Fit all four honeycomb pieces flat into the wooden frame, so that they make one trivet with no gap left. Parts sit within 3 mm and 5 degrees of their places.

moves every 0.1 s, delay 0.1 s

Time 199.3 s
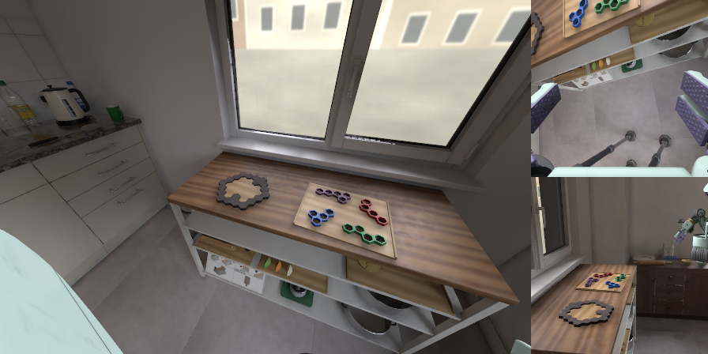C536 R580575259497574568578544455120e559608177

hold
R502499505500501499500e498495497
R504498513500503496500e495488492
R507496525501506493500e499483494
R511494536501508490500e508481500
R514492545501510488500
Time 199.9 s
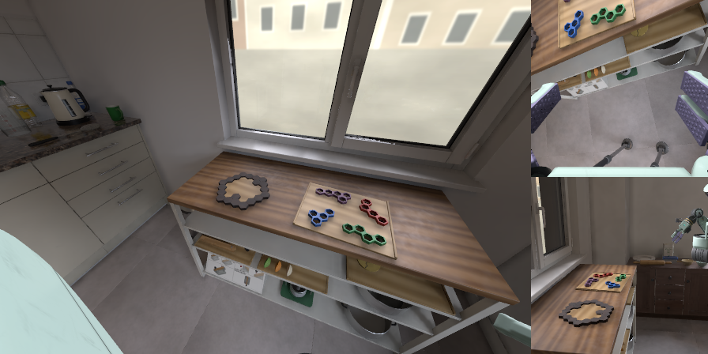C536 R583574267506573568578539451120e558603175

R515492548501511487500
R515492549501512486500
R515491550500512485500
R515491550500512485500
R515491550500512485500
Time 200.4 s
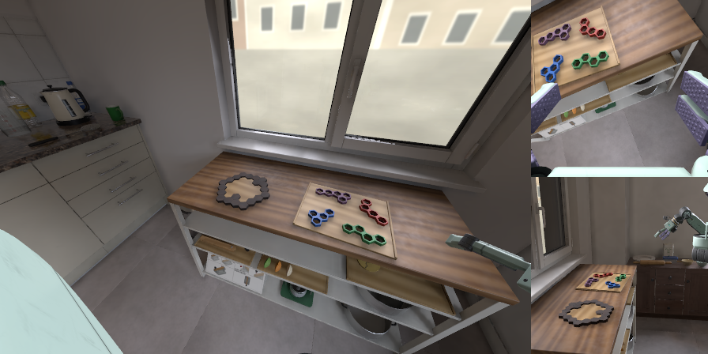C536 R591570292537569563574519435120e569586181

R514491548499511486500
R513491546499510487500
R511492538499509489500
R508494528500507491500e514476532
R505496516500504494500e512493523
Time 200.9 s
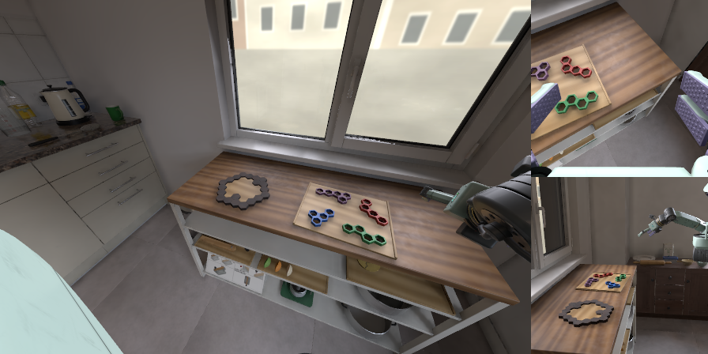C536 R598566315562560551563502422120e580560198

R502498506
R501499501
hold
hold
B504503504
B514509513
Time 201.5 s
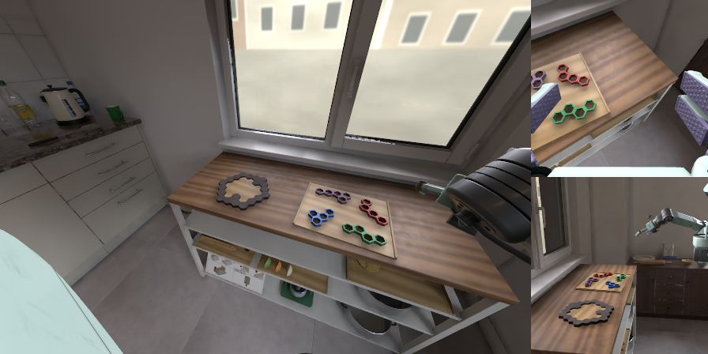C536 R599565318565557550561500421120e583558204

B528518524
B539526534
B545530540
B545530540
B541527537
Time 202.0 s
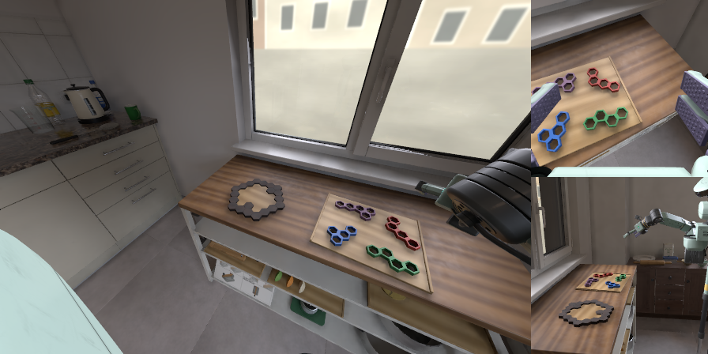C536 R599565318565557550561500421120e583558204

B531520528
B517511515
hold
hold
hold
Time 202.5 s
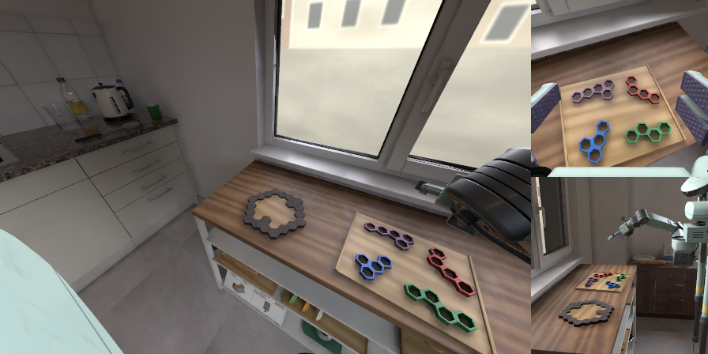C536 R599565318565557550561500421120e583558204

hold
hold
hold
R498510501497501504460
R496522502494502508460
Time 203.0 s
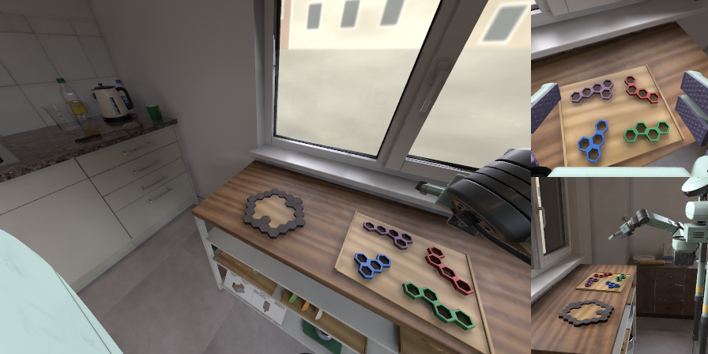C536 R599566318565558550561500421120e583558204

R494538504490504513460
R491552506486505519460
R489561507484506523460
R488565507484507524460
R488566506484507525460
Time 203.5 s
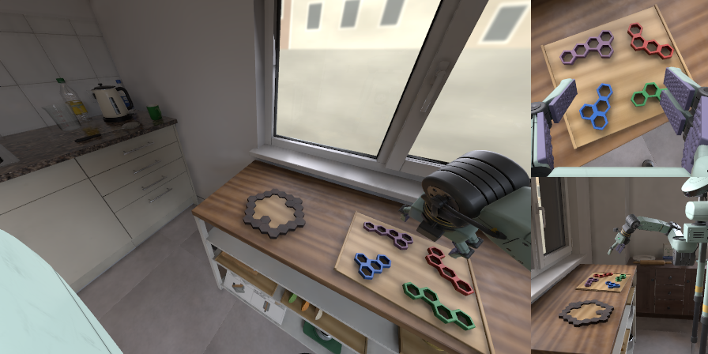C536 R595591320545584529554500416088e588557215

R488564506485507525460
R488562506487506525460
R489557506489506522460
R493541504492504516463
R495528503495502510500
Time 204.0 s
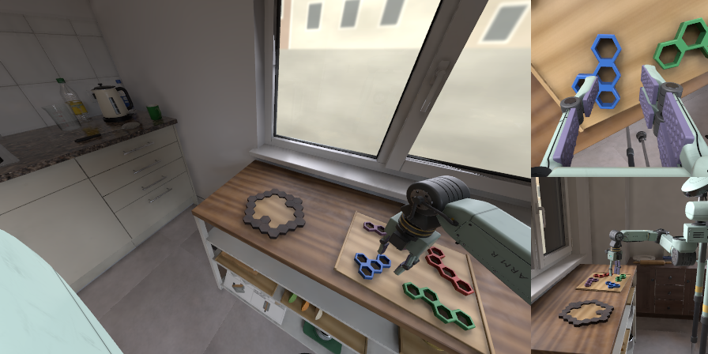C536 R589623324506600503544500410042e595568231

R497513501498501505500e502511507
R499505500e501507502
hold
hold
hold
hold
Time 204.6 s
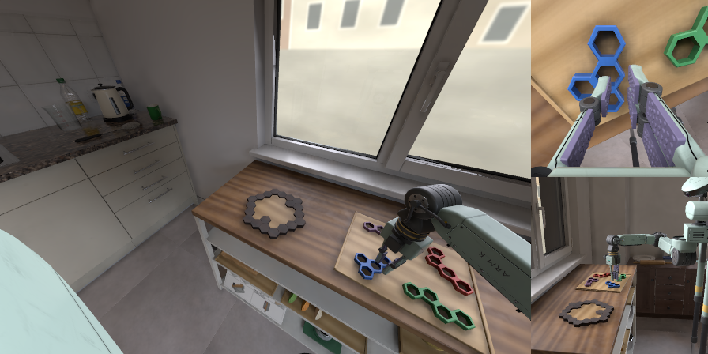C536 R588628324500600500542500409019e597574234

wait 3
R500505499
R500511499
R499516499
R499515499
R500513500
R500509500
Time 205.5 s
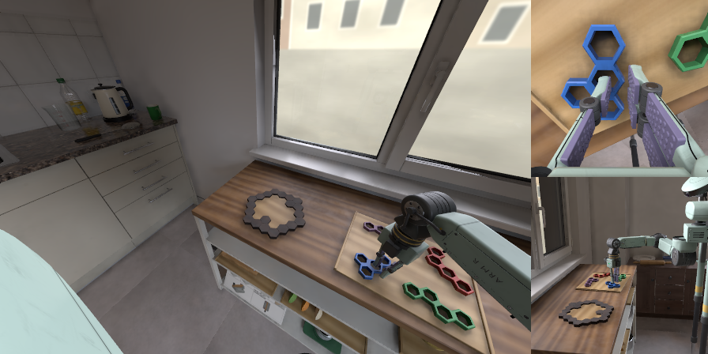C536 R588634324500600500542500409019e597577234

hold
hold
R500500500
R500500500500500500481
hold
hold
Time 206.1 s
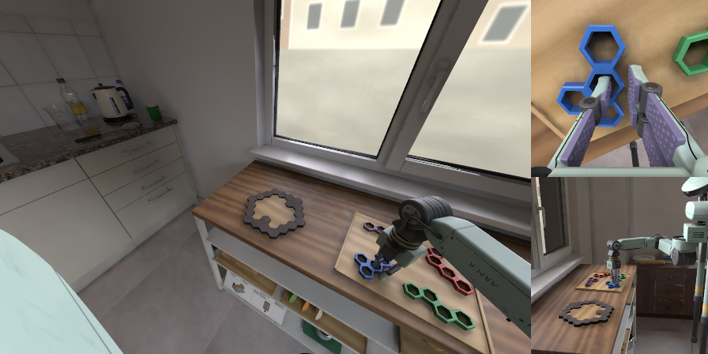C536 R587636324500600500542500409019e597578234

hold
hold
hold
hold
hold
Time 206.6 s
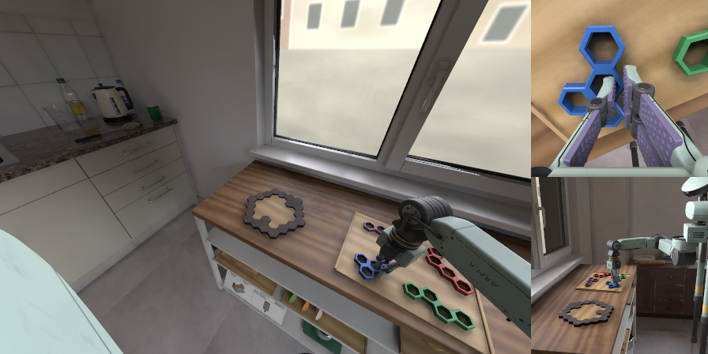C536 R587636324500600500542500409008e597578234

hold
hold
R500491500
R498482502500498500500
R485478511500488500500
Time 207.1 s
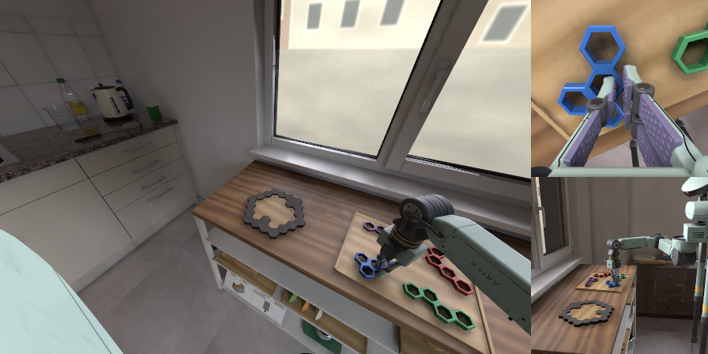C536 R587634324500600500543500409007e597577234

R470480523500477500500
R460485531500469500500
R456490534500466500500
R454493535500465500500e498499550
R454495535500464500500e495501552
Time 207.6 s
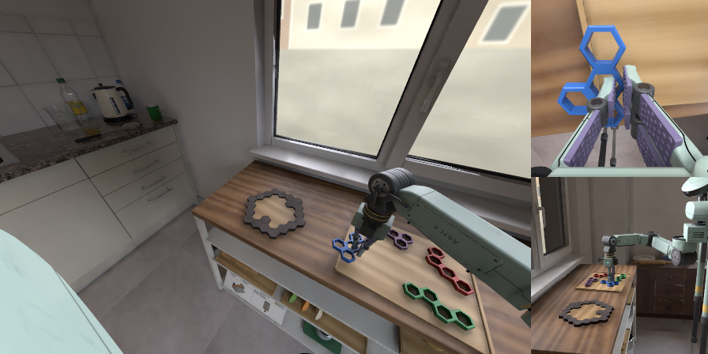C536 R570626338500600500580500440007e598572249

R454497535500464500500e492502552
R454498536501464500500
R455499535501465500500
R454499535501464501500
R455501534501465501500
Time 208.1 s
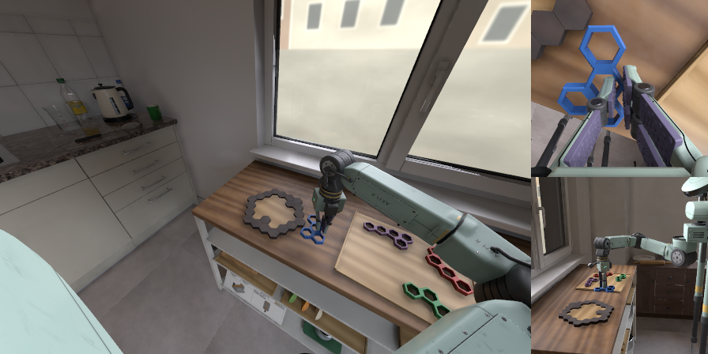C536 R545624357501600499600499502007e593573278

R453502536501464500500
R454504536501464500500
R455505534501466500500
R458508532501468500500
R462511530501470500500
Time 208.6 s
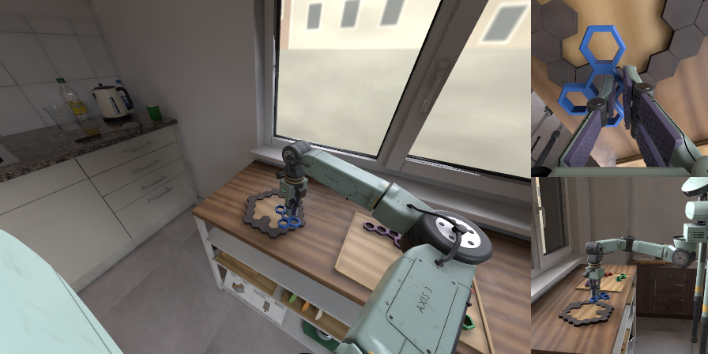C536 R521626375500600500578500562007e579574303

R472514522501478500500
R484514513501487500500
R493509506501494500500
R499503502
hold
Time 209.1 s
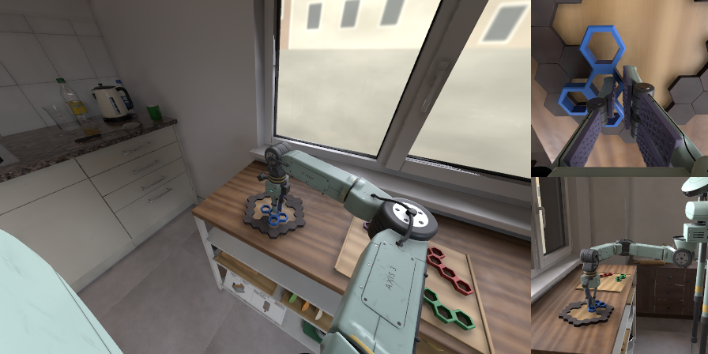C536 R510632384501600501557499582007e569576314

hold
R501504499499500500500
R501508499e499509502
R501509500e499508502
R500507500
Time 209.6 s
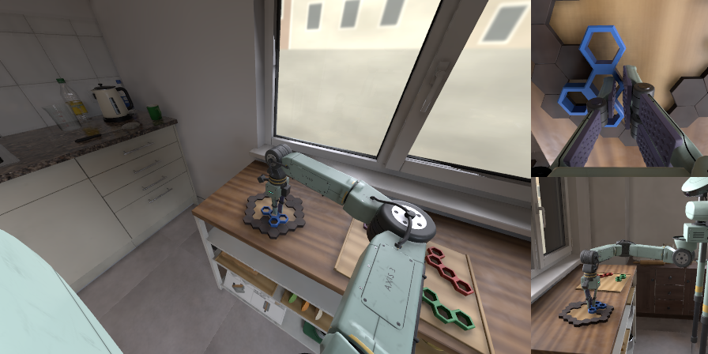C536 R511634383500600500557500582007e569578315

R500505500
R500504500
R501504500
R500503500
hold
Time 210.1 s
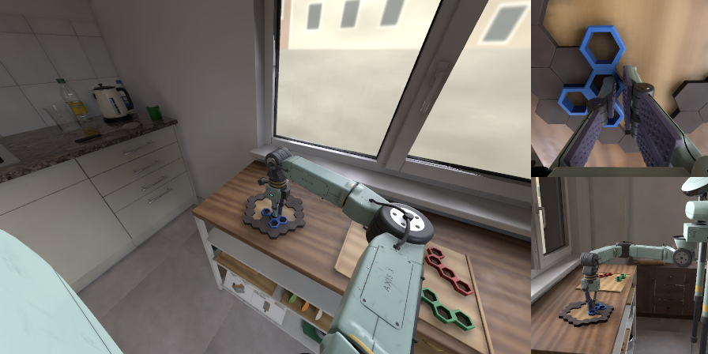C536 R511637383501600500557500582007e569580315

hold
R500501500499500500510
R500501500500500500509
hold
hold
R501494499
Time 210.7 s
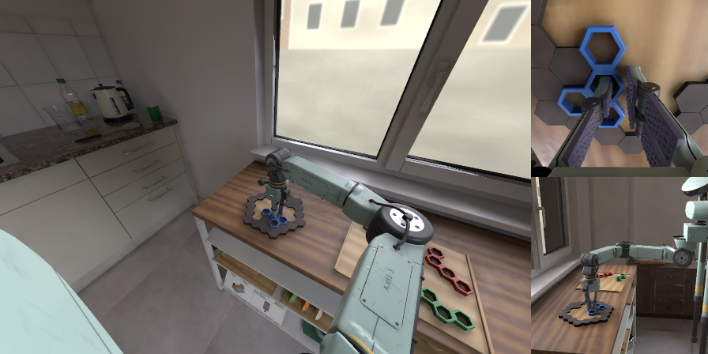C536 R511637383500600500557500582017e569580315

R502485499
R513479495500504500538
R532478490500509500500
R548481485500512500500
R557486481500515500500
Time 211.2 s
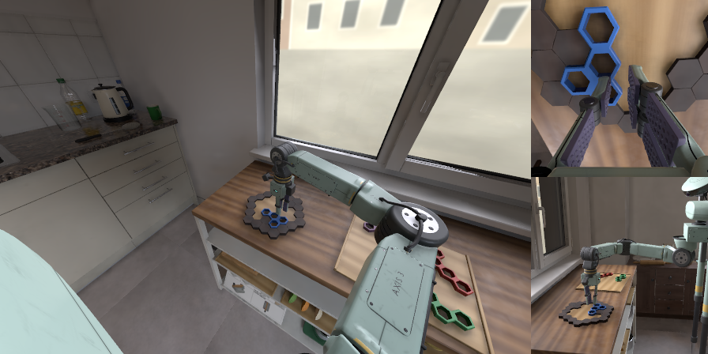C536 R517630381500600500562500578022e573577310

R562489479500516500500
R563492479499517500500
R563494479499517500500e523501461
R562495480499517500500
R563496479500516500500
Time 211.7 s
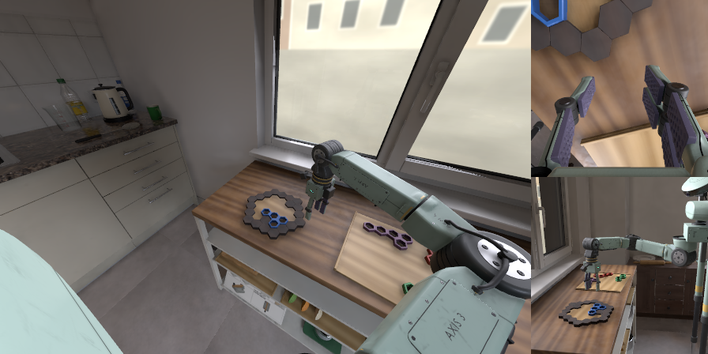C536 R549624370500600500582500557055e588574290

R564497479500516500500
R562498480500516500500
R562499480499517499500
R561499479499516499500
R562500479500516499500
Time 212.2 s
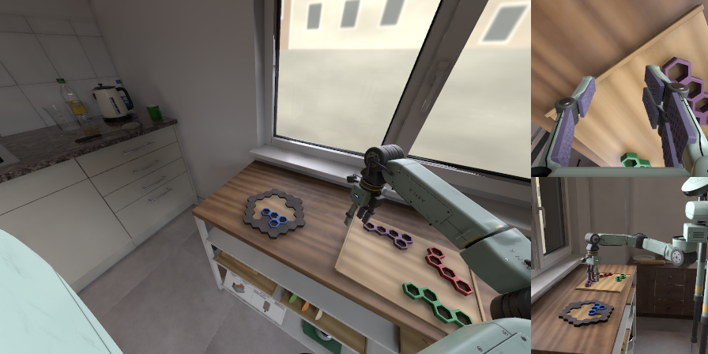C536 R582622359500600500595500530055e595574271

R564501479500517500500
R561502480500516500500
R562503479500516499500e502503487
R563503479500517499500e501504491
R561505480500516499500
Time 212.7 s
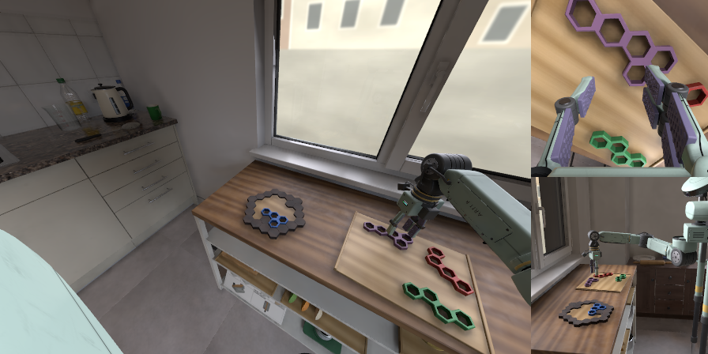C536 R615623348499600500600501500055e597574260

R556507482500515499500
R546510485500512499500
R530511491500508499500
R516508496500504499500
R506504499
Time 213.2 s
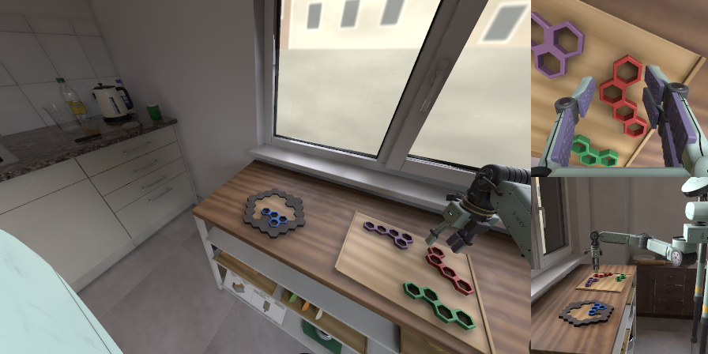C536 R642626339499600500597501476055e597576261

R501501500500500499500
hold
hold
R500505501
R499510501
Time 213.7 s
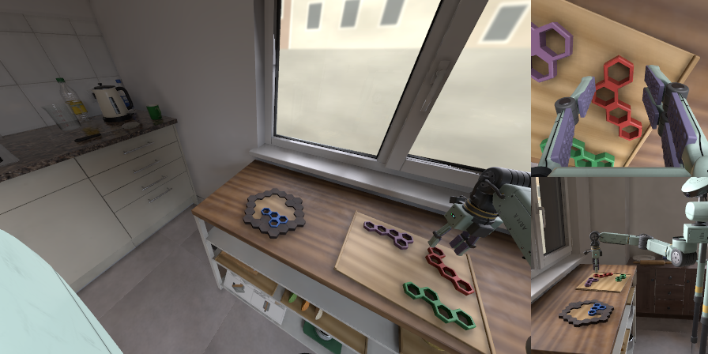C536 R643627338500600500597500475055e597576261

R499515501
R500515500
R500513500500501500500
R500509500
hold
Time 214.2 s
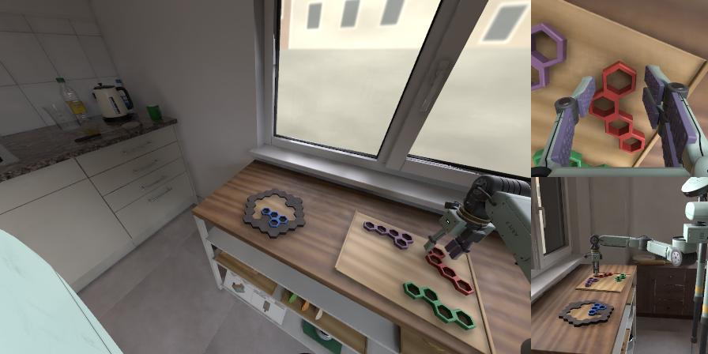C536 R643634338500600500597500474055e597579261

hold
R500500500500500500474
hold
hold
hold
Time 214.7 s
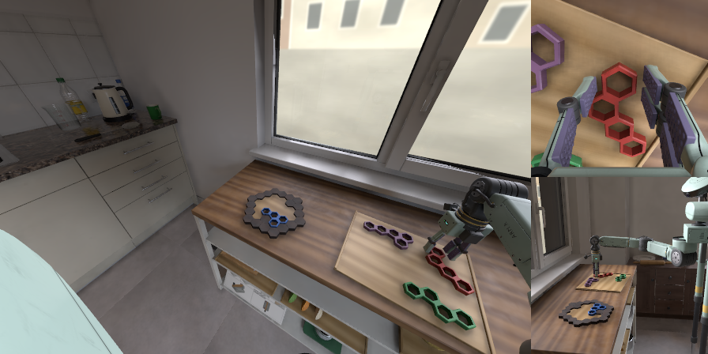C536 R643635338500600500597500474048e597580261

hold
hold
hold
hold
hold
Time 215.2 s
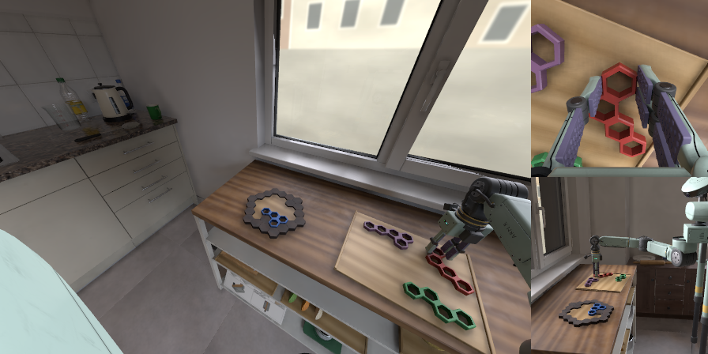C536 R643635338500600500597500474038e597580261

hold
R500490500
R496481502
R479478510500501500500
R460482519500503500500
R447487525500504500500
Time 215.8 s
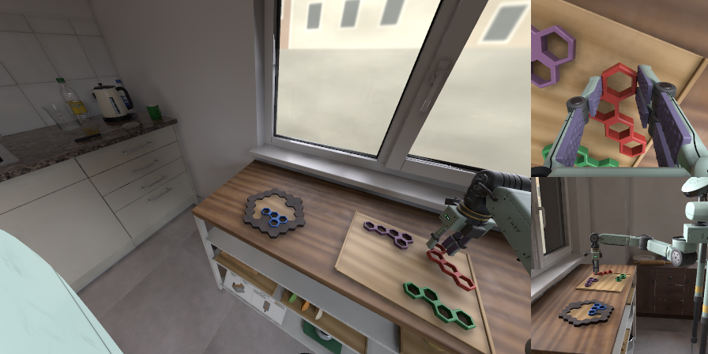C536 R640629340500600500596500473038e597577261

R441491528500504500500
R440494528500504501500
R438495529500504501500e497501520
R439496529500504501500
R438497529500504501500
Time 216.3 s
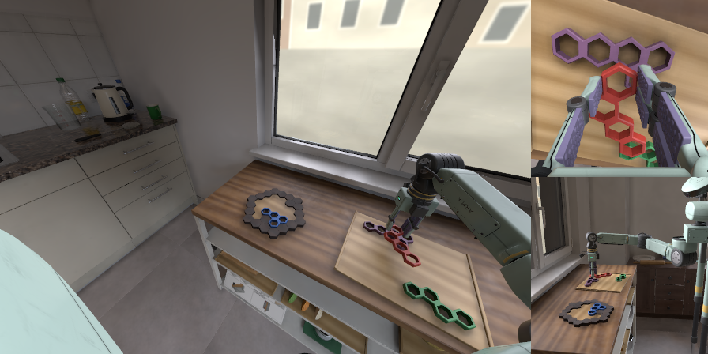C536 R610624354501600500594499466038e596575266

R439498528500504501500
R440497528500504500500
R438498529500504500500
R440499528500504500500
R438500529500504501500
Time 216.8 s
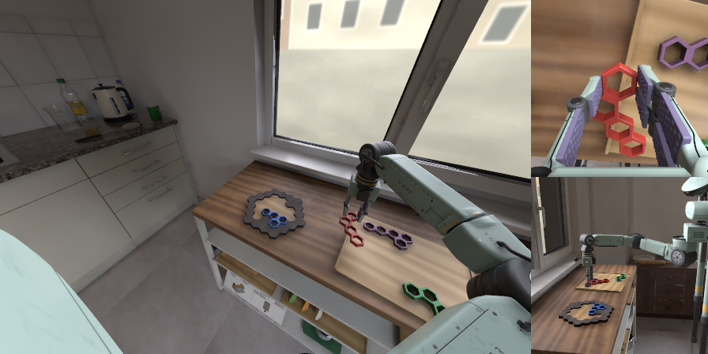C536 R577624370501600500591499459038e591574281

R439500529500504501500
R441500528500504500500
R440501529501504500500
R440502528501504500500e469502539
R438503529500504501500e465505539
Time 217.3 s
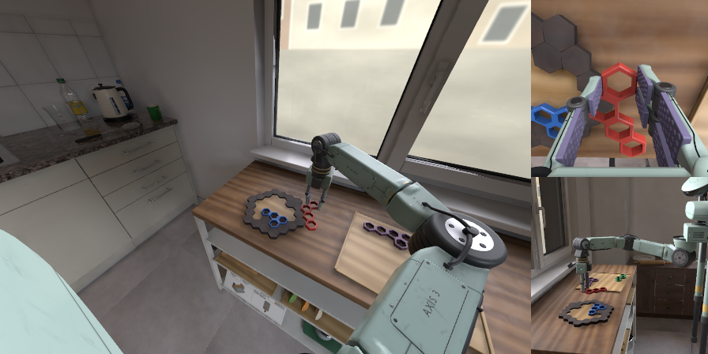C536 R545624385501600500588499452038e579572302

R440504528500504500500
R440505528501504500500
R444507526501504500500
R449510524501503500500
R464512517501502500500
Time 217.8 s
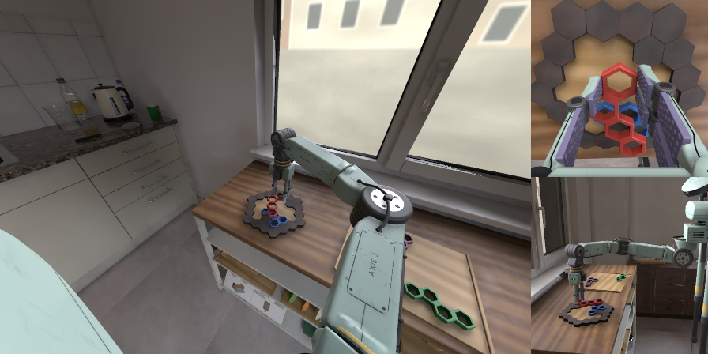C536 R513626400500600499584499446038e557573323

R477512511
R491507505
hold
R501500500
hold
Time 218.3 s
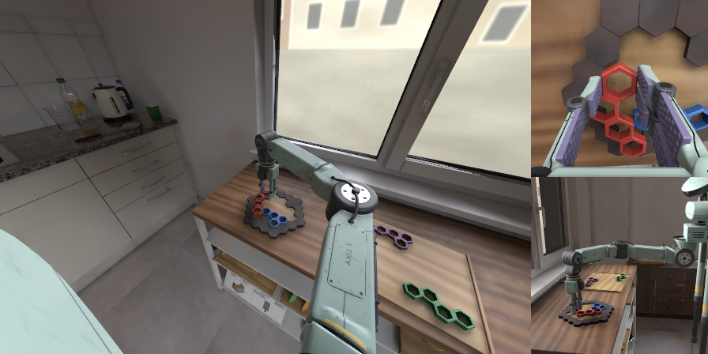C536 R502630406501600500583500444038e548575328

R501501500
R500503499499501500500
R499505499
R499506499
R500507500
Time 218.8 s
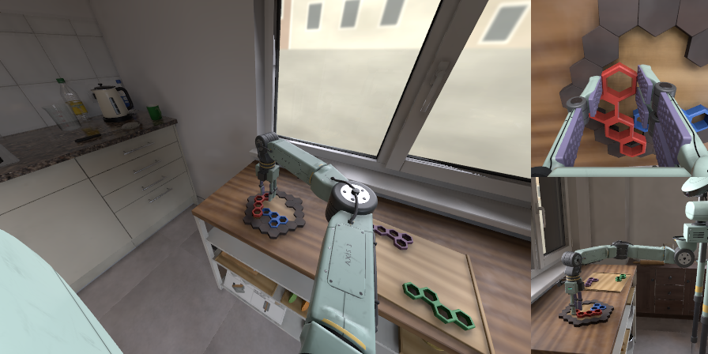C536 R502632406500600499582499443038e548576329

R500507500
R500506500
R500505500
R500505500
R500505500
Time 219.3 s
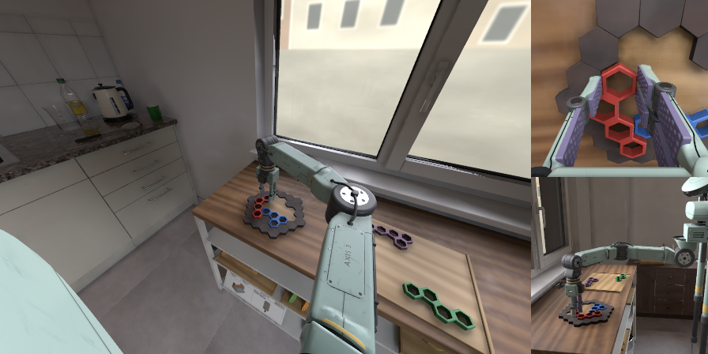C536 R502635406500600499582499443038e548577329

R500504500
hold
hold
R500494500
R500486500
R500485500502500500500
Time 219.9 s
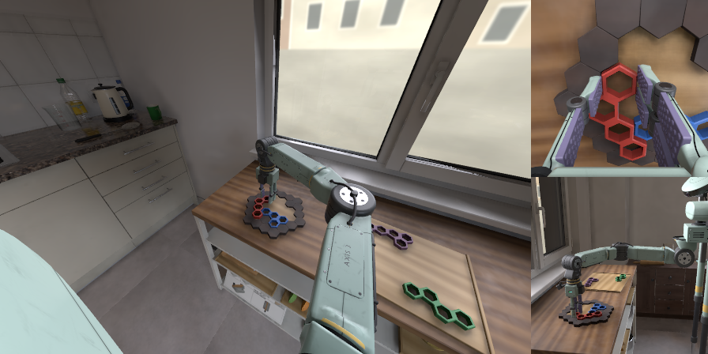C536 R502635405501600499582499443038e548577329

R500491500504500499500
R500497500
hold
hold
R500500500501499500500
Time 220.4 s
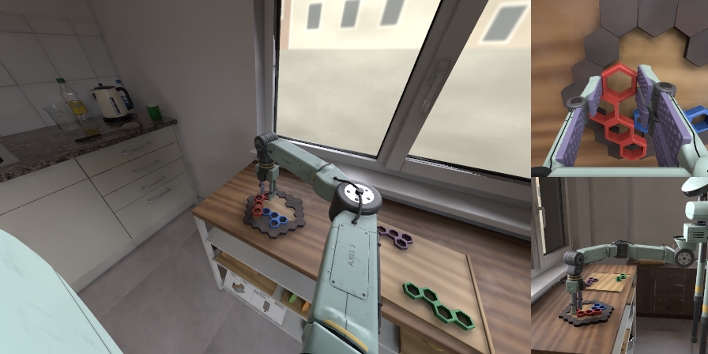C536 R502631406501600503582500443038e550575328

hold
R500500500500500500500
hold
hold
R500503499
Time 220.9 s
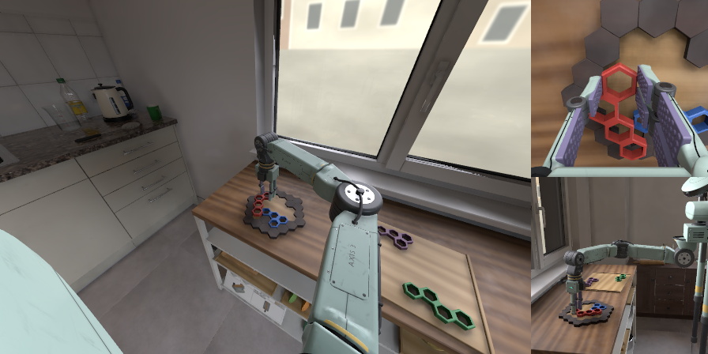C536 R502631406501600504583501444038e550575328

R500505499
R500506500
R500506500
R499506500
R500506500
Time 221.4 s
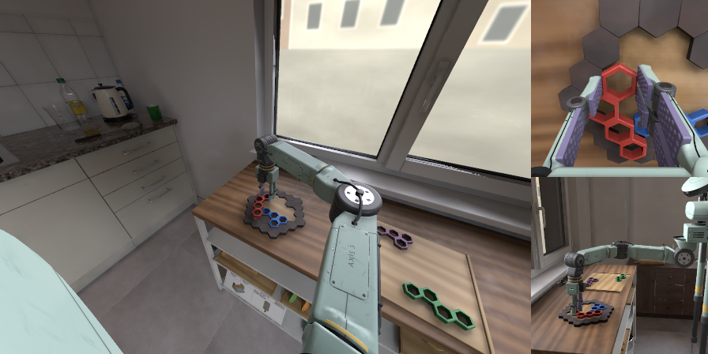C536 R502633405501600503583501444038e550576328

R500506500
R500506500
R500506500
R500505500
hold
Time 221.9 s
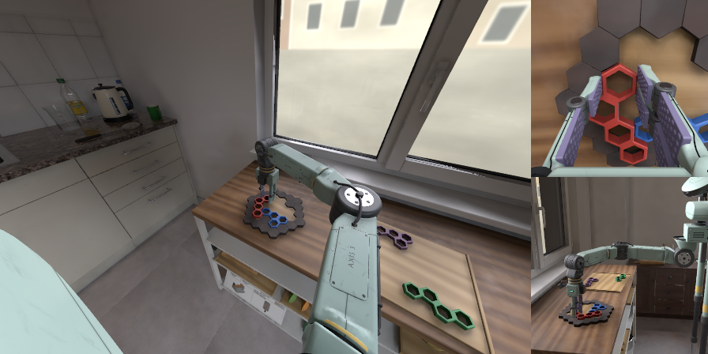C536 R502635406501600504583501444038e550577328

hold
R500502500
R500500501500500500500
hold
R500500501501500499500
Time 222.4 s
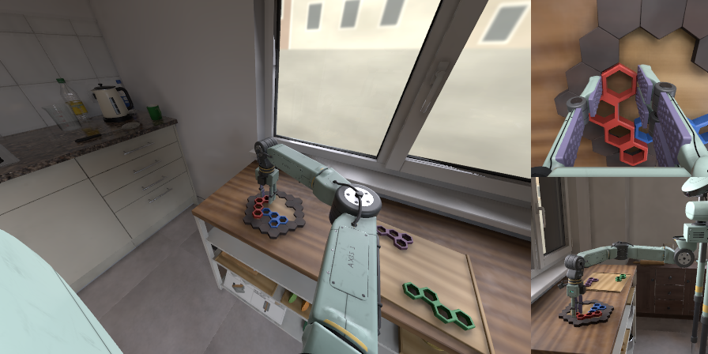C536 R502635406502600504583501444038e550577328

R500500500502500498500
R499500500502500497500
R500500500502500497500
R500501500502500497500
hold
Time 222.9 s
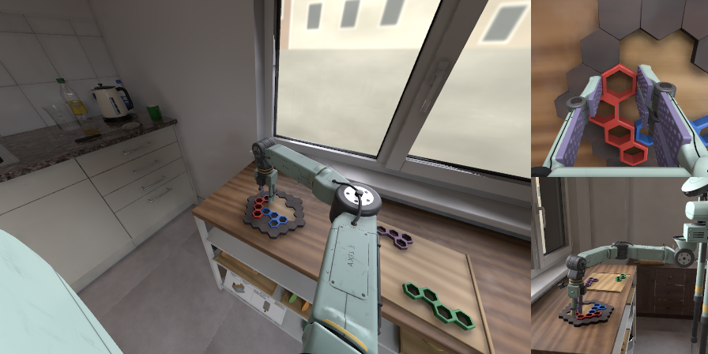C536 R502636406505600507583499444038e550576328

R500502500
hold
hold
R500502500500500500510
R500502500500500500508
hold
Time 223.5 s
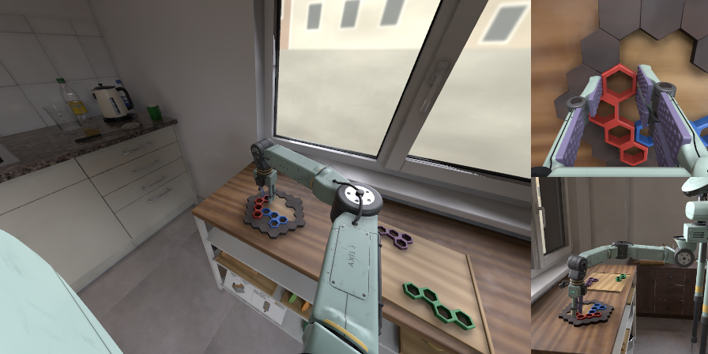C536 R501636406506599508583499444038e550576327

hold
hold
hold
hold
hold
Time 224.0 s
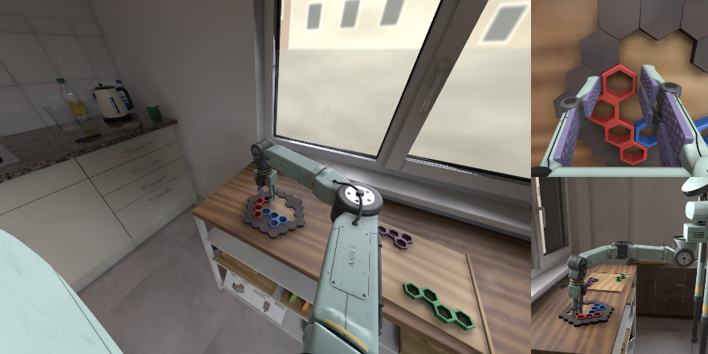C536 R502636406506599508583499444046e551576327

R500496500
R502486499500501500500
R512478495500505500473
R528477488499511500500
R541481482499515501500
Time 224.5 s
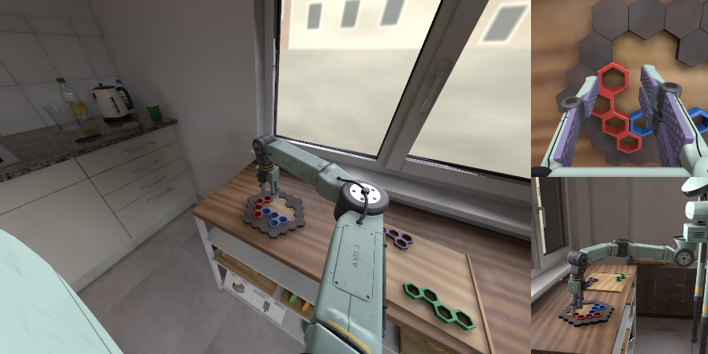C536 R505629404507599508580499440044e552573326

R546487480499518501500
R549490478499519501500e534499474
R550493478498519501500e532501473
R550495478498519502500e530499472
R549496479499519501500
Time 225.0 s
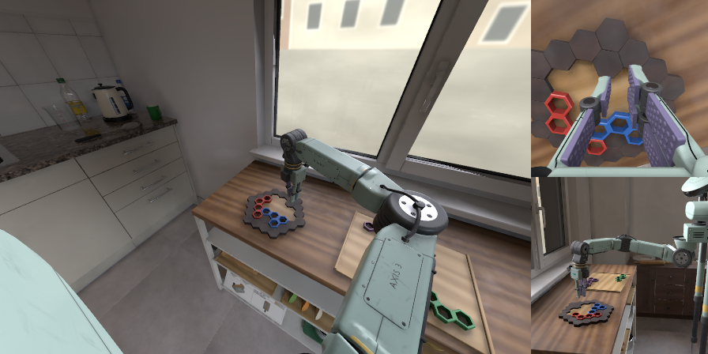C536 R530623393507600504556500417019e569570313

R549497478499520501500
R548497479499519501500
R549498479499519501500
R549499478499519501500
R550500478499519502500
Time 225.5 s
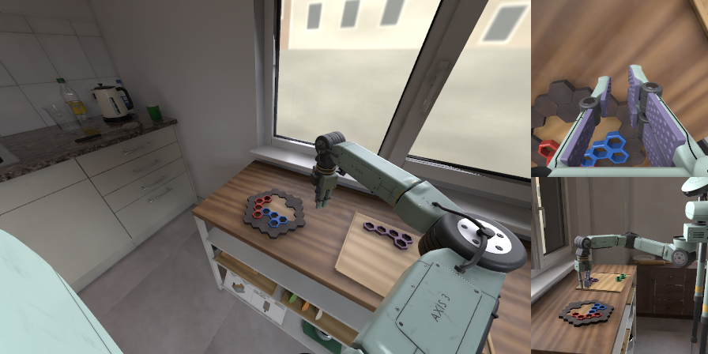C536 R556622381505600501523500403019e582569298

R549501479500519502500
R549502478500519501500
R548502478500519501500e513505474
R550503478500519501500
R548504479500519501500
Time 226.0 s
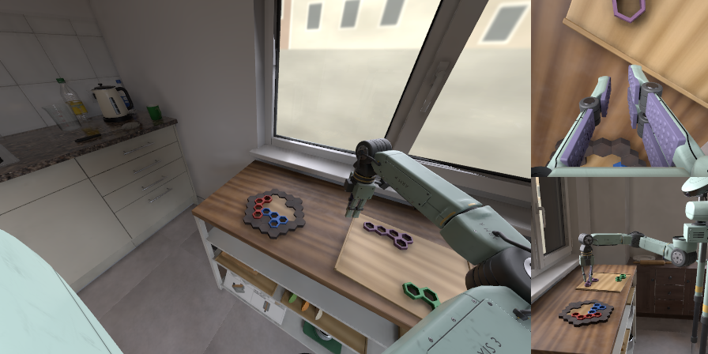C536 R582622370502600500489500401019e591570282

R549505479500519501500
R546507480500518501500
R539510483500515500500
R528512488500511500500
R515509494500506500500
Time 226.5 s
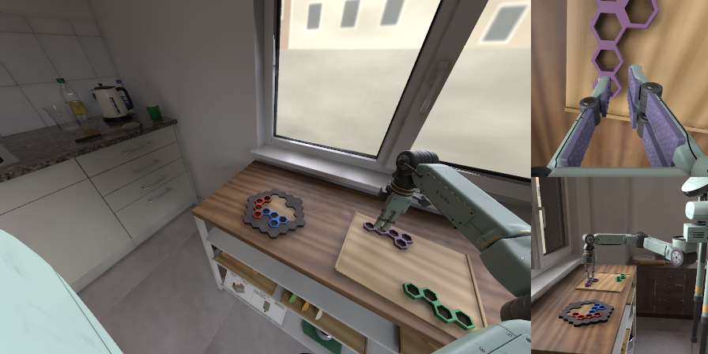C536 R605626359500600500458500409019e595572270

R506504498
hold
R499500500
hold
R500503500
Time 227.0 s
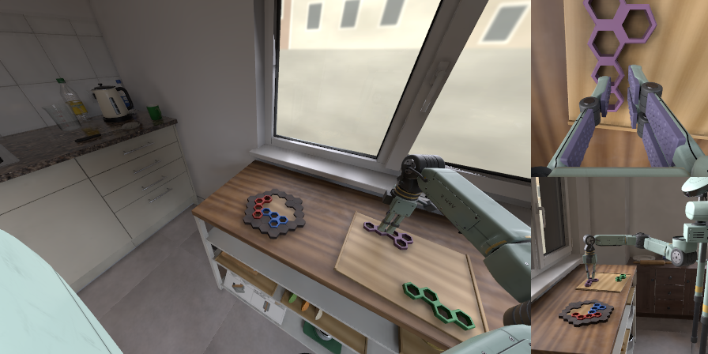C536 R607628358500600500455500411019e595573269

R500508500
R499513500
R499516500
R500516500
R500512500
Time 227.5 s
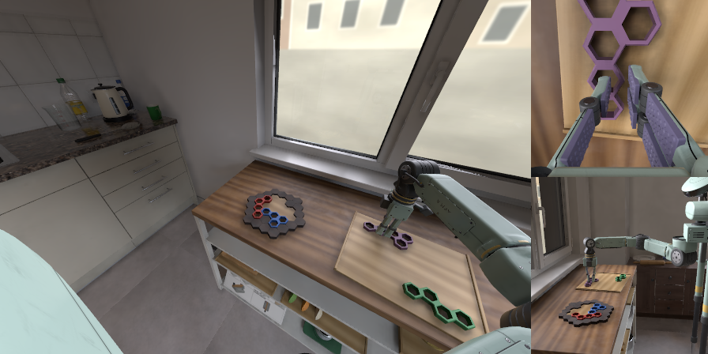C536 R607634358500600500455500411019e596576269

R500506500
hold
R500501500
R500500500500500500481
hold
hold
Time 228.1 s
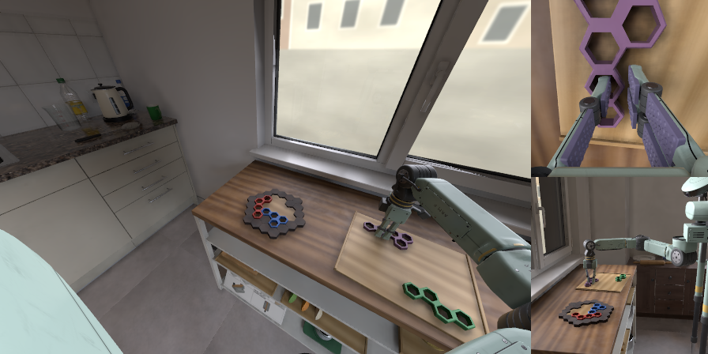C536 R607636358500600500455500411019e596577269

hold
hold
hold
hold
hold
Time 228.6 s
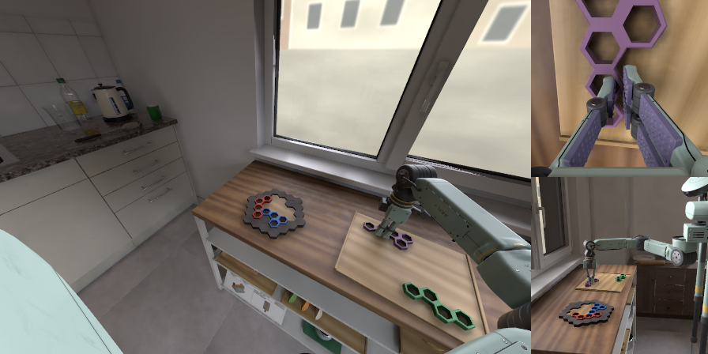C536 R607636358500600500455500411008e596577269

R500490500
R498481501500497500500
R487478504500487500500
R475483508500475500500
R466488512500467500500
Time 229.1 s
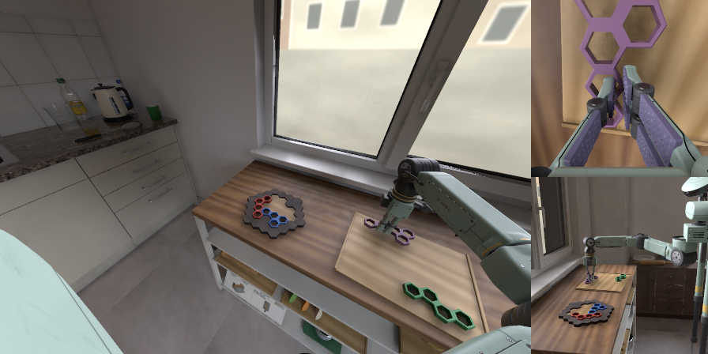C536 R605630359500600500462500407008e595574269

R463491513500464500500
R463494512500463500500
R463495512500464500500e496503514
R462496513500463500500
R463497513500463500500
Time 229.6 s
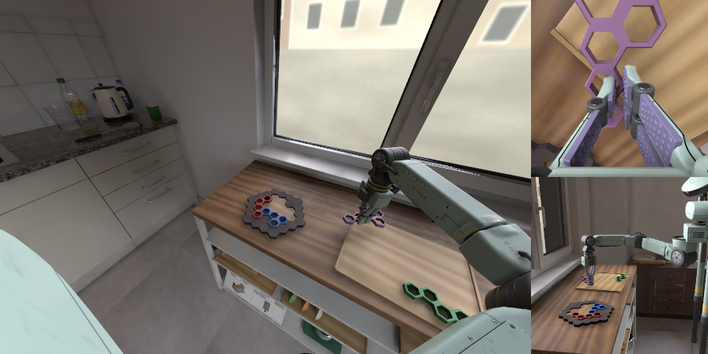C536 R586626365500600500526500403007e593573275

R462497512499463500500
R463497512500464500500
R463498513500464501500
R462499513500463501500
R463500512500463500500
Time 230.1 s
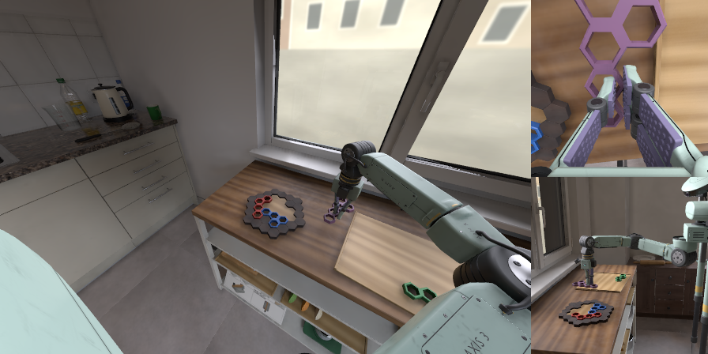C536 R566624372500600500581500441007e590573285

R462500512501462500500
R463500513500463500500
R463501513500463500500
R463502512500464500500
R463503512501463501500
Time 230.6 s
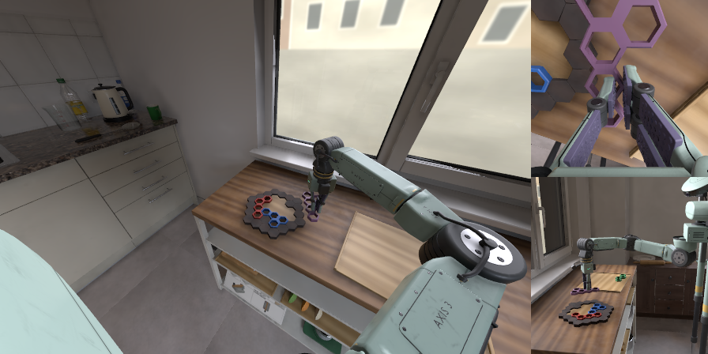C536 R546625379501600500600499506007e583573297

R462504513500463501500
R463505513500464500500e481507524
R464507512500465500500
R468510510501468500500
R478511507501477500500
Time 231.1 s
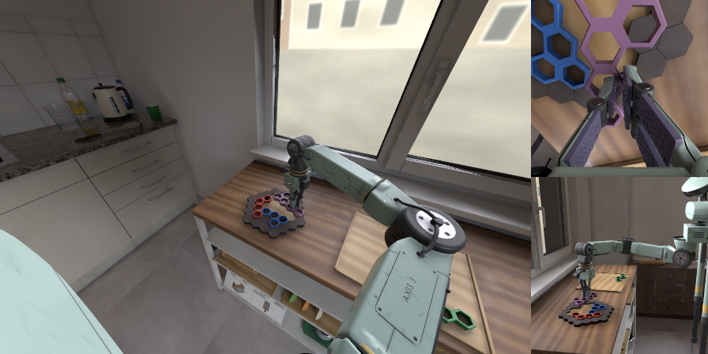C536 R527627386500600500575500567007e574576309

R485512505501485500500
R493508503500493501500
hold
R500500500500500500500
hold
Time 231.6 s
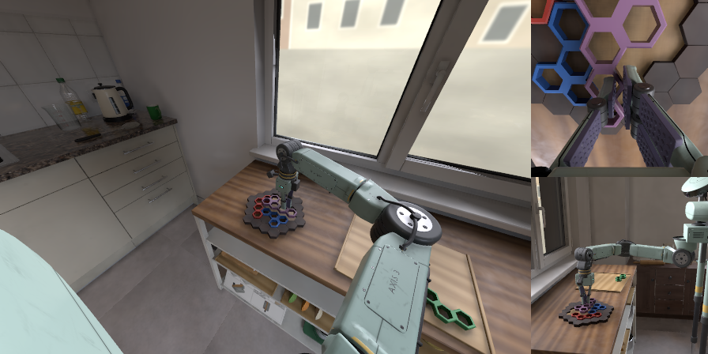C536 R520631388500600500556500583007e570578313

hold
R500502499
R501504499
R501505500
R500505501
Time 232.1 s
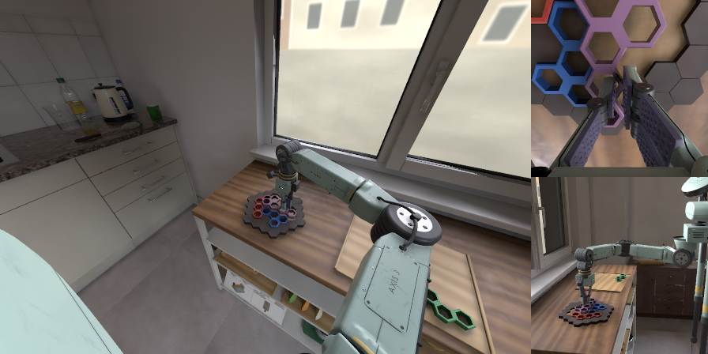C536 R520632388500600500556500583007e570578313

R499506500
R500506500
R500506500
R500505500
R500504500
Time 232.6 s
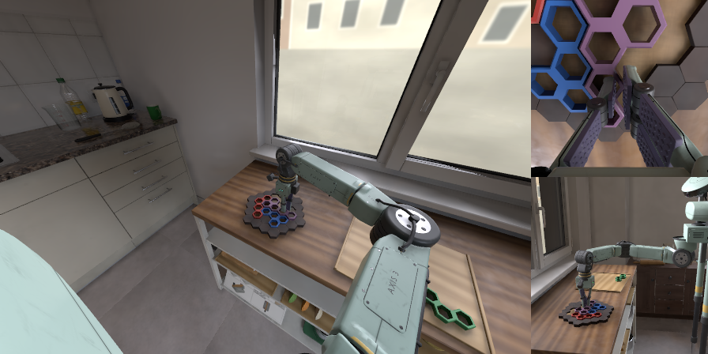C536 R520635388500600500556500583007e570580313

R500503500
hold
hold
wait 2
R500500500500500500510
R500500500500500500509
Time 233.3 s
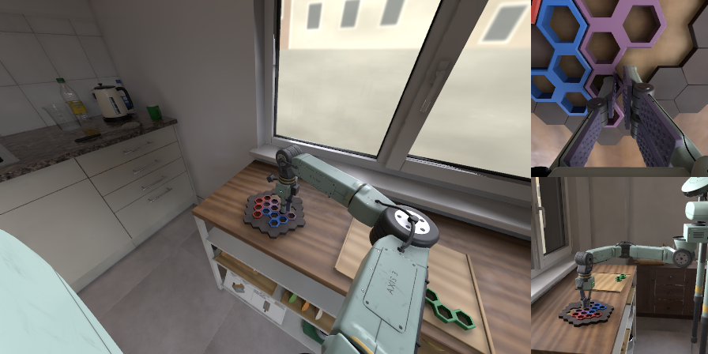C536 R520636388500600500556500583007e570580313

hold
hold
R501495499
R502486498
R510479491500499500500
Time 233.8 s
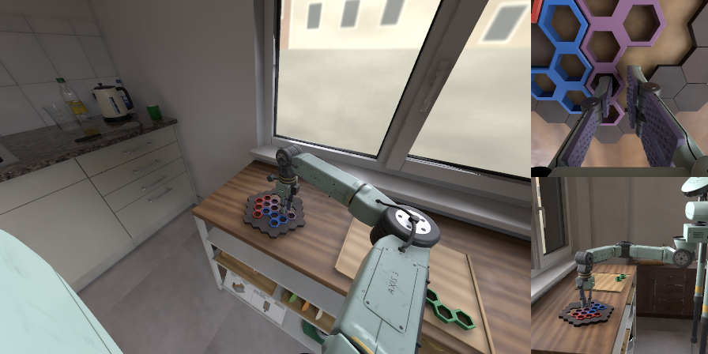C536 R520635388500600500556500583017e571580313

R524478481500498500500
R536481472500498500503
R541486467499497500500
R542490465499497500500
R544492464499497500500e528503456
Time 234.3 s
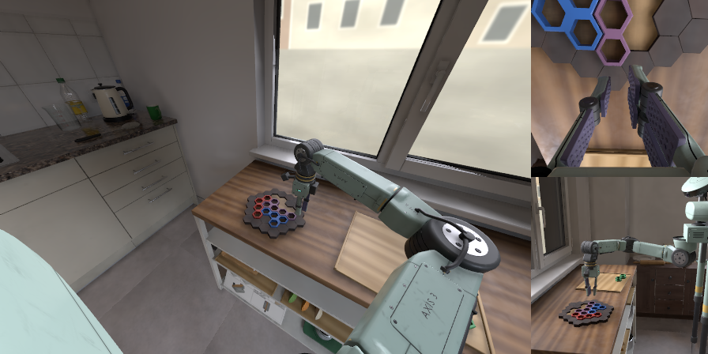C536 R535625375500600501553499585020e581575301

R545494464500496500500
R544496465499496500500
R543497464499497500500
R544497464499497500500e515493452
R543498465499497500500e511487453
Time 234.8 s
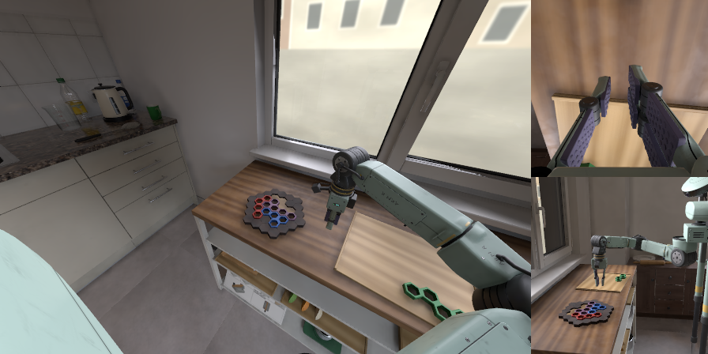C536 R558623356500600501547499588020e594577276

R545498464499497500500e509491451
R544499464499497500500
R544500464499497500500
R545501464500496500500
R544501464500496500500
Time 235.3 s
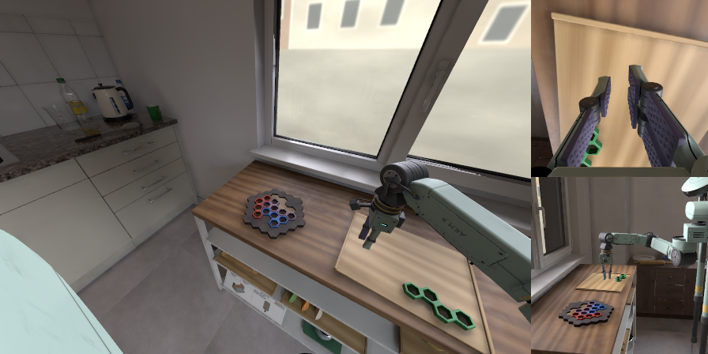C536 R582622337500600500542500591020e598574251

R543502465499497499500
R544504465499497499500
R543506465499497500500
R543507465500497500500
R535509471
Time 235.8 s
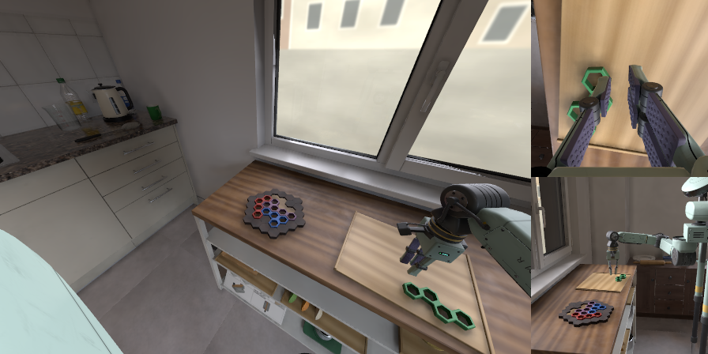C536 R605624318500600500536500593020e596577231

R525511480500498499500
R514509490
R506505496
hold
hold
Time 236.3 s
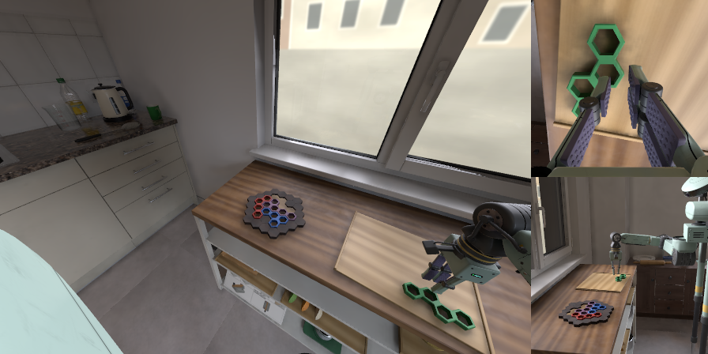C536 R614628310500600500534500594020e595580223

hold
R500505500
R500510500
R500514500
R500515500
R500512500
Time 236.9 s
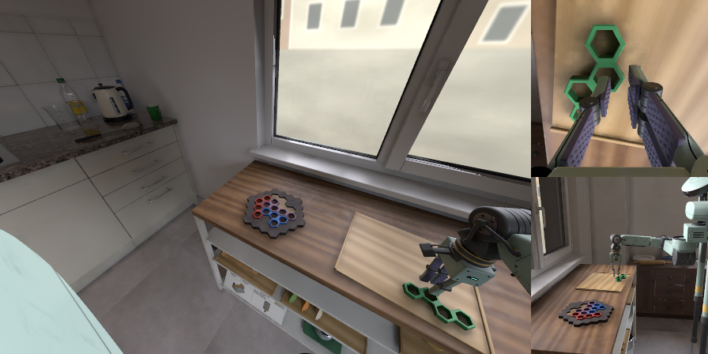C536 R614632310500600500534500594020e595581222

R500509500
hold
hold
R500500500500500500480
hold
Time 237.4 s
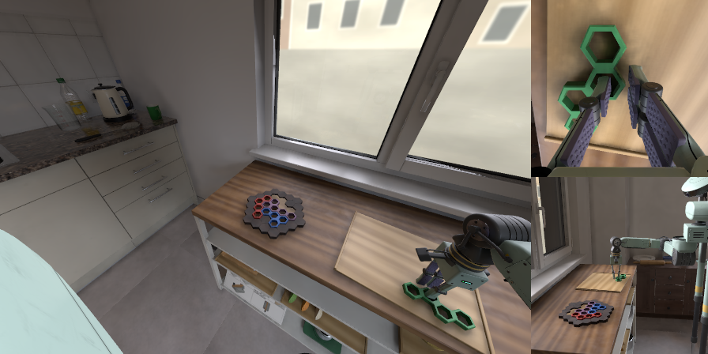C536 R614636310500600500534500594020e595583222

hold
hold
hold
hold
hold
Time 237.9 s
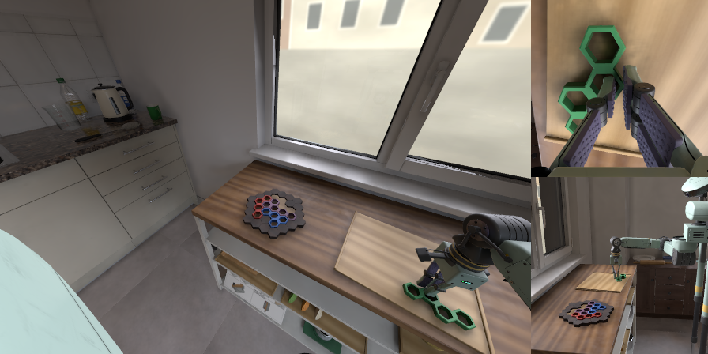C536 R614636310500600500534500594008e595583222

hold
R499490500
R497481503
R485479516500501500500
R472484530499502500500e506492526
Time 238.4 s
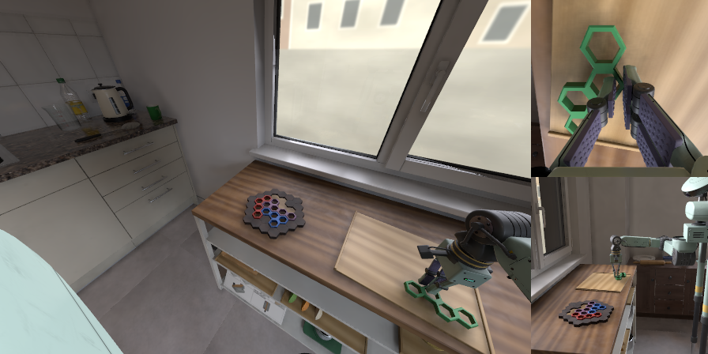C536 R613632311501600500534499594007e595581223

R463487538499503500500e507493534
R461491540500503500500e506494537
R461493541501503500500e504493540
R460496541500503501500e503497541
R461496541500503501500
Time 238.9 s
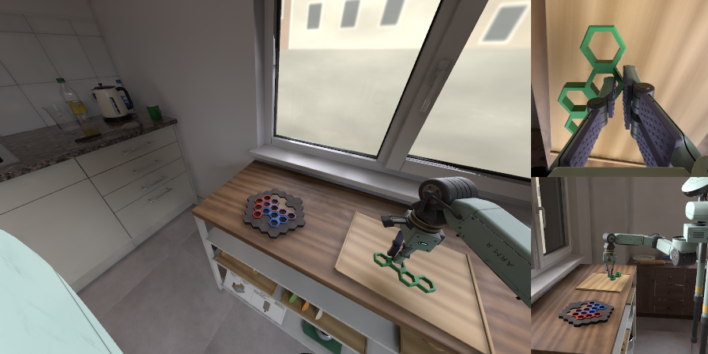C535 R596625330501600500539500592007e598576240

R460496542501503500500
R461498541501503500500
R461498540500503500500
R461498540500503500500
R461498541501503500500
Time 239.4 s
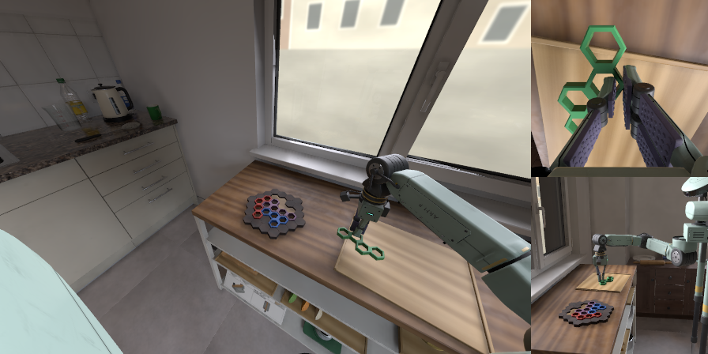C536 R575624352500600499544501590007e596574265

R461499541501503500500
R461500540501503500500
R460501541501503500500
R460501541501503500500
R461501541501503500500
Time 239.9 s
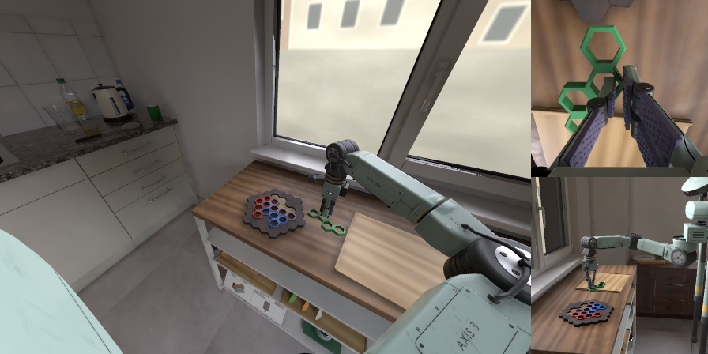C536 R554624373500600499549500587007e587572290

R461502542501503500500
R461504542500503500500
R462505540501503500500
R462507539501503500500
R465510536501503500500
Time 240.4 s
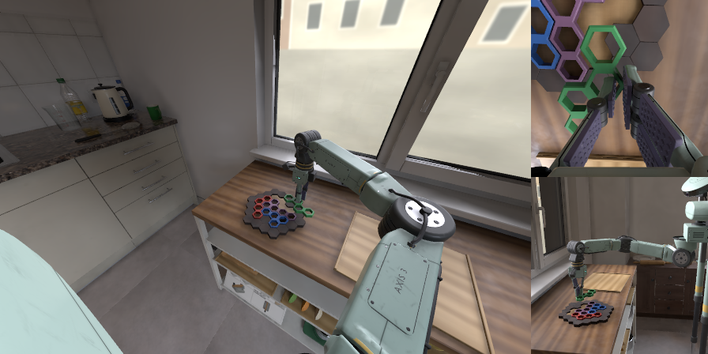C536 R533625395500600499554501584007e569572313

R474513528501502500500
R485513517
R494508508
hold
hold
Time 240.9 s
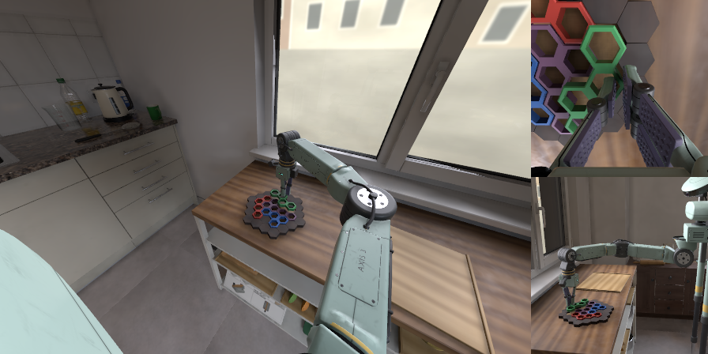C536 R521631408500600500557500582007e555575324

R500500500
hold
R500502500
R500504500
R500506500
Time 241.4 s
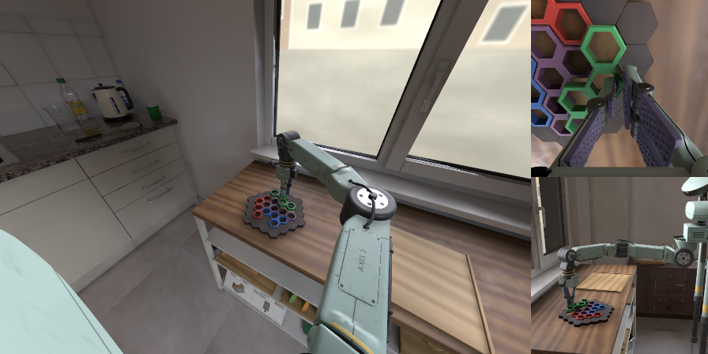C536 R521631408500600500556500583007e555575324

R500506500
R500506500
R500506500
R500505500
R500504500
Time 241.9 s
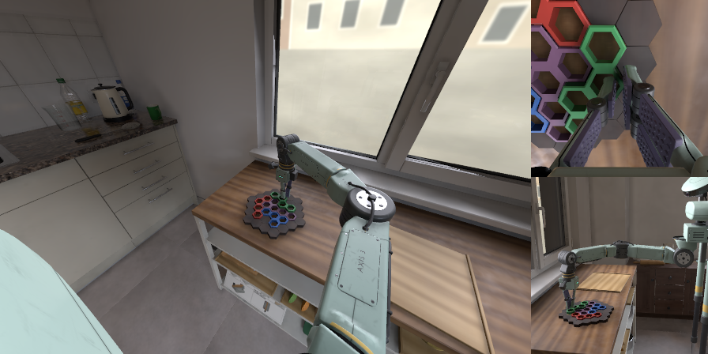C536 R521634408500600500556500583007e556577324

R500504500
R500503500
hold
hold
R500500499500500499510
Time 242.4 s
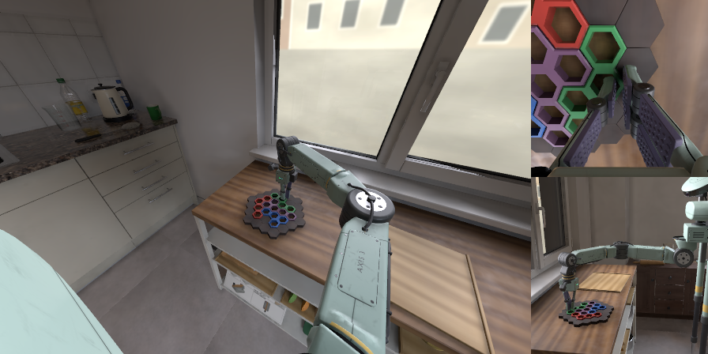C536 R521636408500600500556500583007e556578324

R500501499500500499509
hold
R501501501
R501499501
R500491500500500501500
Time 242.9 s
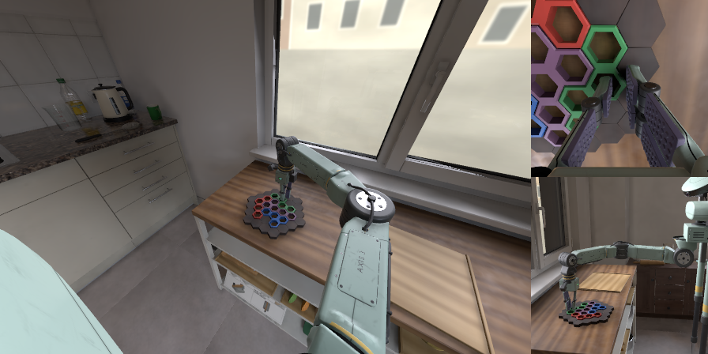C536 R521636408501600500556499583016e556577325

R499481499501501502540
R495468491505505507540e519494487
R491461482510509514540
R488460473516512520540
R485464468519514523540
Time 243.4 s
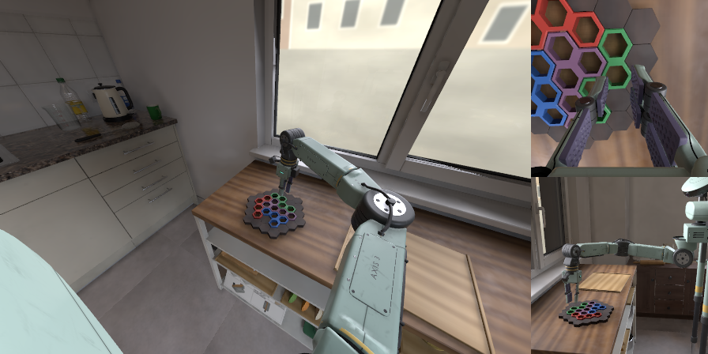C536 R519624404491599508562499578029e564575318

R484467465522515523540
R484470465523515522540
R484474467523515521540
R486478470521513518540e525534450
R489484478517509513540
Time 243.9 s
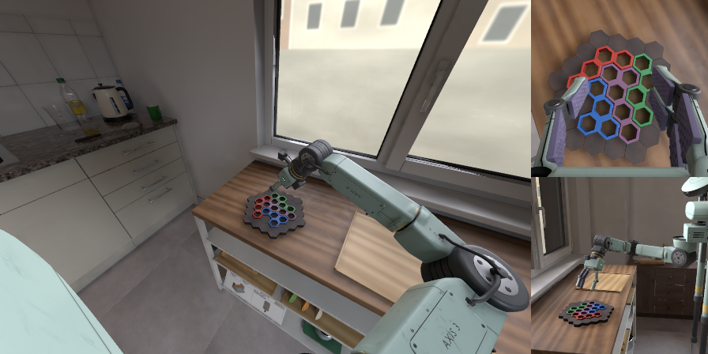C536 R511607387464578551581499558073e589584289

R492489485512506509538
R496495493505503505500
R498498497502501502500
R500500500
hold
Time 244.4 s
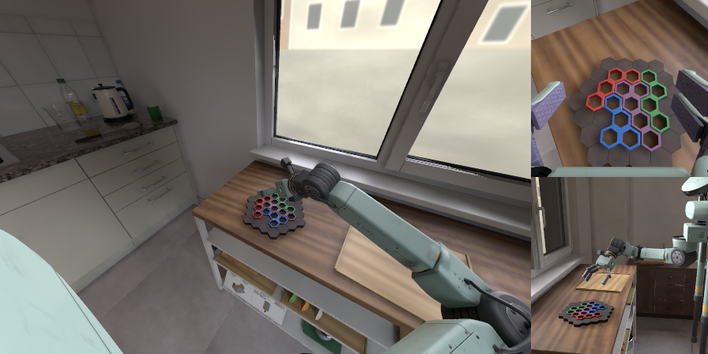C536 R508602380461561569587500549117e593594278

hold
hold
hold
hold
hold
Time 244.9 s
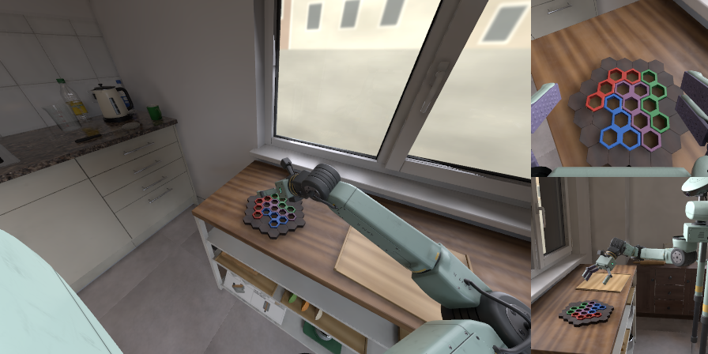C536 R508603380461561569587500549120e593594278

hold
hold
hold
hold
hold
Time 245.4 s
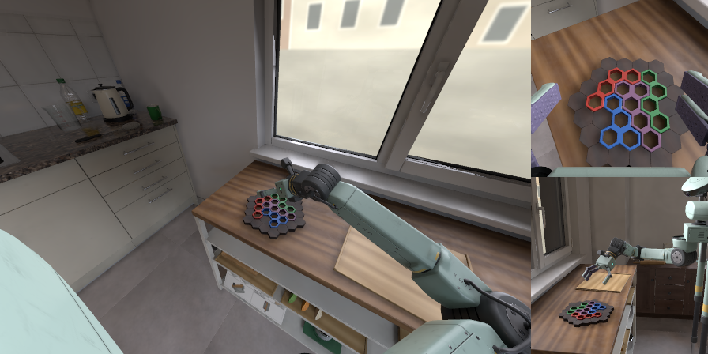C536 R508603380461561568587500550120e593594278

done
